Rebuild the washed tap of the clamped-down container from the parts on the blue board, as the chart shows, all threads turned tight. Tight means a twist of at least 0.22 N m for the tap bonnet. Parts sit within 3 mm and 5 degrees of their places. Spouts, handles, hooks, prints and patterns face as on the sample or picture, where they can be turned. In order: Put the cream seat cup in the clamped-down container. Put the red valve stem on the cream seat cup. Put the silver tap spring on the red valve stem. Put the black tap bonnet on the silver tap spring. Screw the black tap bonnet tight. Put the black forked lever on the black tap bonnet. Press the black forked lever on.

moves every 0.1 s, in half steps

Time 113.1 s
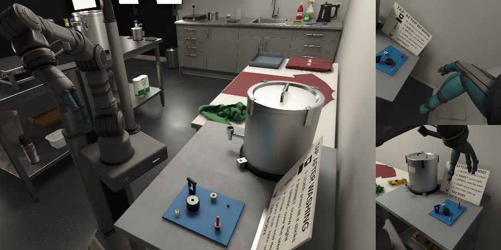C531 R431564371500600500572500431081t513490603i520589604m505590605e415554455

R500500498
hold
Ri501500500
Rm501500500
Ri502500500m502500500
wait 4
R502500498i500499500
R510508501t500506501i500491501m500494500
R522518504500502500500t500511501i500486501m500488500
R545536512500504500500t500512501i500486501m500488500
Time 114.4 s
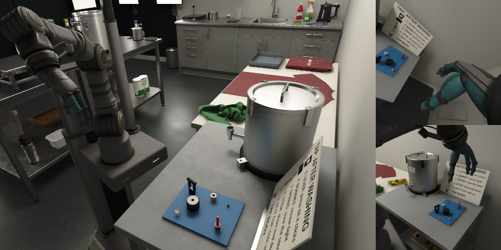C531 R434566371500600500572500430070t513497605i520578605m505582605e415554456

R565552515500506500500t500512500i500488500m500488500
R585568521500508500500t500511500i500489500m500488500
R594578524500510500500t500512500i500490500m500488500
R600584526500510500500t500512500i500495500m500488500
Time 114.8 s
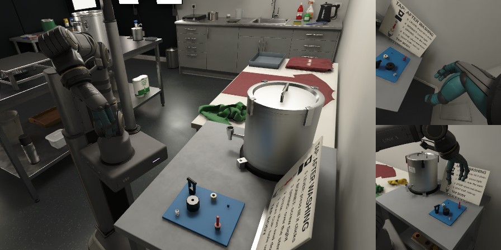C531 R446576374500600500569500427046t513509605i520566606m505569605e415555464

R602584527500510500500t500509500i500495500m500495500
R602584525500508500500t500503500m500495500
R602584525500508500500i500499500m500499500
R602586525500508500500t501512497i500493498m500492498
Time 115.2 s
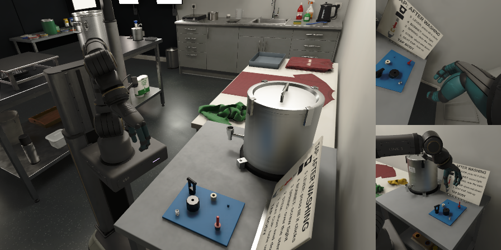C531 R463591379500600500564501423033t513516605i520562606m505562605e415556468

R600584526500510498500t500502500i500499500m500499500
R600584526500510498500t501511498i500494499m500494499
R600584526500510498500t499496501i500502501m500503501
R602584525500510500500
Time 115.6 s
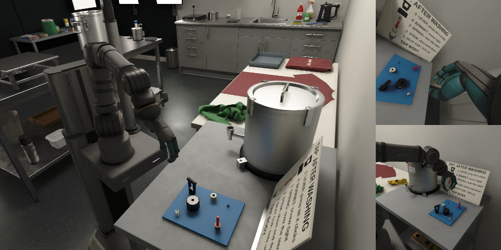C531 R483607384500600500559501419023t513523604i520558605m505558605e418555466

R602586525500510500500
R600586524500508500500m500501500
R596586524500508498500
R592586524500508498500t500499500
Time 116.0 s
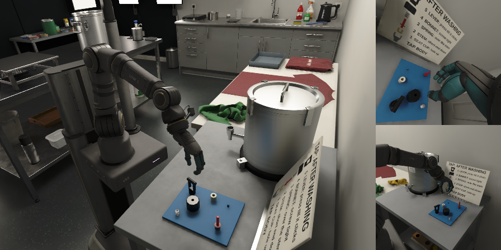C531 R500622388499600500555501416029t512519604i520560606m505561605e422555455

R586588523500508496500
R575590520
R559588515498506498500
R538572507
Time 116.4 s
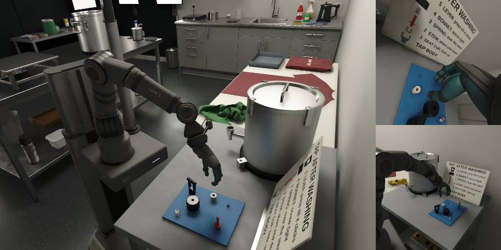C531 R512638391499600500551501414030t512518604i520560606m505561605e429558439

R518552503
R506530500e510510481
hold
hold
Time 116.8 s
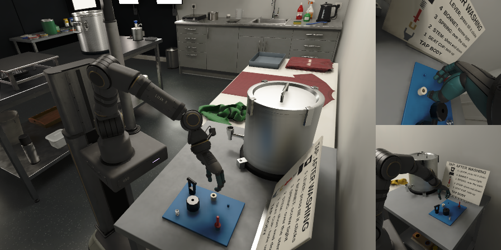C531 R514643392500600500551500414030t512518604i520560606m505561605e432560434

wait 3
R498498498
R498498496
hold
hold
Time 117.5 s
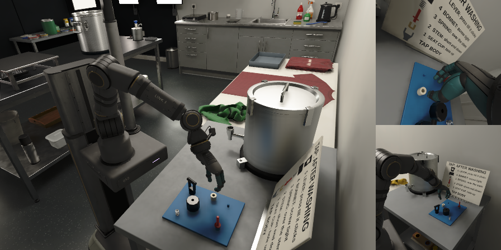C531 R514643391500600500551500414030t512518604i520560606m505561605e432560434

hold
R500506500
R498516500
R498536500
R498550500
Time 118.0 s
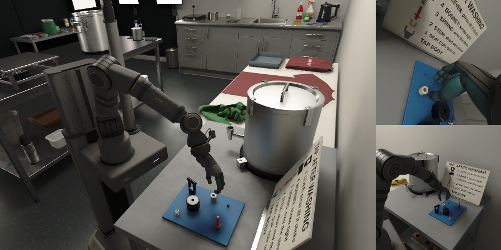C531 R514647391500600500551500414030t512518604i520560606m505561605e432561433

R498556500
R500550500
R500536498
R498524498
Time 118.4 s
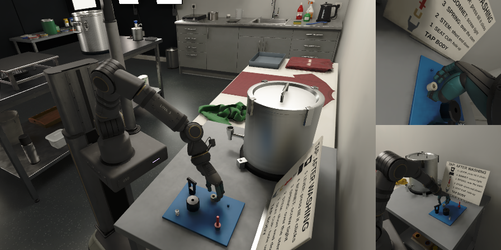C531 R514655391500600500551500414030t512518604i520560606m505561605e436563430

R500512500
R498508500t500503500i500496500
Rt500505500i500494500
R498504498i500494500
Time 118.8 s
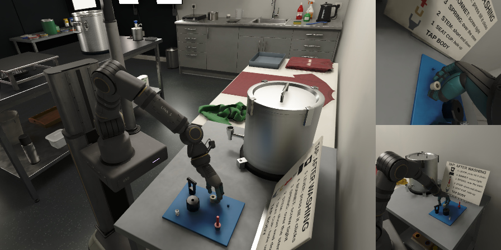C531 R514656391500600500551500414025t513521604i520556606m505561605e436564430

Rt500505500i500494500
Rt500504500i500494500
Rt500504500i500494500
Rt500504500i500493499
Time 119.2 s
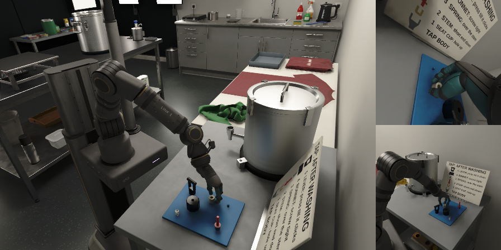C531 R514657391500600500551500414016t513526604i520549606m505561605e437564430

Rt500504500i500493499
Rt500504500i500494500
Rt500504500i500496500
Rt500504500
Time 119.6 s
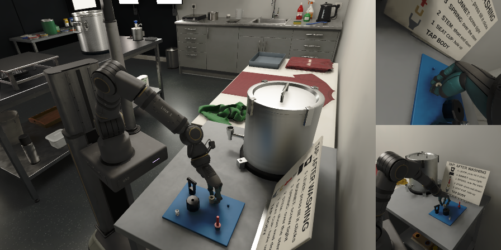C531 R514657391500600500551500414009t513530605i520543606m505561605e437564430

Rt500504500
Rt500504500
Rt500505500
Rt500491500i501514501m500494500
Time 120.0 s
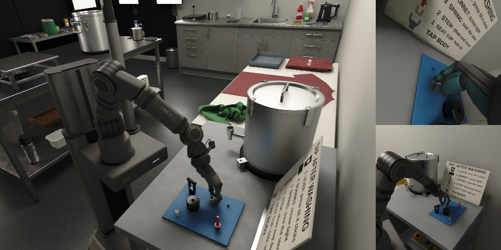C531 R514657391500600500551500414005t513534605i520543605m505561605e437564430

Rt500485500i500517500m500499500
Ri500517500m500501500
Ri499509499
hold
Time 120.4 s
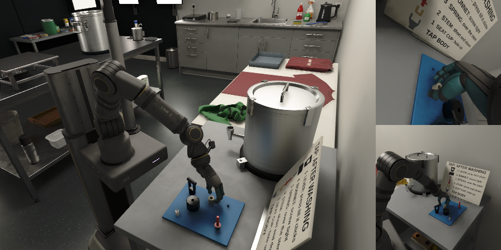C531 R514657391500600500551500414028t513519605i520560605m505560605e437564430

hold
Rt500499500
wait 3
R498500496
hold
R497500494
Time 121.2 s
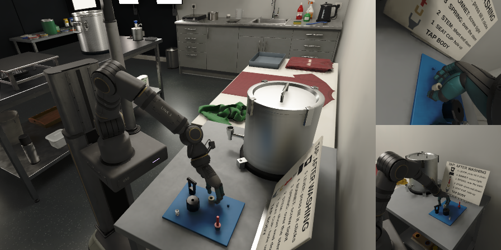C531 R513657391500600500551500414029t513518605i520560605m505561605e437564430

R495498492
R495498490
R495500490
R495500492
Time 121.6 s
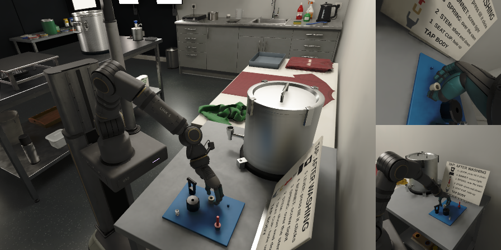C531 R513656390500600500551500414029t513518605i520560605m505561605e436564430

R495500494
R497498494
hold
hold
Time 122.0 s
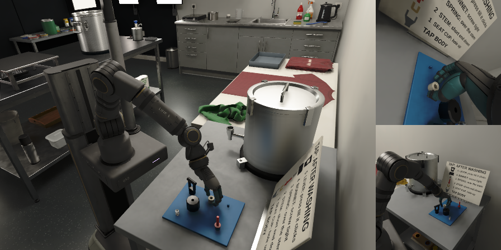C531 R512656389500600500551500414029t513518605i520560605m505561605e436564429

hold
Rt500504500i500498500m500497500
Rt500506500i500496500m500495500
Rt500506500m500495500
Rt500506500i500496500m500495500
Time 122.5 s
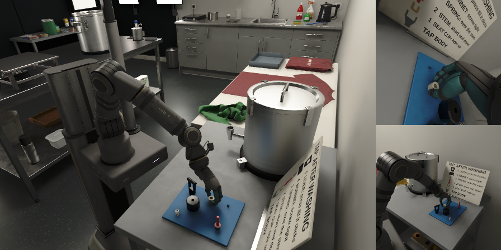C531 R512656389500600500551500414020t513524605i520557605m505556605e436564429

Rt500505500i500496500m500495500
Rt500505500i500496500m500495500
Rt500500499i500496500m500500499
Ri500496500
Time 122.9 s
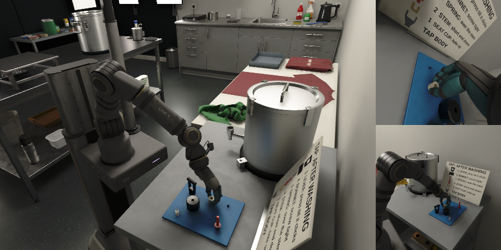C531 R512656389500600500551500414016t513525605i520552605m505554606e436564429

Ri500496500
Rt500504499i500501500m500498500
Rt501510498i500499499m500496499
Rt501511498i499498499m500495499
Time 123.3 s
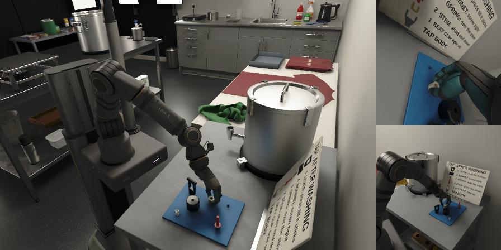C531 R512656389500600500551500414014t513527604i520552605m505554605e436564429

Ri499496499
Rt500508498
hold
Rm500494498
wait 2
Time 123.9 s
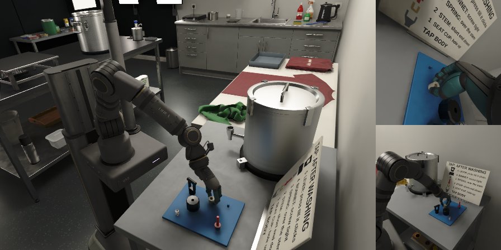C531 R512656389500600500551500414013t513527605i520551605m506554605e436564429

R498488500t500509498
R500476504t500509497
R506456523
R516444546t500510497
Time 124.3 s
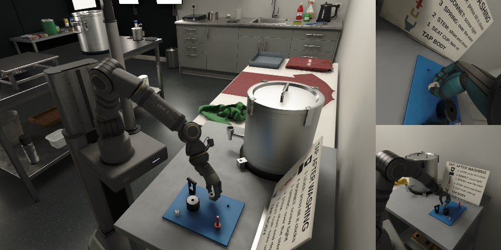C531 R513652391500600500551500414013t513527604i520551605m506554605e434562431

R528440575m499494497
R534446597
R539452610i500496498m500493497
R539458616t500510497
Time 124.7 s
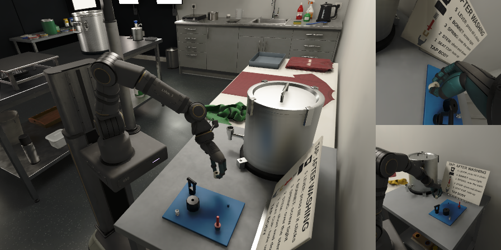C531 R518643405500600499551500414013t513527604i520551605m505554605e434560438

R540462618e515498517
R540464618t500511497
R540466618502500500500
R541466616
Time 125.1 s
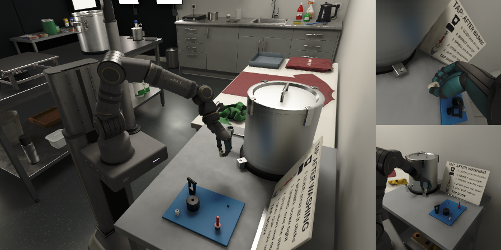C531 R526636428500600500551500414012t513527605i520551604m506554605e437560441

R541466616
R541464616
R541466616
R539468614
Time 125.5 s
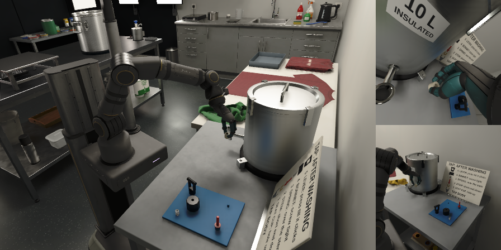C531 R532631446500600500551500414012t513527605i520551604m506554605e445562443

R535472607
R532478595e556532523
R524486572
R516496548
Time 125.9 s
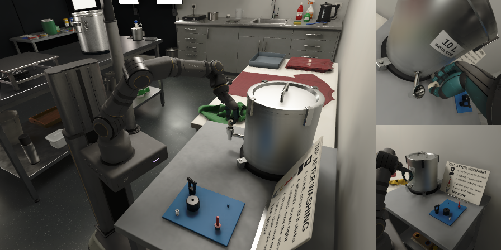C531 R539627464500600500551500414012t513527605i520551604m506554605e454567447

R508500523
R503500508
hold
hold
hold
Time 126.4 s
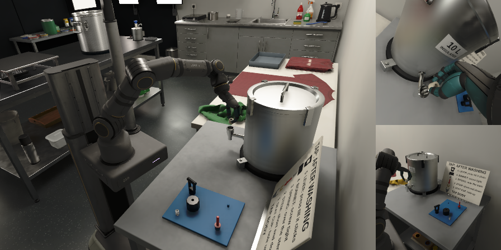C531 R540627466500600500551500414012t513527605i520551604m506554605e456569449

R500508500500500502500
R500518504498500504500
R500526506498500504500
R498528504498500504500
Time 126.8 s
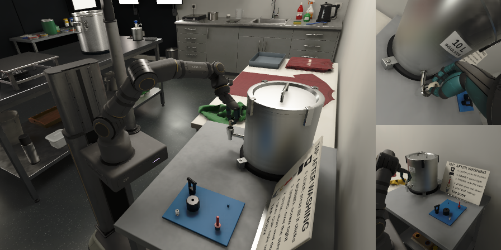C531 R540630467498600499551500414012t513527605i520551604m506554605e458570449

R498528502
R498526498
R498522498
R498518498t500509498i499498500m499494498
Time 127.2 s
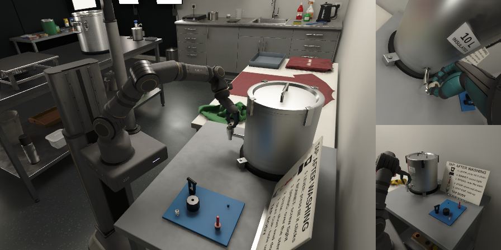C531 R539635467497600498551500414012t513527605i520550604m506554605e459571449

R500514498t500503499i500499500m500498499
R500510498t500499500i500501500m500501500
R500504498t500499500i500501500m500502500
R498498498t500498500i500502500m500502500
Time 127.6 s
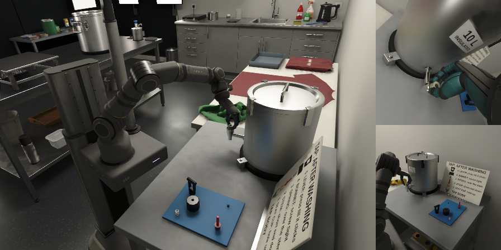C531 R540636467497600498551500414015t513525605i520551604m506555605e460571449

R498484498t500498500i500503500m500503500
R498470498t500497500i500504500
R500460494
R503462488502500498500t500497500m500500501
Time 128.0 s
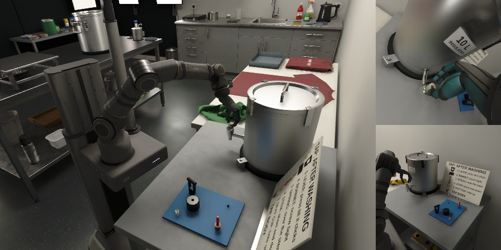C531 R540632467497600499551500414021t513523605i520555604m506558605e459571449

R508476477502500496500i500501501
R511490469502500494500t500499500i500501501m500499500
R510504471i500501501
R505514482i500501500
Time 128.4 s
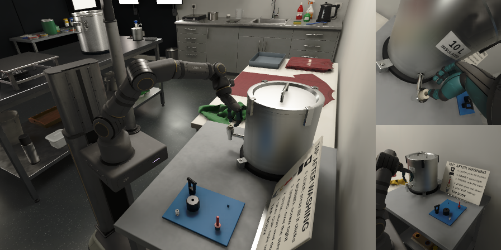C531 R541629463499600500551500414023t513521605i520556605m506557605e457569448

R503524490
R500530498e509508491
R498534498
R498534498
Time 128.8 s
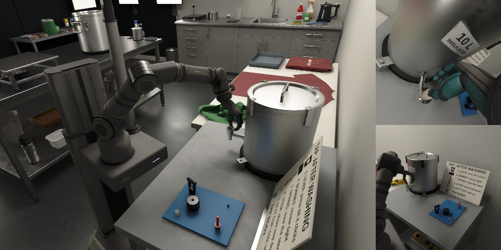C531 R542635462500600500551500414022t513522605i520557605m506557605e458571447

R498536498
R498536498
R498526498
R498524498t500499500
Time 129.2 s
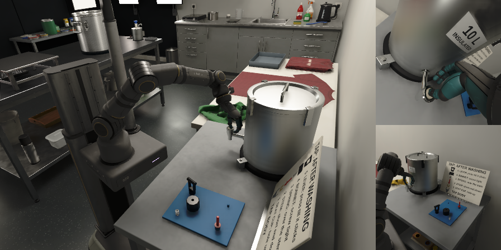C531 R541637463500600500551500414021t513524604i520557605m506557605e459571447

hold
Rt499497501
Rt499496501
R500520496
R500512496t499495502
R500502496
R500490496t499495502
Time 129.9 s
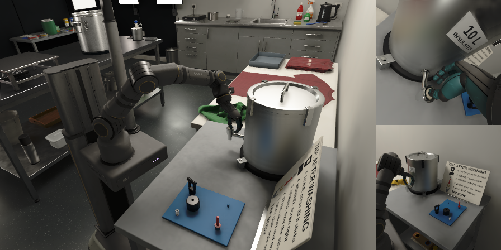C531 R541637463500600501551501414021t513523604i520557605m506557605e459571447

R500478496
R499468494t499496501
R495464486t499498500
R486464457t500502499
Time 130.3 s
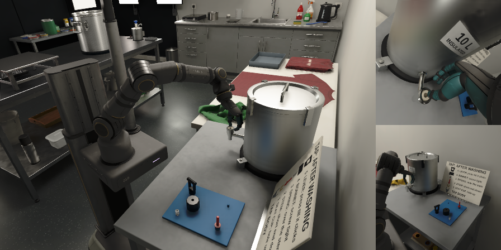C531 R541633462500600500551500414026t512518605i520557605m506557605e458570447

R478470424t501505499i500498500m500498500
R469480395t501508499
R466490377t500503500e439470467
R463500370t500504499i500498500m500499500e440474469
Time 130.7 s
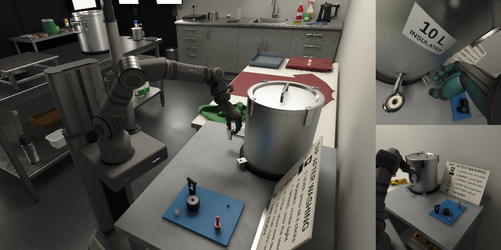C531 R537629447500600500551500414018t513524604i520555605m506555605e449565443

R463506366t500499500i499500500
R463508366i500501500
R463508366i500501500
R463508366m500501500
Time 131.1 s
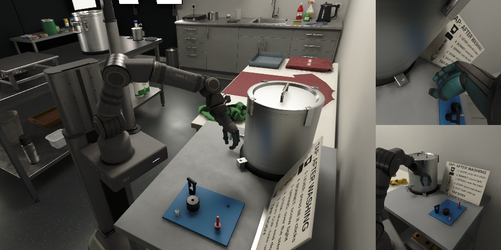C531 R531630427500600500551500414018t513524604i520555605m506555605e440561439

R463510368
R463510368
R463510366
R463510366e479510462
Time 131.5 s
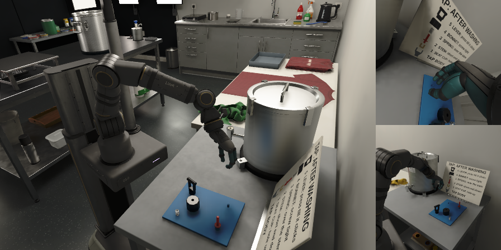C531 R524632401500600500551500414019t513524604i520555605m506555605e435561435

R463510366e482514454
R463514370
R464516375
R468524383
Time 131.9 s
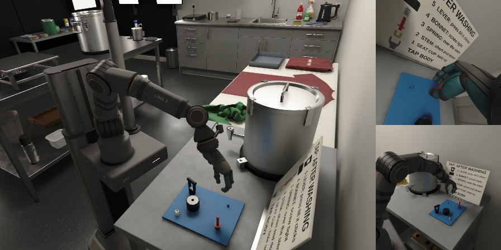C531 R518634379500600500551500414019t513524604i520555605m506556605e433564427

R470530397
R478534426
R488532457
R494522479
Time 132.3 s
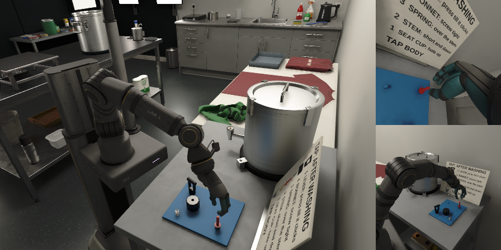C531 R514639365499600500551501414019t513524604i520555605m506556605e432568420

hold
hold
R500500500
hold
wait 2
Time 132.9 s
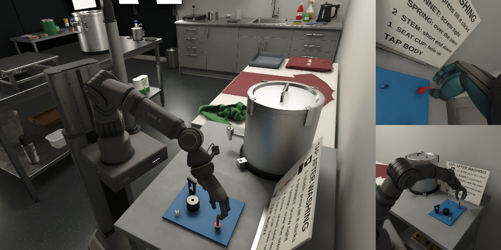C531 R514641364500600500551500414019t513524604i520555605m506556605e433568420

R500512500
R500526500
R500546500
R502558502
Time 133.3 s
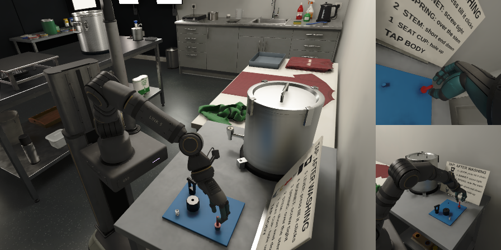C531 R514646364500600500551500414019t513524604i520555605m506556605e434569419

R500554502
R500540500t500502500i500498500m500498500
R500522500t500505500i500495500m500495500
hold
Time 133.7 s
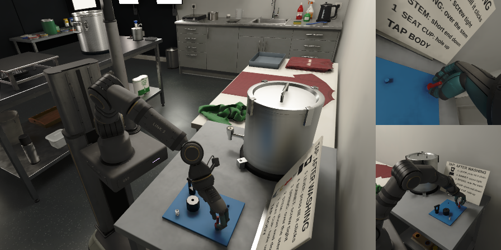C531 R514653364500600500551500414016t513525604i520554605m506554605e436571418

R500504500t500504500i500495500m500495500
Rt500504500i500495500m500495500
Rt500501500i500499500m500499500
Rt500505499i499498499m500498499
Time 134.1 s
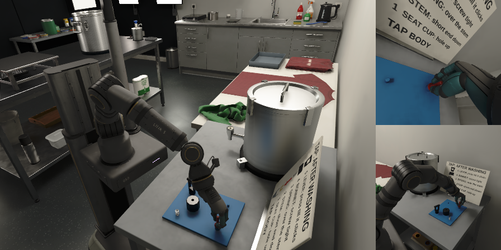C531 R514653364500600500551500414006t513530604i520548605m506548605e436571418

Rt500501500i500499500m500499500
Rt500502500m500499500
R500488500t500503499i500498500m500498500
R500474502t500504499i500497499m500497499e488494501
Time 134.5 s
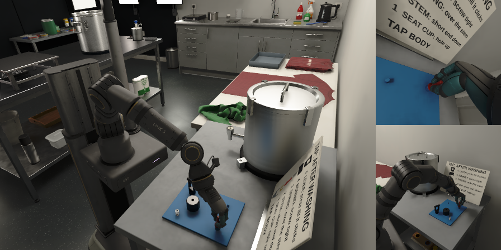C531 R514652364500600500551500414003t513532604i520547605m506547605e436571418

R503456514t500503499m500498499
R507444533
R515442565500498500500
R522448594500496500500i499499500
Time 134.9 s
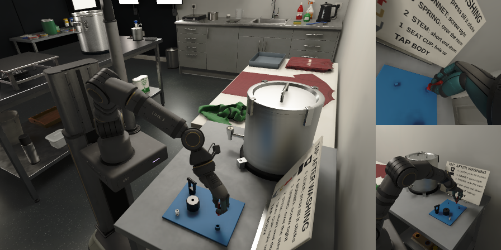C531 R515644371500600500551500414002t513532604i520546605m506547605e434567421

R527458615
R530466623500496500500
R530472627
R530474627502496500500
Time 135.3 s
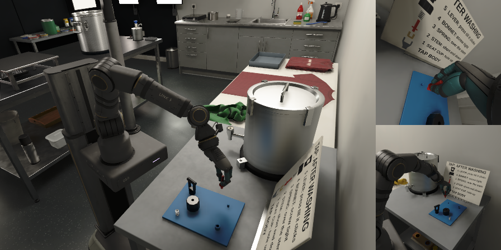C531 R521638392500600499553499415002t513532604i520546605m506547605e434562431

R530476627t500503499e505488539
R528476627e505492531
R530476627500496500500
R530476627
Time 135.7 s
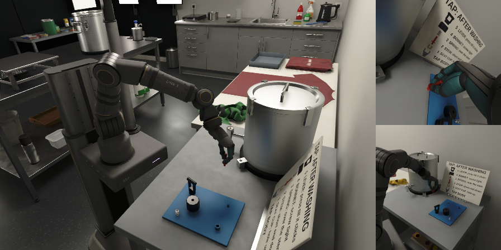C531 R526634415500600500554500416002t513533604i520546605m506547605e435560438

R530476627500496500500m499498499
R530476627
R530476625502496500500
R530476625t500503499i500498499
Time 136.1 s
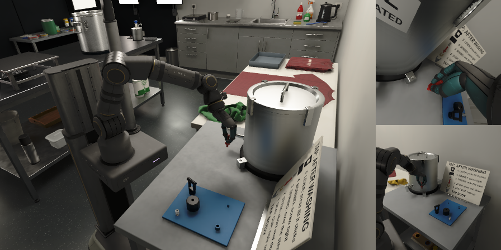C531 R531630434500600499556500417001t513533604i520546605m505547604e440560442

R528476625502496500500
R528478623
R527482615500496500500
R523486604e552528520
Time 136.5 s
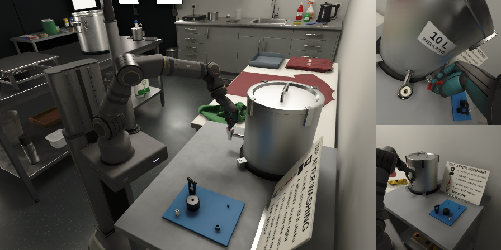C531 R537626458500600500558500418001t513533604i520546605m505547604e448564445

R518494578
R512500553
R506502525
hold
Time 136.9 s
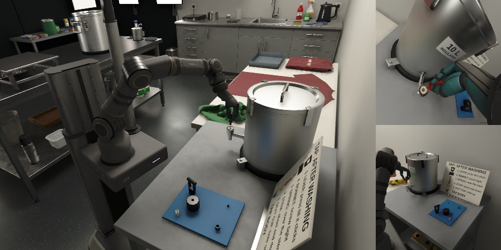C531 R539626467500600500558500419001t513533604i520545605m505547604e454567448

R500500500
hold
hold
R498508500500500496500
R496516500499500494500
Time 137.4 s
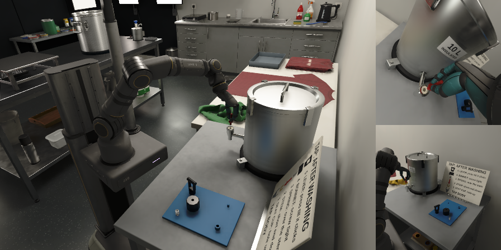C531 R539626467500600500558500419001t513533604i520545605m505547604e454567448

R496522500499500492500
R498522500499500494500
R498522500
R498522498
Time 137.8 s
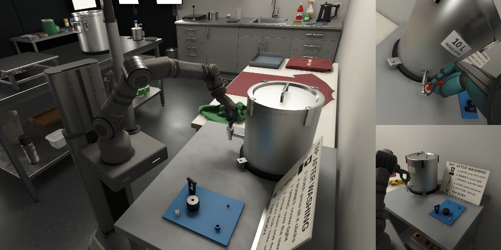C531 R539631468504600499558497419001t513533604i520545605m505547604e454567448

R498524496
R500524496
R500526498
R500528498t499502499
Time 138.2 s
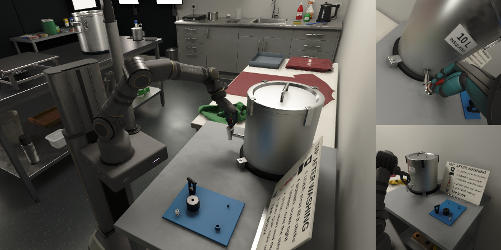C531 R539634467505600499558496419000t513533604i520545604m505546604e454567448

R498528498
R498528498
R498522498
R498520500500500502500t500503499
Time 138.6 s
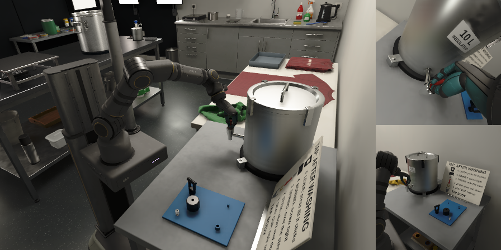C531 R539636467505600498558496419000t513533603i520545604m505546604e455568448

hold
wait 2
R498514498t500501500
R498506498t500499500m500499500
R498502498i500501500m500501500
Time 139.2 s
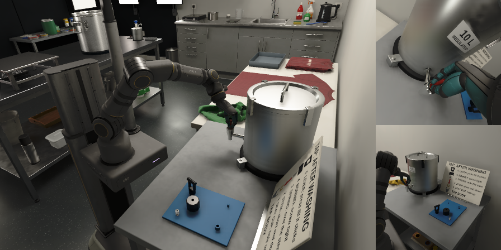C531 R539636467505600498558495419000t513533603i520545604m505546604e455568448

R498496498t500498500i500502500m500502500
R498484498t500497500i500503500m500503500
R500466498t500496500i500504500m500503500
R498436496t500494501i500508501m500507501
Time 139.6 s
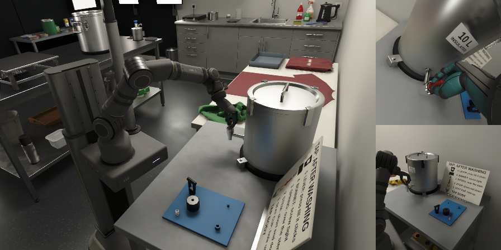C531 R539634467504600498558496419005t513530603i520548604m505549604e454567448

R495410492500498500500t500494501e476482498
R486390477500496500500t500495501
R475386458500494500500t500496501i500503501m501503501
R458406430500490502500t500496500i500503500m501503500
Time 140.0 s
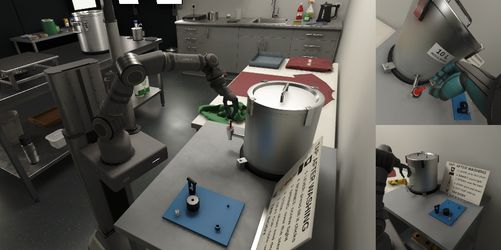C531 R538619465504600498559496419017t513525604i520554605m505555605e447563448

R444438407500486502500
R435480392500484502500m500501500
R431510386500484502500
R429530386500484502500
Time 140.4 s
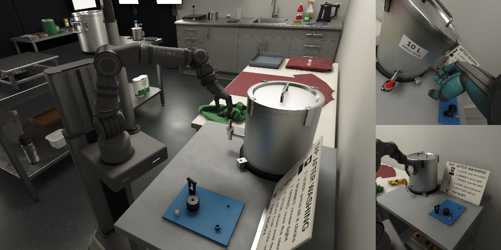C531 R526610448503600499567497426023t512521604i520557605m505557605e428556453

R431538384500484502500
R432540382500484502500
R431540384500484502500
R431540384500484502500
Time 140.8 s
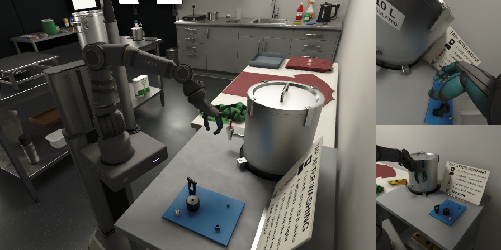C531 R514617428502600500574498432023t512521604i520557605m505557605e418555464

R431540386500484502500
R431542384500482502500
R431542384498482502500
R431544386498482502500
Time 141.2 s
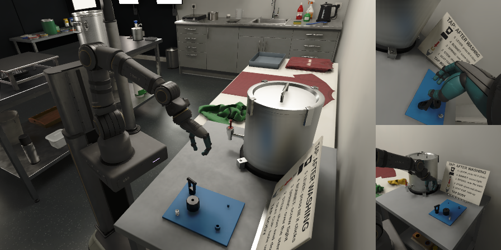C531 R503624409502600500580499440023t512521604i520557605m505557605e416555462

R431544386498484502500
R431546388500484502500
R435548392500484502500
R440552401500484502500
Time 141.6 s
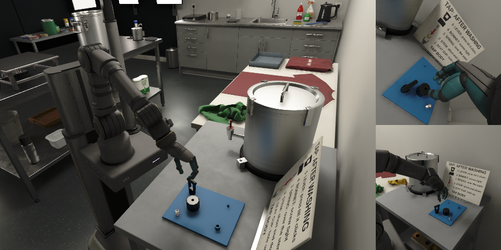C531 R491632390501600501586500448023t512521604i520557605m505557605e418555454

R449556413498486502500
R463550439
R479542464
R491524485
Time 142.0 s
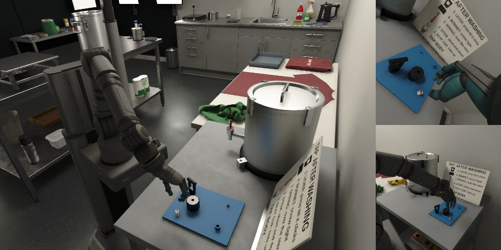C531 R484640378500600500588500453023t512521604i520557605m505557605e423556445

R497512494500498502500
hold
hold
hold
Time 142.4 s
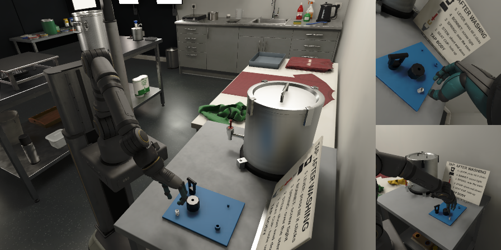C531 R483643377500600500589501454023t512521604i520557605m505557605e424556444

R502506500
R502518502
R502538502
R502552502
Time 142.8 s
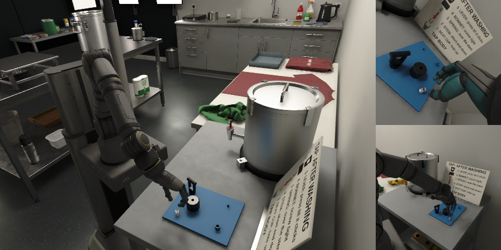C531 R483646378500600500589500454023t512521604i520557605m505557605e425556443

R502558500
R500552500
R500538500
R500524500
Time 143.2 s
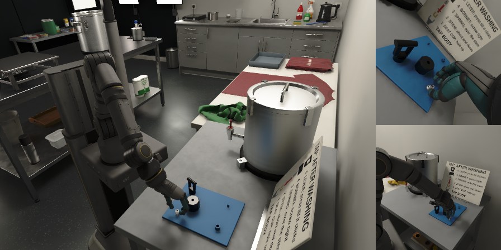C531 R483654378499600500589501454023t512521604i520557605m505557605e427558439

R500514500
R500508500t500502500i500498500m500497500
Rt500504500i500496500m500495500
R500504498i500496500
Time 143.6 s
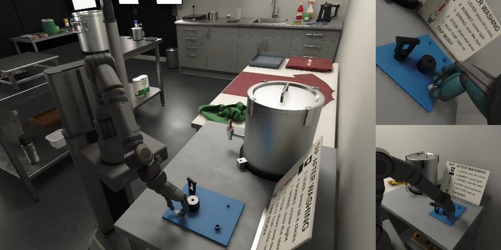C531 R484656378500600500589500454020t513523604i520555605m505555605e428558437

Rt500504500i500495500m500495500
Ri500495500m500495500
Rt500503500i500495500m500495500
Rt500503500i500495500
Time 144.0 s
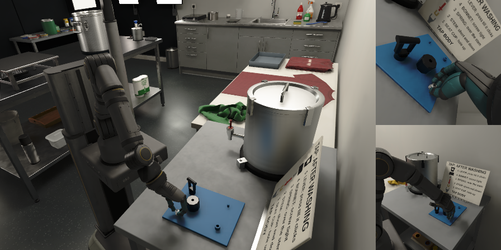C531 R484657378500600500589500454010t513527604i520549605m505548605e428558437

Rt500503500i500497500
R500498500i500499499
R500488500t501504499i499499499m500498499
R500472502
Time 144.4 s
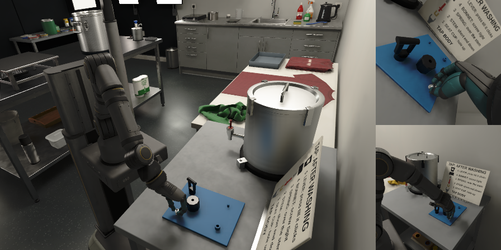C531 R484656378500600500589500454008t513527604i520548605m505548605e428558438

R507448511t501506498i499497499m500496498
R518430528
R534424553t500505499
R548428576
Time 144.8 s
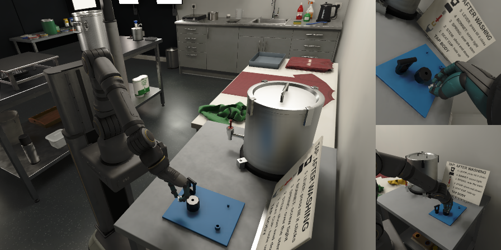C531 R487644384500600500589500454007t513528604i520548605m506547605e424556445

R558440595
R564452604
R567462608
R569466610
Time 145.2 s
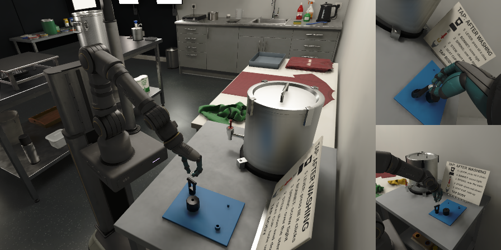C531 R498636402499600500589501454007t513527605i520548605m506547605e419555454

R569468610
R569470610
R569472610
R569472612502500498500
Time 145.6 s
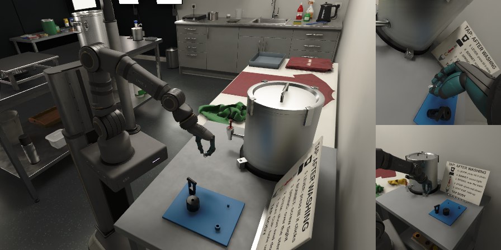C531 R509632418499600499589501454007t513527605i520548605m506547605e419555458

R569472612
R569470610
R567470610
R567470610
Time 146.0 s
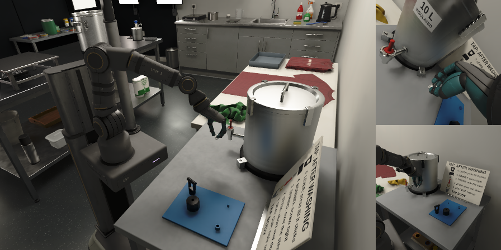C531 R522626440499600500589500454007t513527605i520548605m506547605e423555457

R567472608
R567474606t499506498i500498500m499497499
R562478599
R557482591e570522480
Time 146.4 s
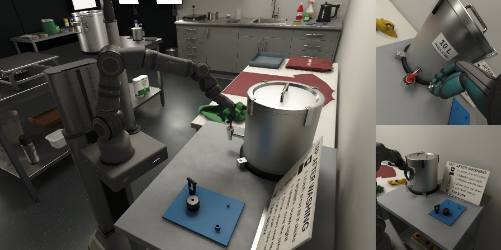C531 R534622459499600500589500454007t512528604i520548606m505548605e433557453

R542490570e557520485
R528496547
R514500523
hold
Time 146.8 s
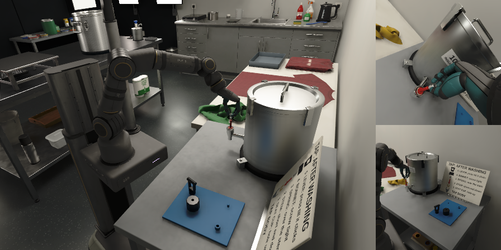C531 R539621467500600500589500454007t512528604i520548606m505548605e441560451

hold
hold
R498508496499500494500
R498516496499500490500
R498522498
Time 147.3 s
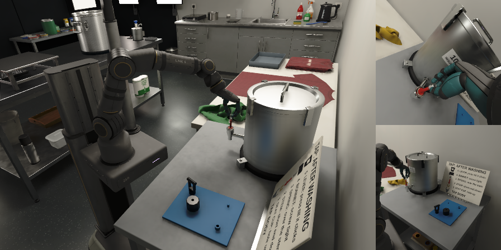C531 R539622467502600499589497454007t512528604i520548606m505548605e441559451

R498526498
R498536498
R498544498
R498544500
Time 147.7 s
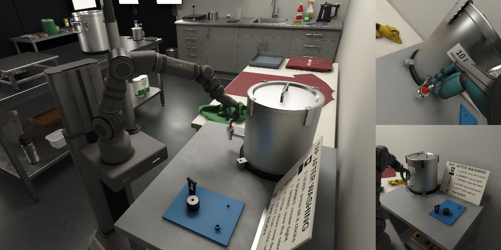C531 R539627467504600499589496454007t512528604i520548606m505548605e441560451

R500536500
R498522498
hold
hold
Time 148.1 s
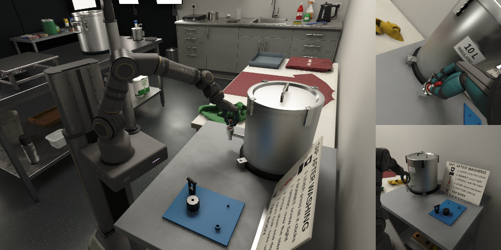C531 R539633467504600499589496454007t512528604i520548606m505548605e443560451

hold
R500502498t500503499m500497499
R500500498t500501500i500499500m500499500
R499490494t500499500i500501500m500501500
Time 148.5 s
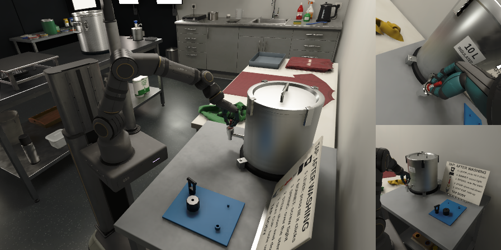C531 R539633467504600499589496454007t512528604i520548606m505548606e443560451

R493478485500498500500t500499500i500502500m500502500
R480472456500492500500t500498500i500503500m500502500
R462474427498486500500t500501500i500499500m500499500
R448484397498480502500t500498500i500502500m500503500
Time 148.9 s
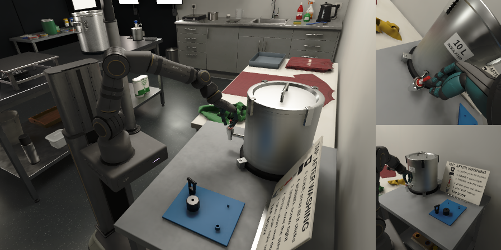C531 R535629459504600499591496459010t512527604i520550606m505549606e437558451

R441494385500476502500t500492500i500509500m500510500
R438504376500474502500t500486500i500515499m500516499
R436510372500474502500t500482500i500518499m500518499
R436512372498474502500t500486500i500515500m500514500
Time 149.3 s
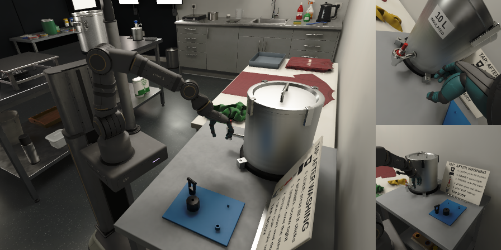C531 R525630441503600500596497472036t512515604i520563605m505563605e425555454

R438512372498474502500
R438512374498474502500
R438512376500474502500
R438514376500474502500
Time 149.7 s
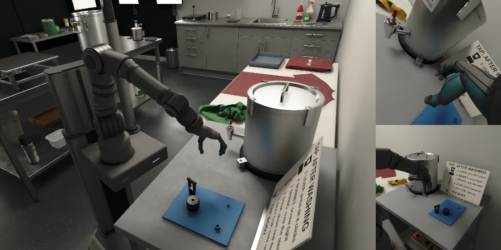C531 R514632419502600500599498486053t512506604i520572606m505571605e423555453

R438514376500472502500
R438518378500474502500
R440522381500474502500
R443528389500476502500
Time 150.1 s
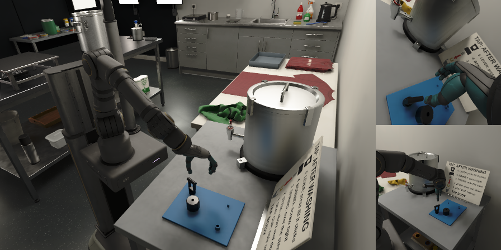C531 R502636396501600500600499503053t512506604i520572606m505572605e425556444

R450534402500480502500
R464536431500486502500
R479534458
R491524483498496500500
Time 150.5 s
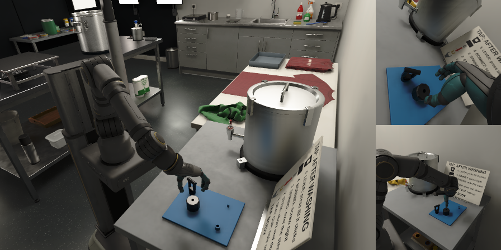C531 R497641385500600501599500511053t512506604i520572606m505572605e427559434

R497512494
hold
hold
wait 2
R500512500
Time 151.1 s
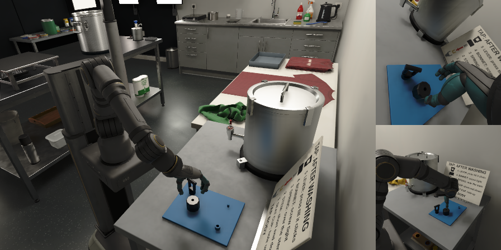C531 R496643384500600500599500512053t512506604i520572606m505572605e427560433

R500528502500498500500
R500550502
R502562500
R500556500
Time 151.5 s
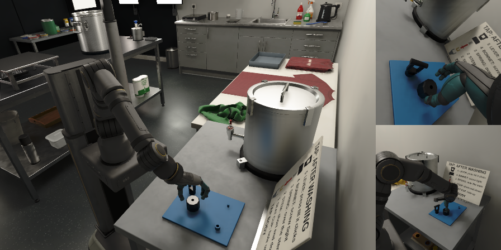C531 R496651385500600500599500513053t512506604i520572606m505572605e428561429

R500542500t501504500i500498500m500497500
R500522500t501506500i500496500m500495500
R500512500
Rt500505500i500496500m500495500
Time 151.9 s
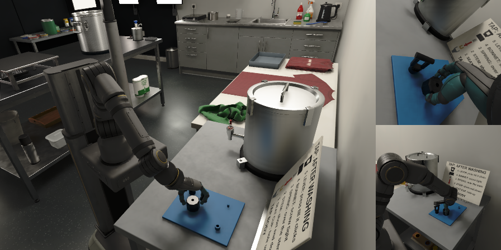C531 R496655385500600500599500513044t513511604i520569606m505567605e429563427

Rt500504500i500495500m501495500
Rt500504500i500495500m501495500
Rt500499500i500495500m500499500
Ri500494500
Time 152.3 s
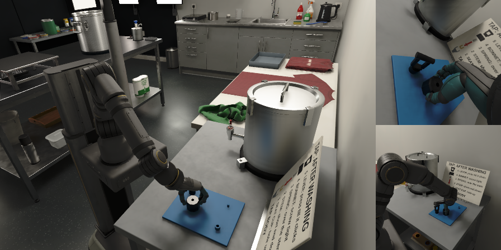C531 R496655385500600500599500513040t513512605i520564606m505564606e429563427

R500498498t500501500i500499500m500498500
R500486498t501512499i499496499m500494499
R500470498t501520496i499493498m500491497
R500440500t501517497m500493497
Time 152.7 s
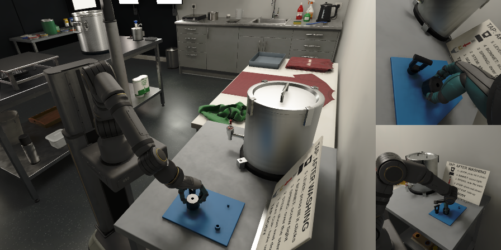C531 R496652385500600500599500513036t513514604i520562605m505563605e429562428

R502412504500498500500t501517496i499492498m500491497
R507390513502496500500t501517497
R512380525502492500500
R522382544500486500500t501519496i499491498m499490497
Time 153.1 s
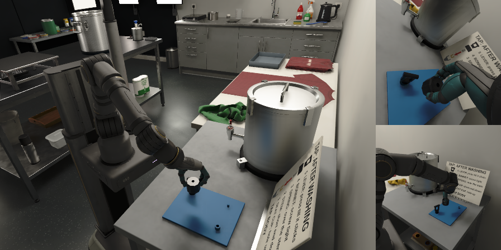C531 R497637387500600500599500515036t513514604i520562605m506563605e426559435

R533392565500480500500t502522495i499490498m499489497
R545412586500474500500t502523495i499489498
R552434601502468500500t502524494m500488497
R557454609502464500500
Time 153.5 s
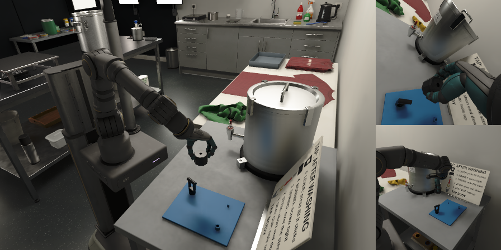C531 R505619403500600500595500532035t513514604i521562605m505563605e425556443

R559470615502462500500
R560478617500462500500m500488496
R560484617500462500500
R562484620500462500500
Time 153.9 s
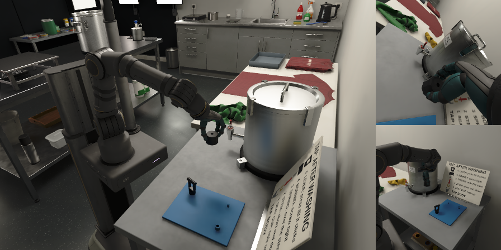C531 R516615423500600500585500552035t513515604i521562605m505563605e428556445

R562484620502462500500
R560484619502464500500
R560484617500464498500
R560484617500464498500
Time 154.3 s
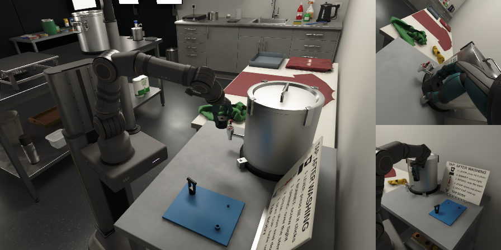C531 R527613444500600499572501570035t513515604i521562605m505563605e434558443

R559486615500464498500
R555488607502466500500
R548492594502470500500
R538498573502476500500
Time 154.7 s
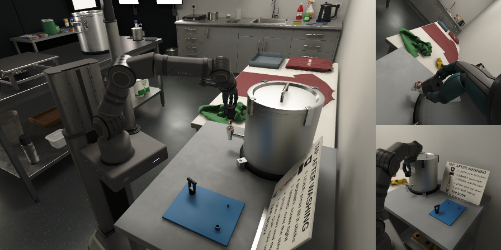C531 R537611462499600500556501583035t513515604i521562605m505563605e445563441

R524504548500484498500
R512504523500492498500
hold
hold
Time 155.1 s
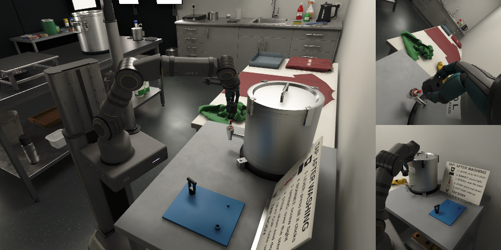C531 R539612467500600500552500585035t513515604i521562605m505563605e450566441

hold
R498510498
R498522498
R498544500
R496560500
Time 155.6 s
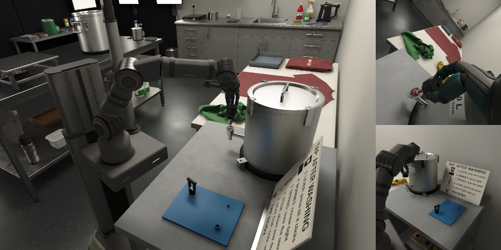C531 R539615467500600500552500585035t513515604i521562605m505563605e450566441

R496570498
R498568498
R498554498
R500538500
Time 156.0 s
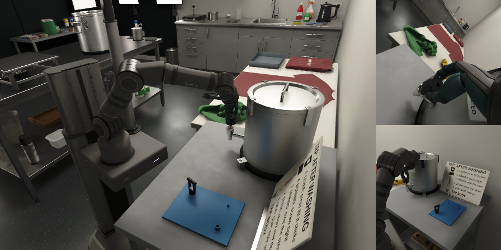C531 R539627467500600500552500585035t513515604i521562605m505563605e450567439

R500528500
R500524500
R500522500
R500518500500504500500
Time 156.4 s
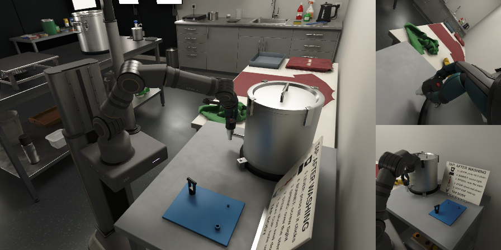C531 R539632467500600500552500585035t513515604i521562605m505563605e451568439

R500510498500522500500
R500504498500548500500
R500502498500582500500
R500504498500610500500
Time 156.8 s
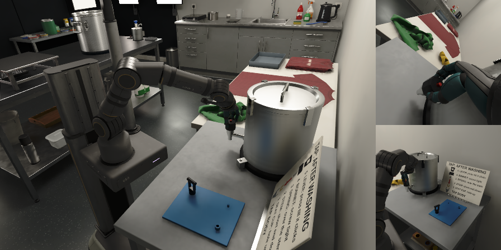C531 R539633467500600500571501571035t513514604i521562605m506562605e448564442

R498504496500618500500
R498502496500614500500
R498502498502606498500
R498502498502604498500
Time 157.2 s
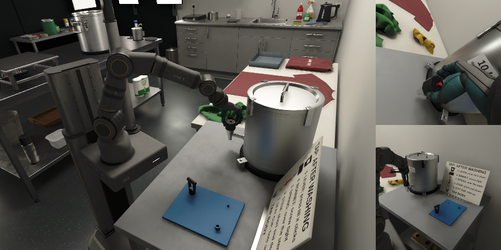C531 R539633467499600499598501519035t512515604i521562605m506563605e440559454

R498502498500606498500
R498502498500614500500t504523494i498488497
R498502496498626500500
R498502496498634498500
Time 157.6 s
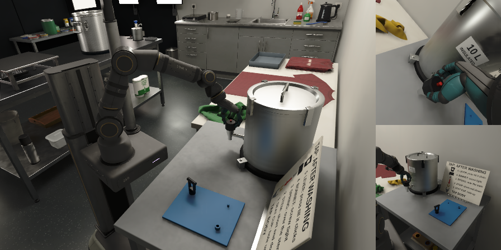C531 R539633467499600501585502448035t513515604i521563605m506564605e443560463

R498502496496638498500
R498502498498638500500
R498502498498638500500
R496502498498622500500
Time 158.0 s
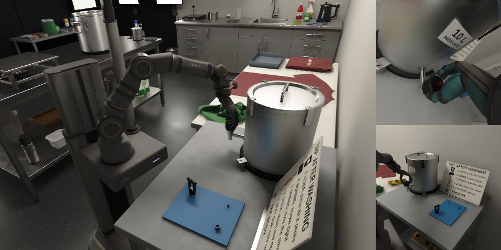C531 R539633467500600501521501402035t514515604i521562605m505563605e456571472

R496502498498600500500
R496502500500566500500
hold
hold
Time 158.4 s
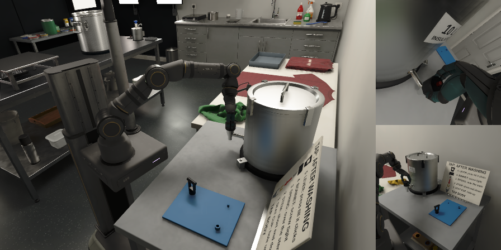C531 R539633467501600500475500403035t514515604i521562605m505563605e466582475

R496500500500504502500
hold
hold
R498500498t501521495i498489498m500489497
R498498498500496500500t500510498i499495499m500495499
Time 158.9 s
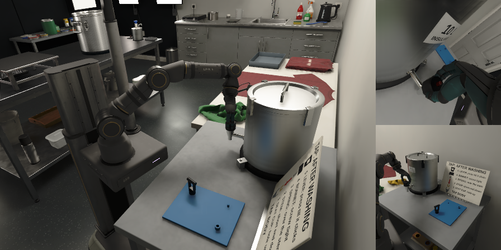C531 R539633467500600500474500403035t515515604i521562605m506563605e466582475

R498498498500478500500t500499500i500501500m500501500
R498498498500452500500
R498496498500418500500t500499500i500502500m500502500
R498496498500390500500t500499500i500502500m500502500
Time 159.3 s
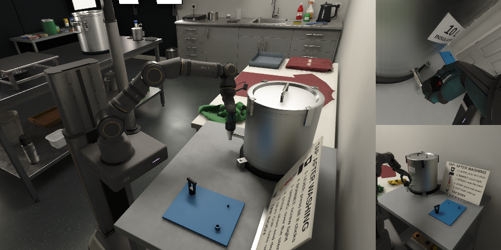C531 R539633467500600500498500400039t515512604i521564605m506565605e461576474

R496496498500372500500t499497500i500504500m500504500
R496496498500364500500t498495500i500505500m500506500
R498498500500364500500t498497500m500503500
R498498500500366498500i499502500
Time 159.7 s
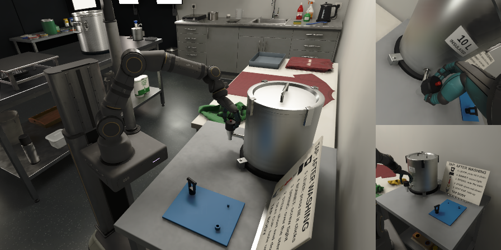C531 R539633467499600500569501428048t514509604i521569605m506570605e446562466

R498498498502376498500t499500500
R500498496502386498500
R502496496500396498500
R502496494500400498500
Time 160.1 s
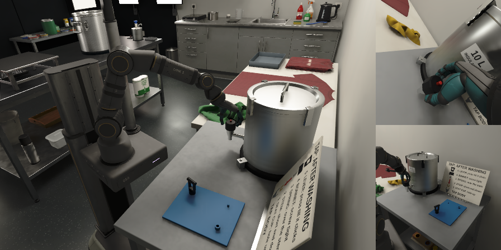C531 R538633467499600500598501483048t513508604i520570605m506569605e439559458

R502496494500400498500
R504496496502392500500
R504496498504380500500t500501500i500499500e551534416
R504496500504382500500t500506500i500495500m500495500
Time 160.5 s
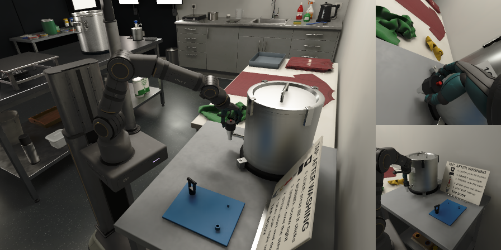C531 R538633467499600498590502543048t513508604i520570605m506569605e444561447

R502494498506400499500
R500496498506432499500i500495500m500495500
R500500498504464500500t499504500i500495500m500495500
Rt499500500i500499500m500499500
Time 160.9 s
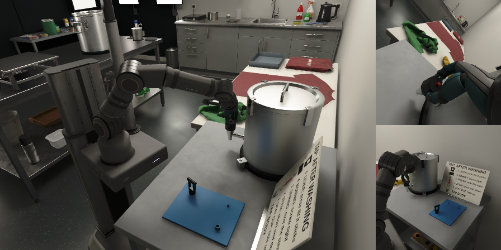C531 R539632467500600500555500584039t513513604i520565605m505565605e451567438

R498502498t500510499i500496500m500496499
R498502498500514500500t501519496i499492499m500492498
R498502498500536500500t502525494i499488498m500489497
R498502498500570500500t502523494
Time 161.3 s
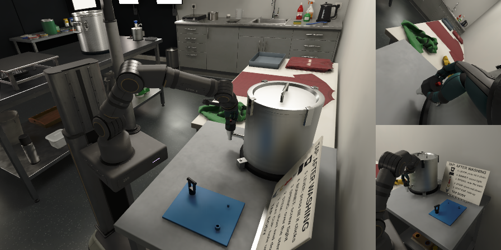C531 R539633467500600500558500581036t512516604i520564605m506564605e450567439

R498504500500602500500t503524493i499486497m499487496
R498504498500616500500
R498502500500614500500
R498502500500608500500
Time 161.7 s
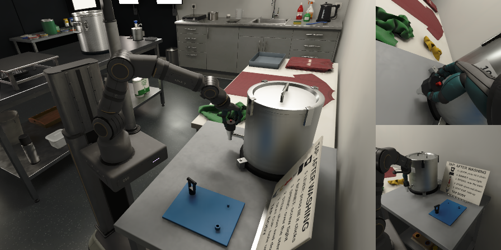C531 R539633467499600499595501532035t512516604i521563605m505563605e442560450

R498502500500604500500
R500502500500604498500
R500502500500610498500
R500502500498620498500
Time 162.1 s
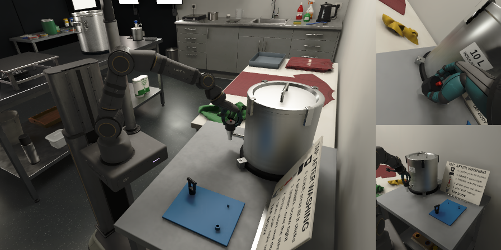C531 R539633467499600501596501471035t512516604i521563605m505563605e440559460

R500502498498630500500
R502502498498636500500t505524494m500488497
R502502498498638500500
R500502498498640500500
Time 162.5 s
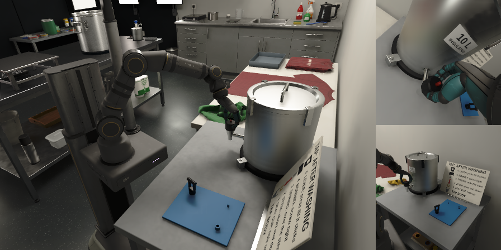C531 R539633467499600501556501417035t512515604i521563605m505562605e451566469

R500502498498630500500
R500502500498608500500
R500502500498578500500t503516497i499493499m500494499
R500500498500546500500t501503500i500499500m500499500
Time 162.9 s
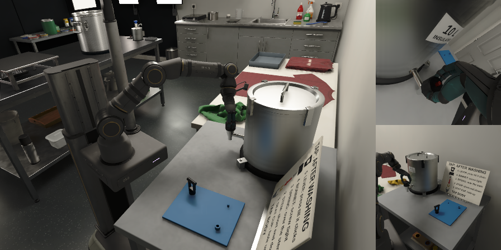C531 R539633467500600500487500401035t512515604i521562605m505562605e464579474

Rt500499500i500501500m500501500
R500498498t500498500i500501500
R500498498500494500500t501498500i500502500m500501500
R500498498500472500500t501498500i500502500m500502500
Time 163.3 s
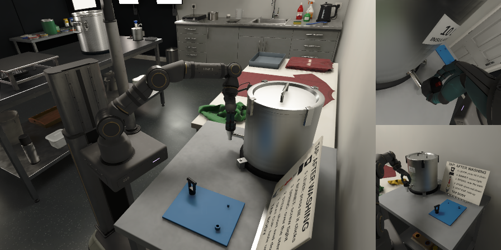C531 R539633467500600500474500403040t511512604i521564605m505564605e466582475

R500498498500442500500t501494500i500506500m500506500
R498496498500408500500t501496500i500504500m500507500
R498498498500382500500t501498500m500504500
R498498500500368500500i499501500
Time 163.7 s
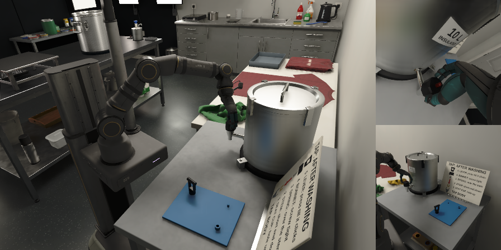C531 R539633467500600500511500401049t512508605i521569605m505570605e456571472

R498498500500364500500t500501500
R498498500500364500500
R496498500500368498500
R498498500500376498500
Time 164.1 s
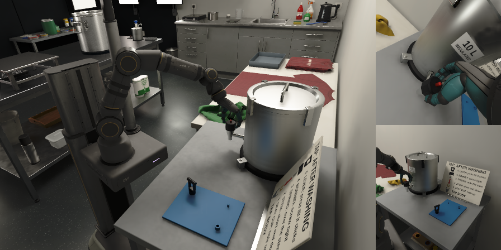C531 R539633467499600500585501448049t513509604i520569605m505570605e443560463

R498498498500386498500
R502498494500394498500
R502498494502398498500
R502498494502398500500
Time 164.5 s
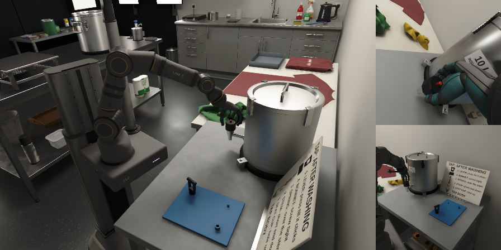C531 R538633467499600499599501511049t513509604i520569605m505570605e440559454

R502498496502388500500
R504496498504380500500t500503500i500497500m500497500
R504494498506390499500t500505500i500495500m500495500
R502494498506412499500t500505500
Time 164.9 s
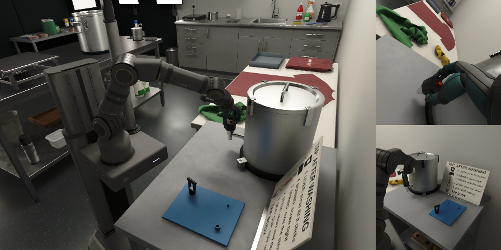C531 R539633467499600498576502565046t513510605i520568605m505569605e447564443

R500498498504446500500t500505500i500495500m500495500
R498502498502474500500t500504500i501500500m500495500
R498504498t500499500m500495500
R498504498502502500500t500508499i500496499m500497499
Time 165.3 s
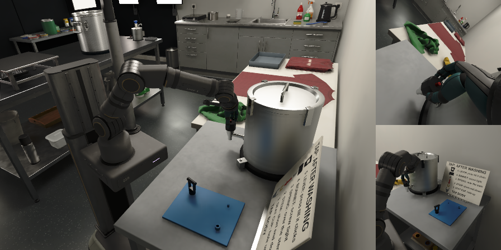C531 R539633467500600500552500585039t513514605i520566605m505564606e452568439

R498504498500522500500t501517497i499491499m500493498
R498502498500548500500t502525494i498487498m500489497
R498502498500584500500m500489497
R500502498500610502500t502524493i498487497m500487496
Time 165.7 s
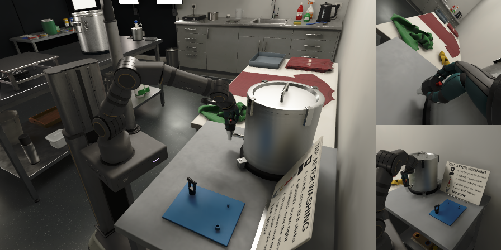C531 R539633467500600499571500571036t513516604i520564605m505564605e447564442

R498502498500618500500
R498502498500612500500
R498502498502606498500i499487498
R498502498502604498500
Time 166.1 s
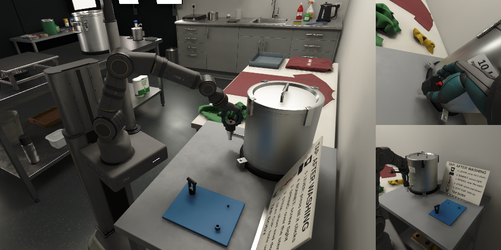C531 R539633467499600500599501511035t513516604i520564605m505564605e440559454

R500500498500606498500
R500502498500614498500
R500502498498626500500
R500500498498634500500
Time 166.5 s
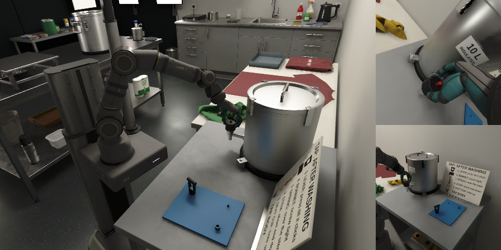C531 R539633467499600501590501456035t513516604i521564605m505564605e442560463

R500500498498638500500
R500502498498638498500
R500502498498638500500
R500502498498622500500
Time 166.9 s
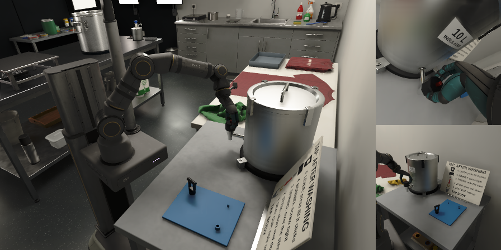C531 R539633467500600501521501402035t512515604i521563605m505563605e456571473

R498502498498600500500
R498502498500566500500
hold
Rt504525494i498489498m500488497
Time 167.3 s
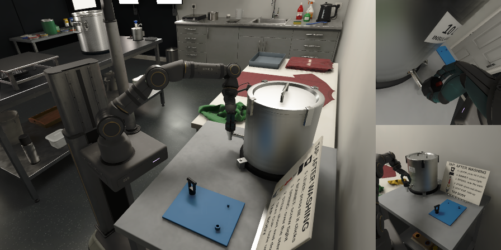C531 R539633467500600500475500403035t512515604i521562605m505563605e466582475

hold
hold
R500500498t502517496i499493498m500492498
R500498498500498500500t500504500i500498500m500498500
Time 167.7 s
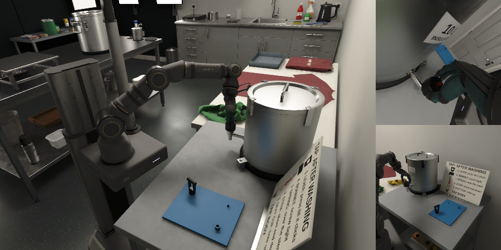C531 R539633467500600500474500403036t512515604i521563605m505563605e467582475

R500498498500478500500t500499500i500501500m500501500
R500498498500452500500t500499500i500501500m500501500
R500498498500416500500t500499500i500502500m500502500
R498498498500390500500t499498500i500503500m500503500
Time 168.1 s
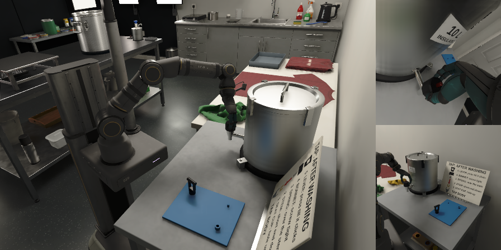C531 R539633467500600500498500400040t513512605i521564605m505565605e461576475

R496496500500372500500t499495500i500506500m500506500
R496496500500364500500
R498498500500362500500t500498500i499503500m500502500
R498498500500364498500
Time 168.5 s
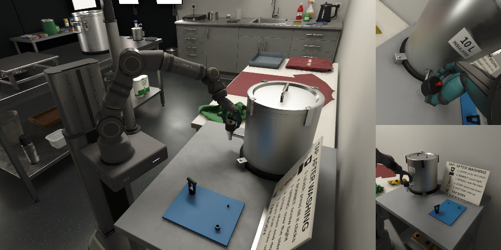C531 R539633467499600500576501435049t512508605i520570605m505570605e446563467

R498498500502376498500
R498498498502388498500
R500498496500396498500
R502496494500400498500t500501500
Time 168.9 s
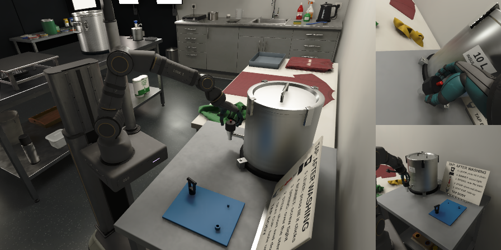C531 R538633467499600499600501498049t512508605i520570605m505569605e439559458

R502496494502400498500
R504496496502392500500
R504496498504380500500
R504494500504384498500t500505500i500495500m500495500e559544419
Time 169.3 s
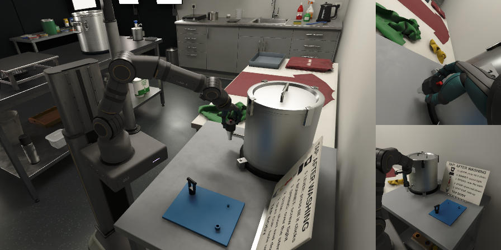C531 R539633467499600498581502559048t512509605i520570605m505569605e444561447

R502494498506400499500
R500496496504432498500t500505500i500495500m500495500
R500500496504464500500t500499500i500495500m500495500
R500502498t500499500i500499500m501500500
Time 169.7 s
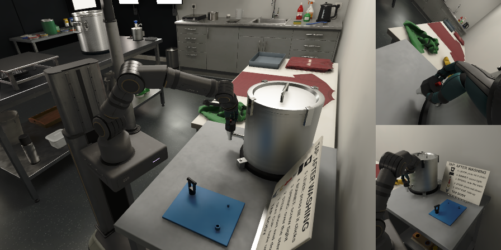C531 R539633467500600500552500585039t512512605i520565605m505564605e451568438

R498502498t501509499i500496500m500497499
R496502498500514500500t501518497i499493499m500493498
R498502498500536500500t502524494i499488498m499489497
R498502500500570500500
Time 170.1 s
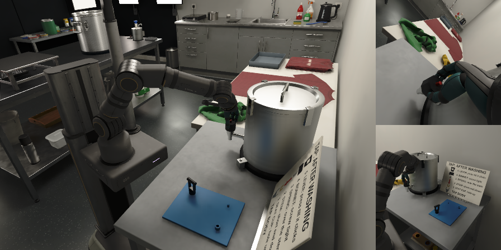C531 R539633467500600500562500578035t512516604i520564605m505563605e450567439

R498502500500602502500t503524494i499486497m500487496
R498502500500616502500
R498502500500614500500
R498502500500608498500
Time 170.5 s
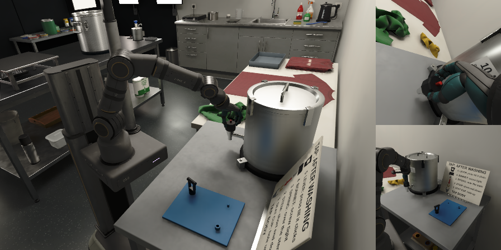C531 R539634467499600499597501525035t511516604i521563605m505563605e442560450

R498502500500604498500
R498502500500602498500
R500502500500606498500
R500502500500616498500t505524493
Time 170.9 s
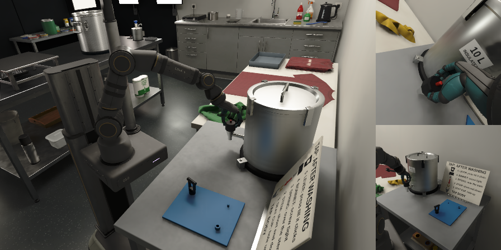C531 R539634467499600501593501464035t511516604i521563605m505563605e440559460

R500500500498628498500
R500500500498636500500
R502500498498638500500
R502502498498638500500
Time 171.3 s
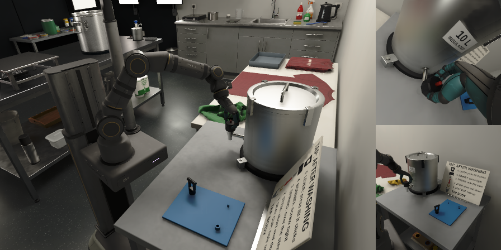C531 R539634467500600501540501408035t511515604i520562605m505562605e450565469

R502502500498632500500
R500502500498612500500t506526493m499489497
R500500500498582500500t504517497i499492499m500493499
R500500498500548500500t501504500i500498500m500498500
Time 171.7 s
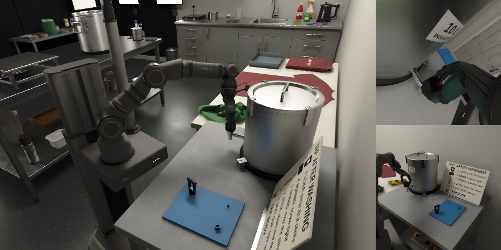C531 R539634467500600500479500402035t511515604i520563605m505562605e464579475

R500498498t500499500i500501500m501500500
Rt500498500m500501500
R500498498500494500500t501498500i500502500m500502500
R500498498500474500500t501498500i500502500m500502500
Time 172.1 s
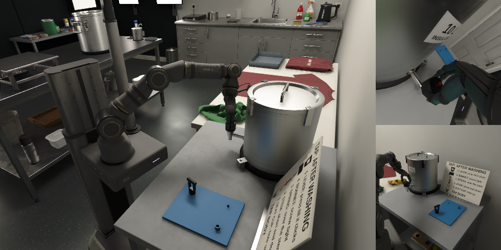C531 R539633467500600500476500403040t510512604i521564605m505564605e466582475

R500496498500446500500t502495500i500506500m500506500
R500496498500412500500t502496500i500505500
R498498498500384500500t501498500m500503500
R498498500500370500500t501500500m500501500
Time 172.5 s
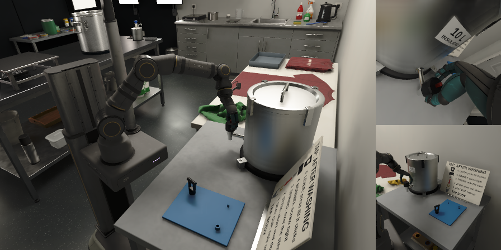C531 R539633466500600500529500404049t512508604i521569605m505569605e457571473

R496498500500364500500
R498498502500364500500i499500500
R498500500500366498500
R498498500502378498500
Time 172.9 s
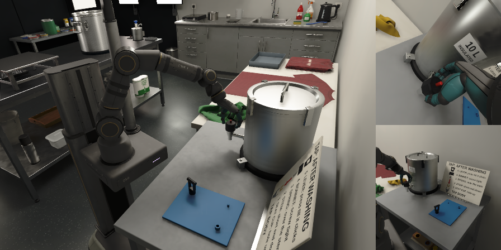C531 R539633467499600500589501455048t512509604i520569605m505569605e443560463

R498498498502388498500
R500496496500396498500
R502498494500400498500
R502498494500400500500
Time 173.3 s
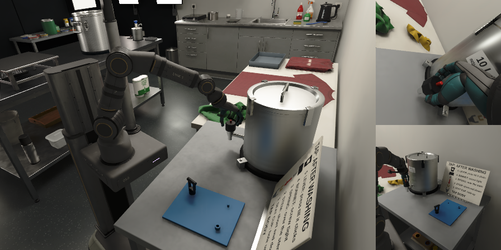C531 R538633467499600498599501516048t512509604i520569605m505569605e440559455

R504498496502390500500
R504496498504380500500t500502500i500499500m500498500
R502494498506386499500t500505500i500495500m500495500
R502494498506406499500t500505500m500495500
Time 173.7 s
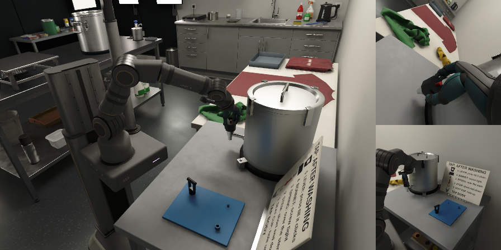C531 R539633467500600498568501573043t512511604i520567605m505566605e447563443

R500498498504438500500t500505500i500495500m500495500
Rt500504500i500495500m500499500
R498504498t500499500i500499500
Rt500507499i500496499m500496499
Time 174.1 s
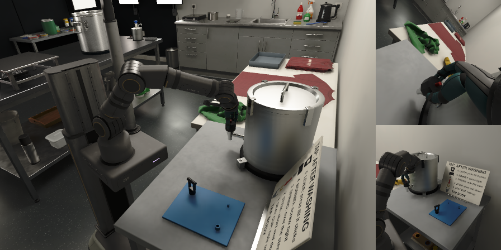C531 R539633467500600500552501585040t513513604i520565606m505565606e452568439

R498504498502516500500t501517497i500492499m500491498
R498502498500536500500t502525494i499488498m500487496
R498502498500568500500
R498502498500594500500t503524494i498486497m499487496
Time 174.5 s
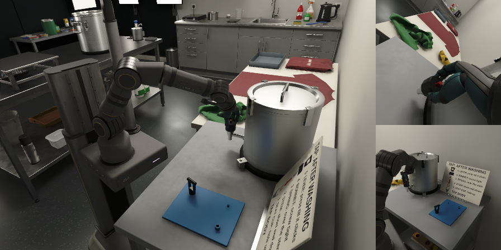C531 R539634467499600500572501570035t511515604i520564605m506563605e449565441

R498502498500608500500
R498502498500608500500t504524494
R498502498500606498500
R498502500502602498500
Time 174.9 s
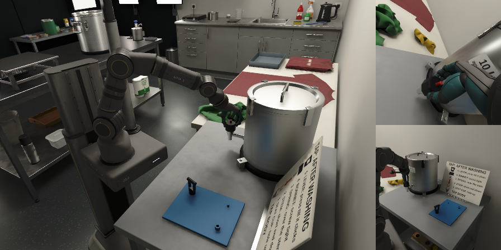C531 R539634467499600499598501521035t512516604i520563605m504563605e441559453

R498502500502602498500
R498502500500608500500
R500500500498616500500
R500500498498620498500
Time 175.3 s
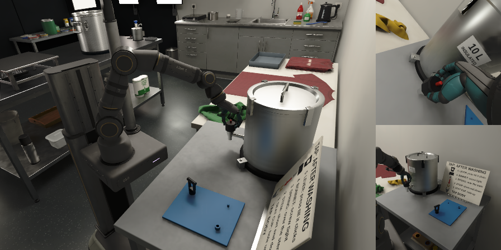C531 R539634467499600501587502451035t511516604i520563605m504563605e442560462

R500500498498622498500
R500500498498622498500
R500502498498620500500
R500502498498612500500t506525494
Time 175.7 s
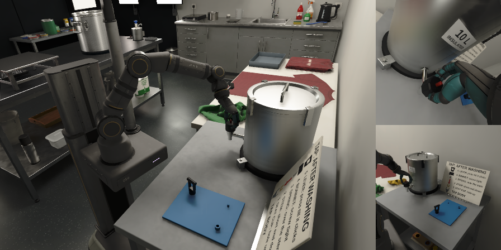C531 R539634467500600501535501406034t507516604i520562605m505562605e451567471

R498502498498598500500t509525494
R498500498498574500500
R498500498500550500500t514524494
R500500498500528500500t516524494
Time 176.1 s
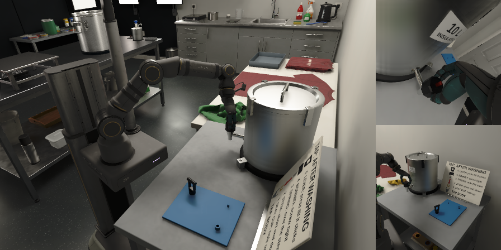C531 R539634467500600500497500400033t503517603i521562605m505562605e461576475

Rt518524494
hold
Rt519525493
hold
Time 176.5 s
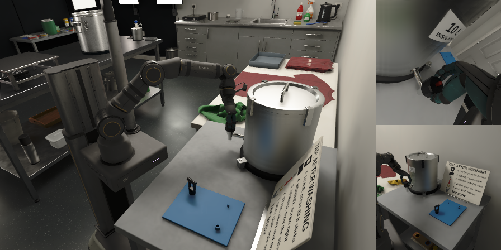C531 R539634467500600500492500400033t504516603i521562605m505563605e462577475

Rt515518496i497491498m500492498
R500498498t504505500i499497500m500497500
R500494498t500499500i500501500m500501500
R500484498t500499500i500501500
R496468496500504500500t501498500i500502500m500502500
R483440485500506500500t501498500i500502500m500502500
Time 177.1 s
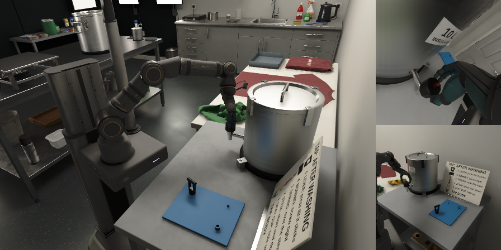C531 R539631467500600500491500400038t503514603i521564605m505565605e462577475

R466424469500510500500t503493500i500506500m500506500
R440428445500516500500t505493501i499506500m500506500
R418448425500522500500t509505501i499495500m500496500
R405474412500524502500t507510501i499491500m500489500
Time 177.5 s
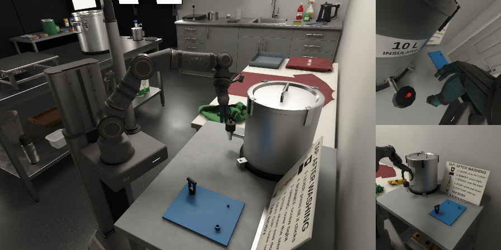C531 R528620457501600500481500402042t510511604i520566605m505567605e455569471

R399494407500526502500t504509500m500491500
R400510405500528502500t502508499i499497499m500497499
R402518402500528500500t501502500i500498500m500498500
R406522396500530500500t500503500i500497500m500497500
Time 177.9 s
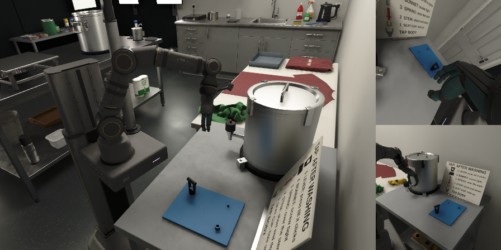C531 R513621443501600500467500405028t513520604i520560605m505560605e442560464

R413524390500534502500t500505499i500497500m500496499
R425526385502536502500t501516496i499492498m500492497
R440528381500540502500t500502500i500499500m500499500
R458532374500542500500t501508498i500496499m500496499
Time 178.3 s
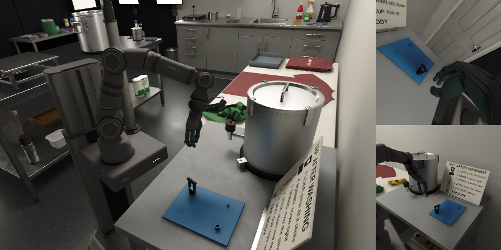C531 R500625424500600500448500414012t513529602i519554604m505554603e436557459

R474536373500544500500t499492502i501503501m500503502
R486544382500540500500
R492550401500534500500i500503501
R496548433498522500500t500497501
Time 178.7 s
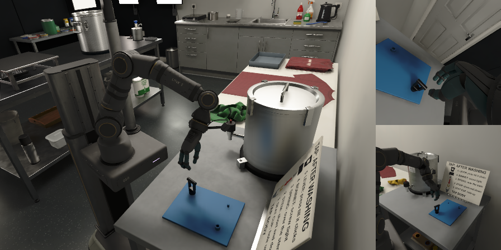C531 R496633403500600501428500431022t512522604i520557605m505556605e445561455

R497538464498512500500m500501500
R499524486
hold
hold
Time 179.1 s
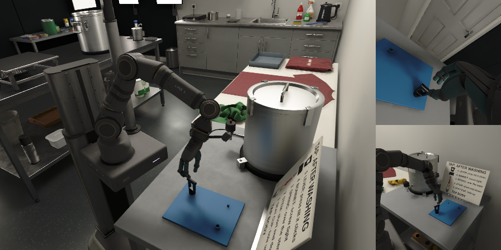C531 R496638400500600500425500433023t512522605i520557605m505557605e449563454

hold
hold
R498508500
R498518500
R498534500
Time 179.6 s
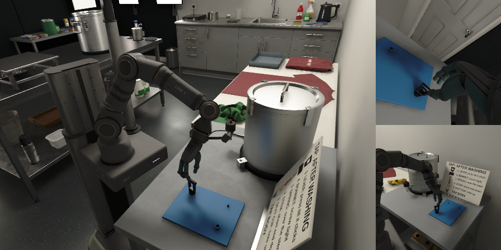C531 R496639400500600500425500433023t512522605i520557605m505557605e449563454

R498542500e517512507
R498538498
R498526498
R498514498
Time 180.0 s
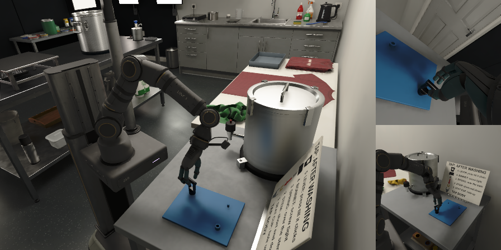C531 R496646400500600500425500433023t512522605i520557605m505557605e452565455

R498508498t500504500i500497500m500497500
R500504500t500506500i500495500m500495500
R500504500t500506500i500495500m500495500
Rt500506500i500495500m500495500
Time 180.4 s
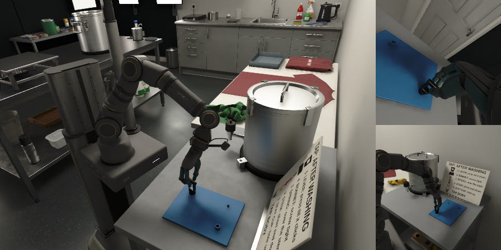C531 R496646400500600500425500433014t512526605i520553605m505553605e452565455

Rt500505500i500495500m500495500
R498500498t500505500i500495500m500495500
Rt500503499i500499499m500499499
Rt501507498i499498499m500498499
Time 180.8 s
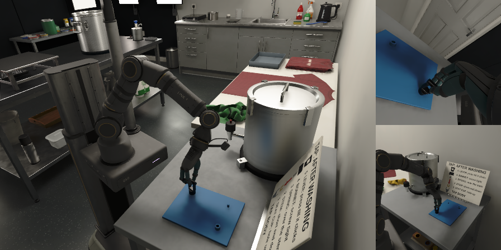C531 R496647400500600500425500433009t512528605i520550606m505550606e452565455

R500498498t501512496i499496498m500497498
R500486498i499495498m500495497
R502472502500498500500t501512496i499493498m499494497
R511456517500486500500i499494498
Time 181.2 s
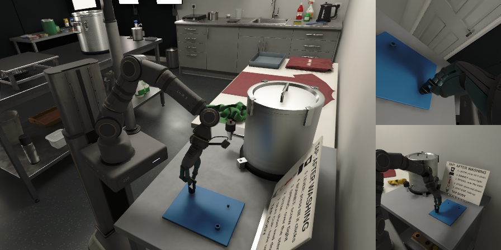C531 R496645400500600500426500433008t513530605i520550605m506550605e452565455

R521446532500474500500
R530446547502462500500
R534452553500456500500
R536460555500454500500
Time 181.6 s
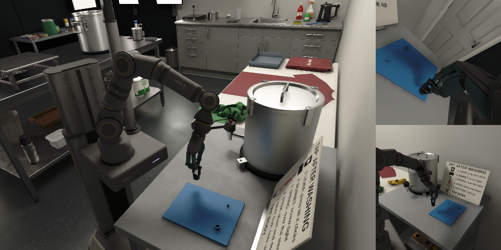C531 R501635408500600500443500418007t512530605i520550605m505550605e446562457

R535466557500452500500
R537468557500452500500
R537470557500452500500
R535470557500452500500
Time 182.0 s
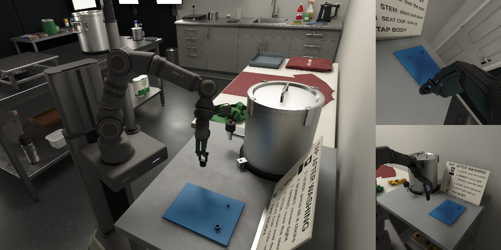C531 R507630417500600499465499406007t512530605i520550605m505550605e441559459

R535472557502452500500
R536472555502454500500
R538474555500454500500
R538474555500454500500
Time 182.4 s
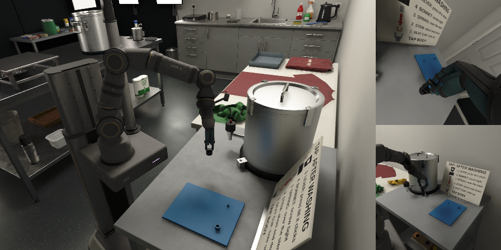C531 R513625427500600500492500400007t512530605i520550605m505550605e437558460

R537474557500452498500
R535472557500452498500
R535472557500452498500
R536472555500452500500
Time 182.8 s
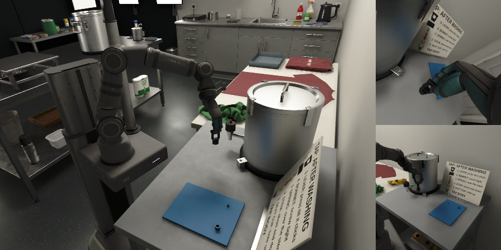C531 R521620439500600500525499403007t512530605i520550605m505550605e435557460

R538474555502452500500
R538472555502452500500
R536472555502454500500
R536474555500454500500
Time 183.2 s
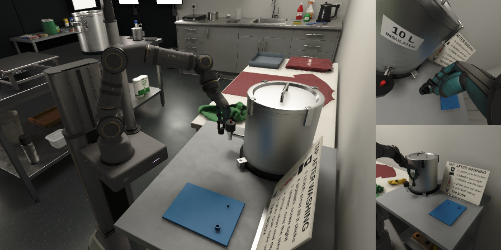C531 R527616448500600500551500414007t512530605i520550605m505550605e434557461

R536474555500452500500
R538474555500452500500
R538474555500452498500
R538476555500454498500
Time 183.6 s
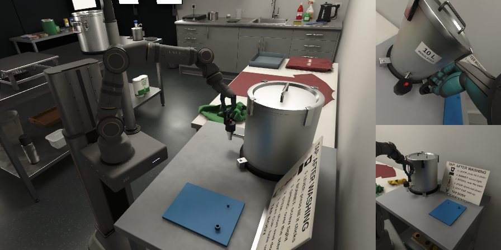C531 R534612458500600500573500432007t512530605i520550605m505550605e435558462

R534480553500454500500
R528486545502462500500
R521494532502472500500
R512498519502484498500
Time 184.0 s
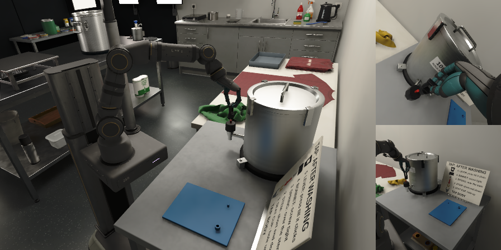C531 R538610466499600500586500448007t512530605i520550605m505550605e437558462

hold
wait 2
R498500496500500500500
hold
R498502496
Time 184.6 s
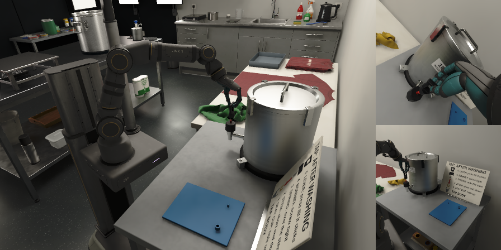C531 R539610467500600500587500451007t512530605i520550605m505550605e438558462

R498510496502500500500t501512496i499494498m500495499
R498516496504500502500
R498522496506500502500
R498522496
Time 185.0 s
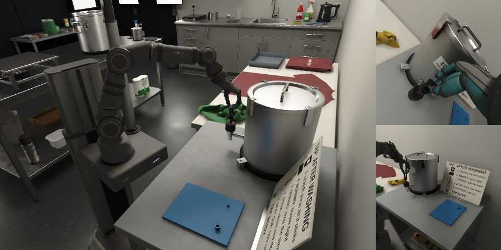C531 R539613467499600502587502451007t512530605i520550605m505550606e438558462

R498524498
R498522498
R498522498
R498518498
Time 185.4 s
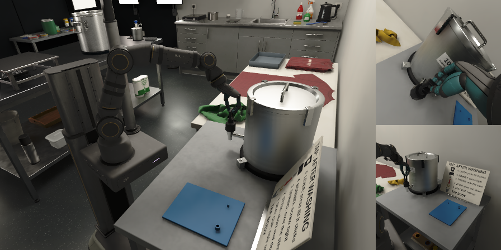C531 R539617466499600503587502451007t512530605i520550605m505550606e438559462

hold
hold
hold
Rt500506498i500497499m500497499
R500504496t500501500i500500501m500500501
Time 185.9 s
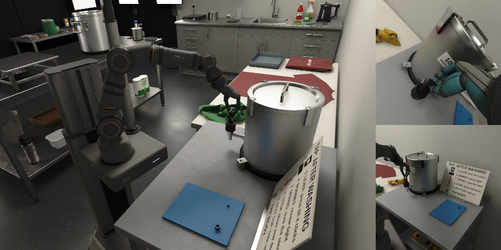C531 R539617467499600503587502451008t512530605i520550605m505550606e438559462

R500506498498500500500t500499500i500501500m500501500
R500506498496498500500t500499500i500502500m500502500
R498510500t500498499i500502499m500502499
R498518500496498498500t500497500i500503500m500503500
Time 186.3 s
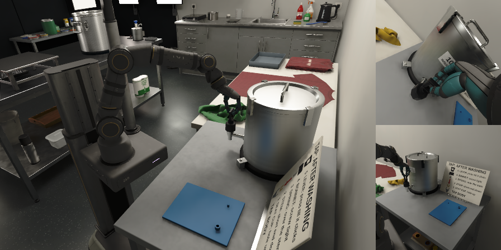C531 R539618467499600501588501452011t512528605i520552605m505552606e438559462

R500522498t500497500i500502500m500502500
R502522496i500501500
R502516494t501499500
R504510494
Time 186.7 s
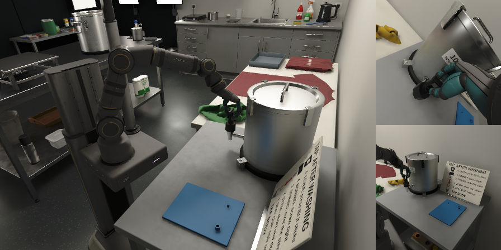C531 R539622467500600500588500452016t512526605i520553605m505554606e439559463

Rm500499499
hold
hold
Rt500503500i500498500m500497500
R500500498t500505500i500495500m500496500
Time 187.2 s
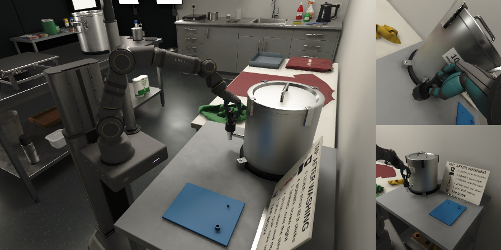C531 R540623466500600500588500452014t513526605i520553605m505553605e439559463

Rt500505500m500496500
Rt500502500i500499500m500499500
R498500498t500505498i499498499m500498499
Rt500502500i500499500m500499500
Rt500504499i500498500
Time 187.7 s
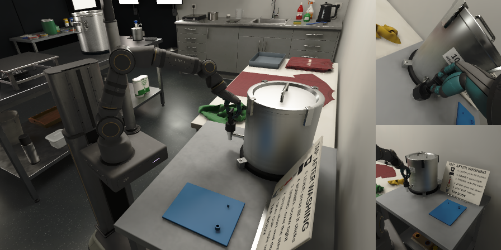C531 R540623466500600500588500452005t513532604i520549605m505549605e439559463

Rm500499500
R500502498t500498500m500499500
R500504498
R500506496
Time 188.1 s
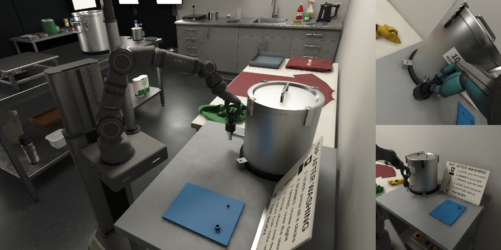C531 R540623466500600500588500452003t513532604i520548605m505548605e440559463

R498504496
hold
R498502498
hold
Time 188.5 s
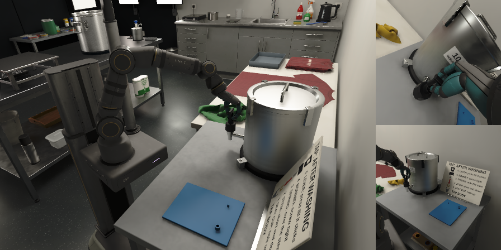C531 R540624466500600500588500452004t513531604i520548605m505547605e440559463

hold
R500504498
R500510498t500500501
R500516498
R500520498
R500522496
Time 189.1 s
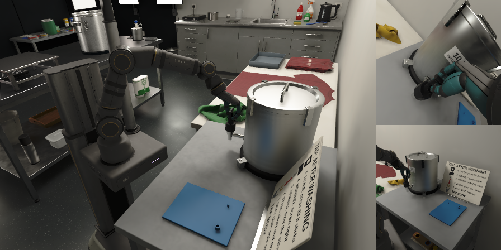C531 R539624467501600500588499452003t512532604i520548605m505547605e440559463

R500524496500500502500
hold
R502520496t501496501i500503501m500503501
R502510496t501491501i500507500m500507500
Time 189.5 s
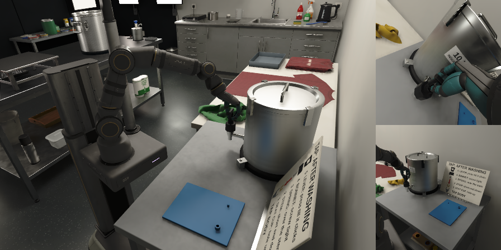C531 R539625467501600500588500452004t512532604i520548605m505548605e440559463

R500500496t501490501i500507500m500508500
R500494496t501489501i500504500m500504500
R496490500t501489501i500501500
R494488501m500499500
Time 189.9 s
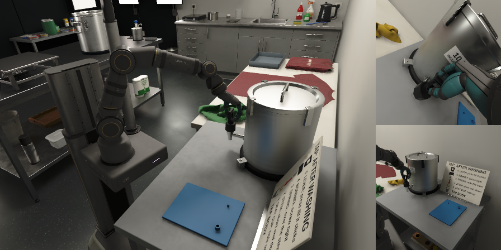C531 R540624466500600500588500452017t513525605i520554605m505555605e440559463

R494486501t500501500
R496484500t499504500
R498482498
R498478498
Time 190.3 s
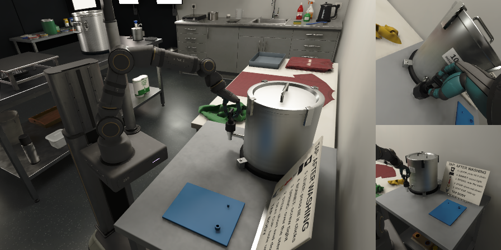C531 R539622467500600500588500452018t513524605i520554605m505554605e439559463

R498476498
R498480498
R500486498t500504499i500497500m500497500
R500490498t500507499i500495500m500495500
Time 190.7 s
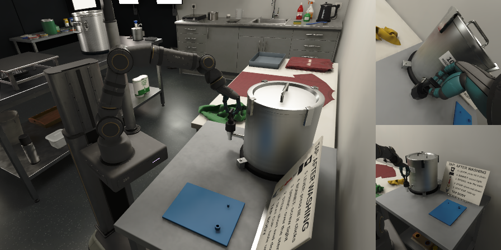C531 R539619467500600500588500452017t513525605i520554605m505554605e438559462

Ri500495500m500495500
Rt500504500i500495500m500495500
R500496498t500501499i500498499m500499499
R498496498t500502499m500499499
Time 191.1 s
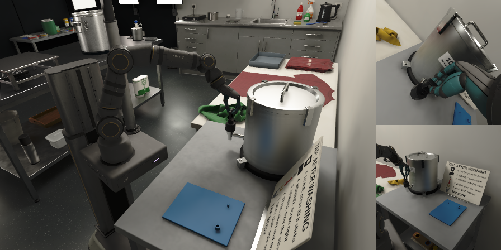C531 R539618467500600500588500452010t513528605i520550606m505551606e438559462

R498494498
R498492498
R498490498
hold
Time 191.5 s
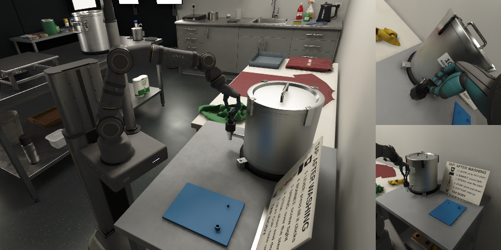C531 R539617467500600500588500452009t513529604i520550605m505551606e438559462

hold
Rm500498499
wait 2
R500496498t500501500i500499500m500499500
R500494498t500499500i500501500m500501500
R498486498
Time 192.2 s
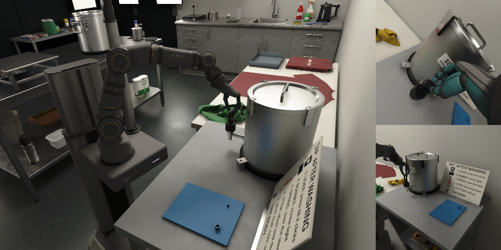C531 R539616467500600500588500452008t513529604i520550605m505550605e438558462

R498474498t500498500i500502500m500503500
R492450501t500492500i500507500m500507500
R481432506t500487500i500512500m500512500
R456432522t500483500i500517500m500516500
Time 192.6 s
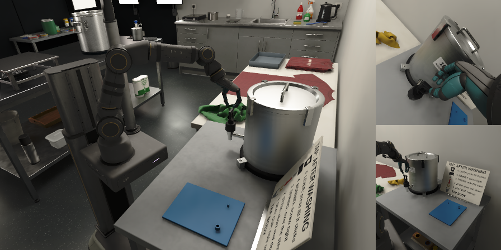C531 R538609467500600500588500452022t513523604i520557605m505557605e436558462

R431444536t500485500i500514500m500514500
R416462543
R416476543
R435486533m500501500
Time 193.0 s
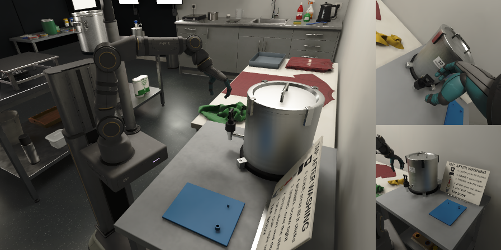C531 R527602474500600500588500452048t512509604i520570605m506570605e426555460

R454492522
R475496510
hold
R498498500
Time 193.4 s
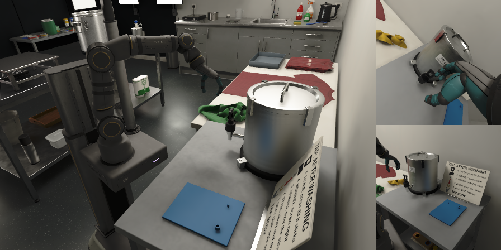C531 R519600478500600500588500452050t512508604i520570605m506571605e422555458

hold
hold
hold
hold
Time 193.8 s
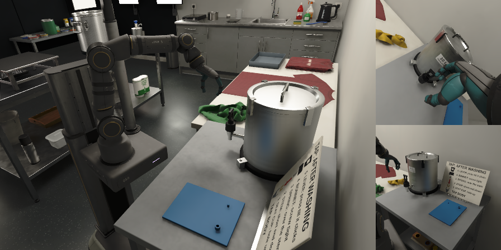C531 R519600478500600500588500452050t512508604i521570605m506571605e422555458

hold
hold
hold
hold
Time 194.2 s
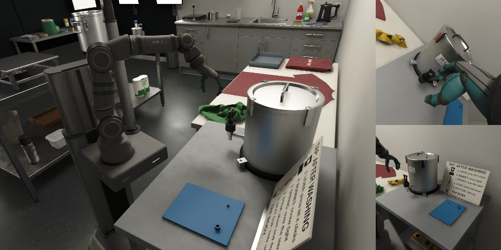C531 R519600478500600500588500452050t512508604i521570605m506571605e422555458

done
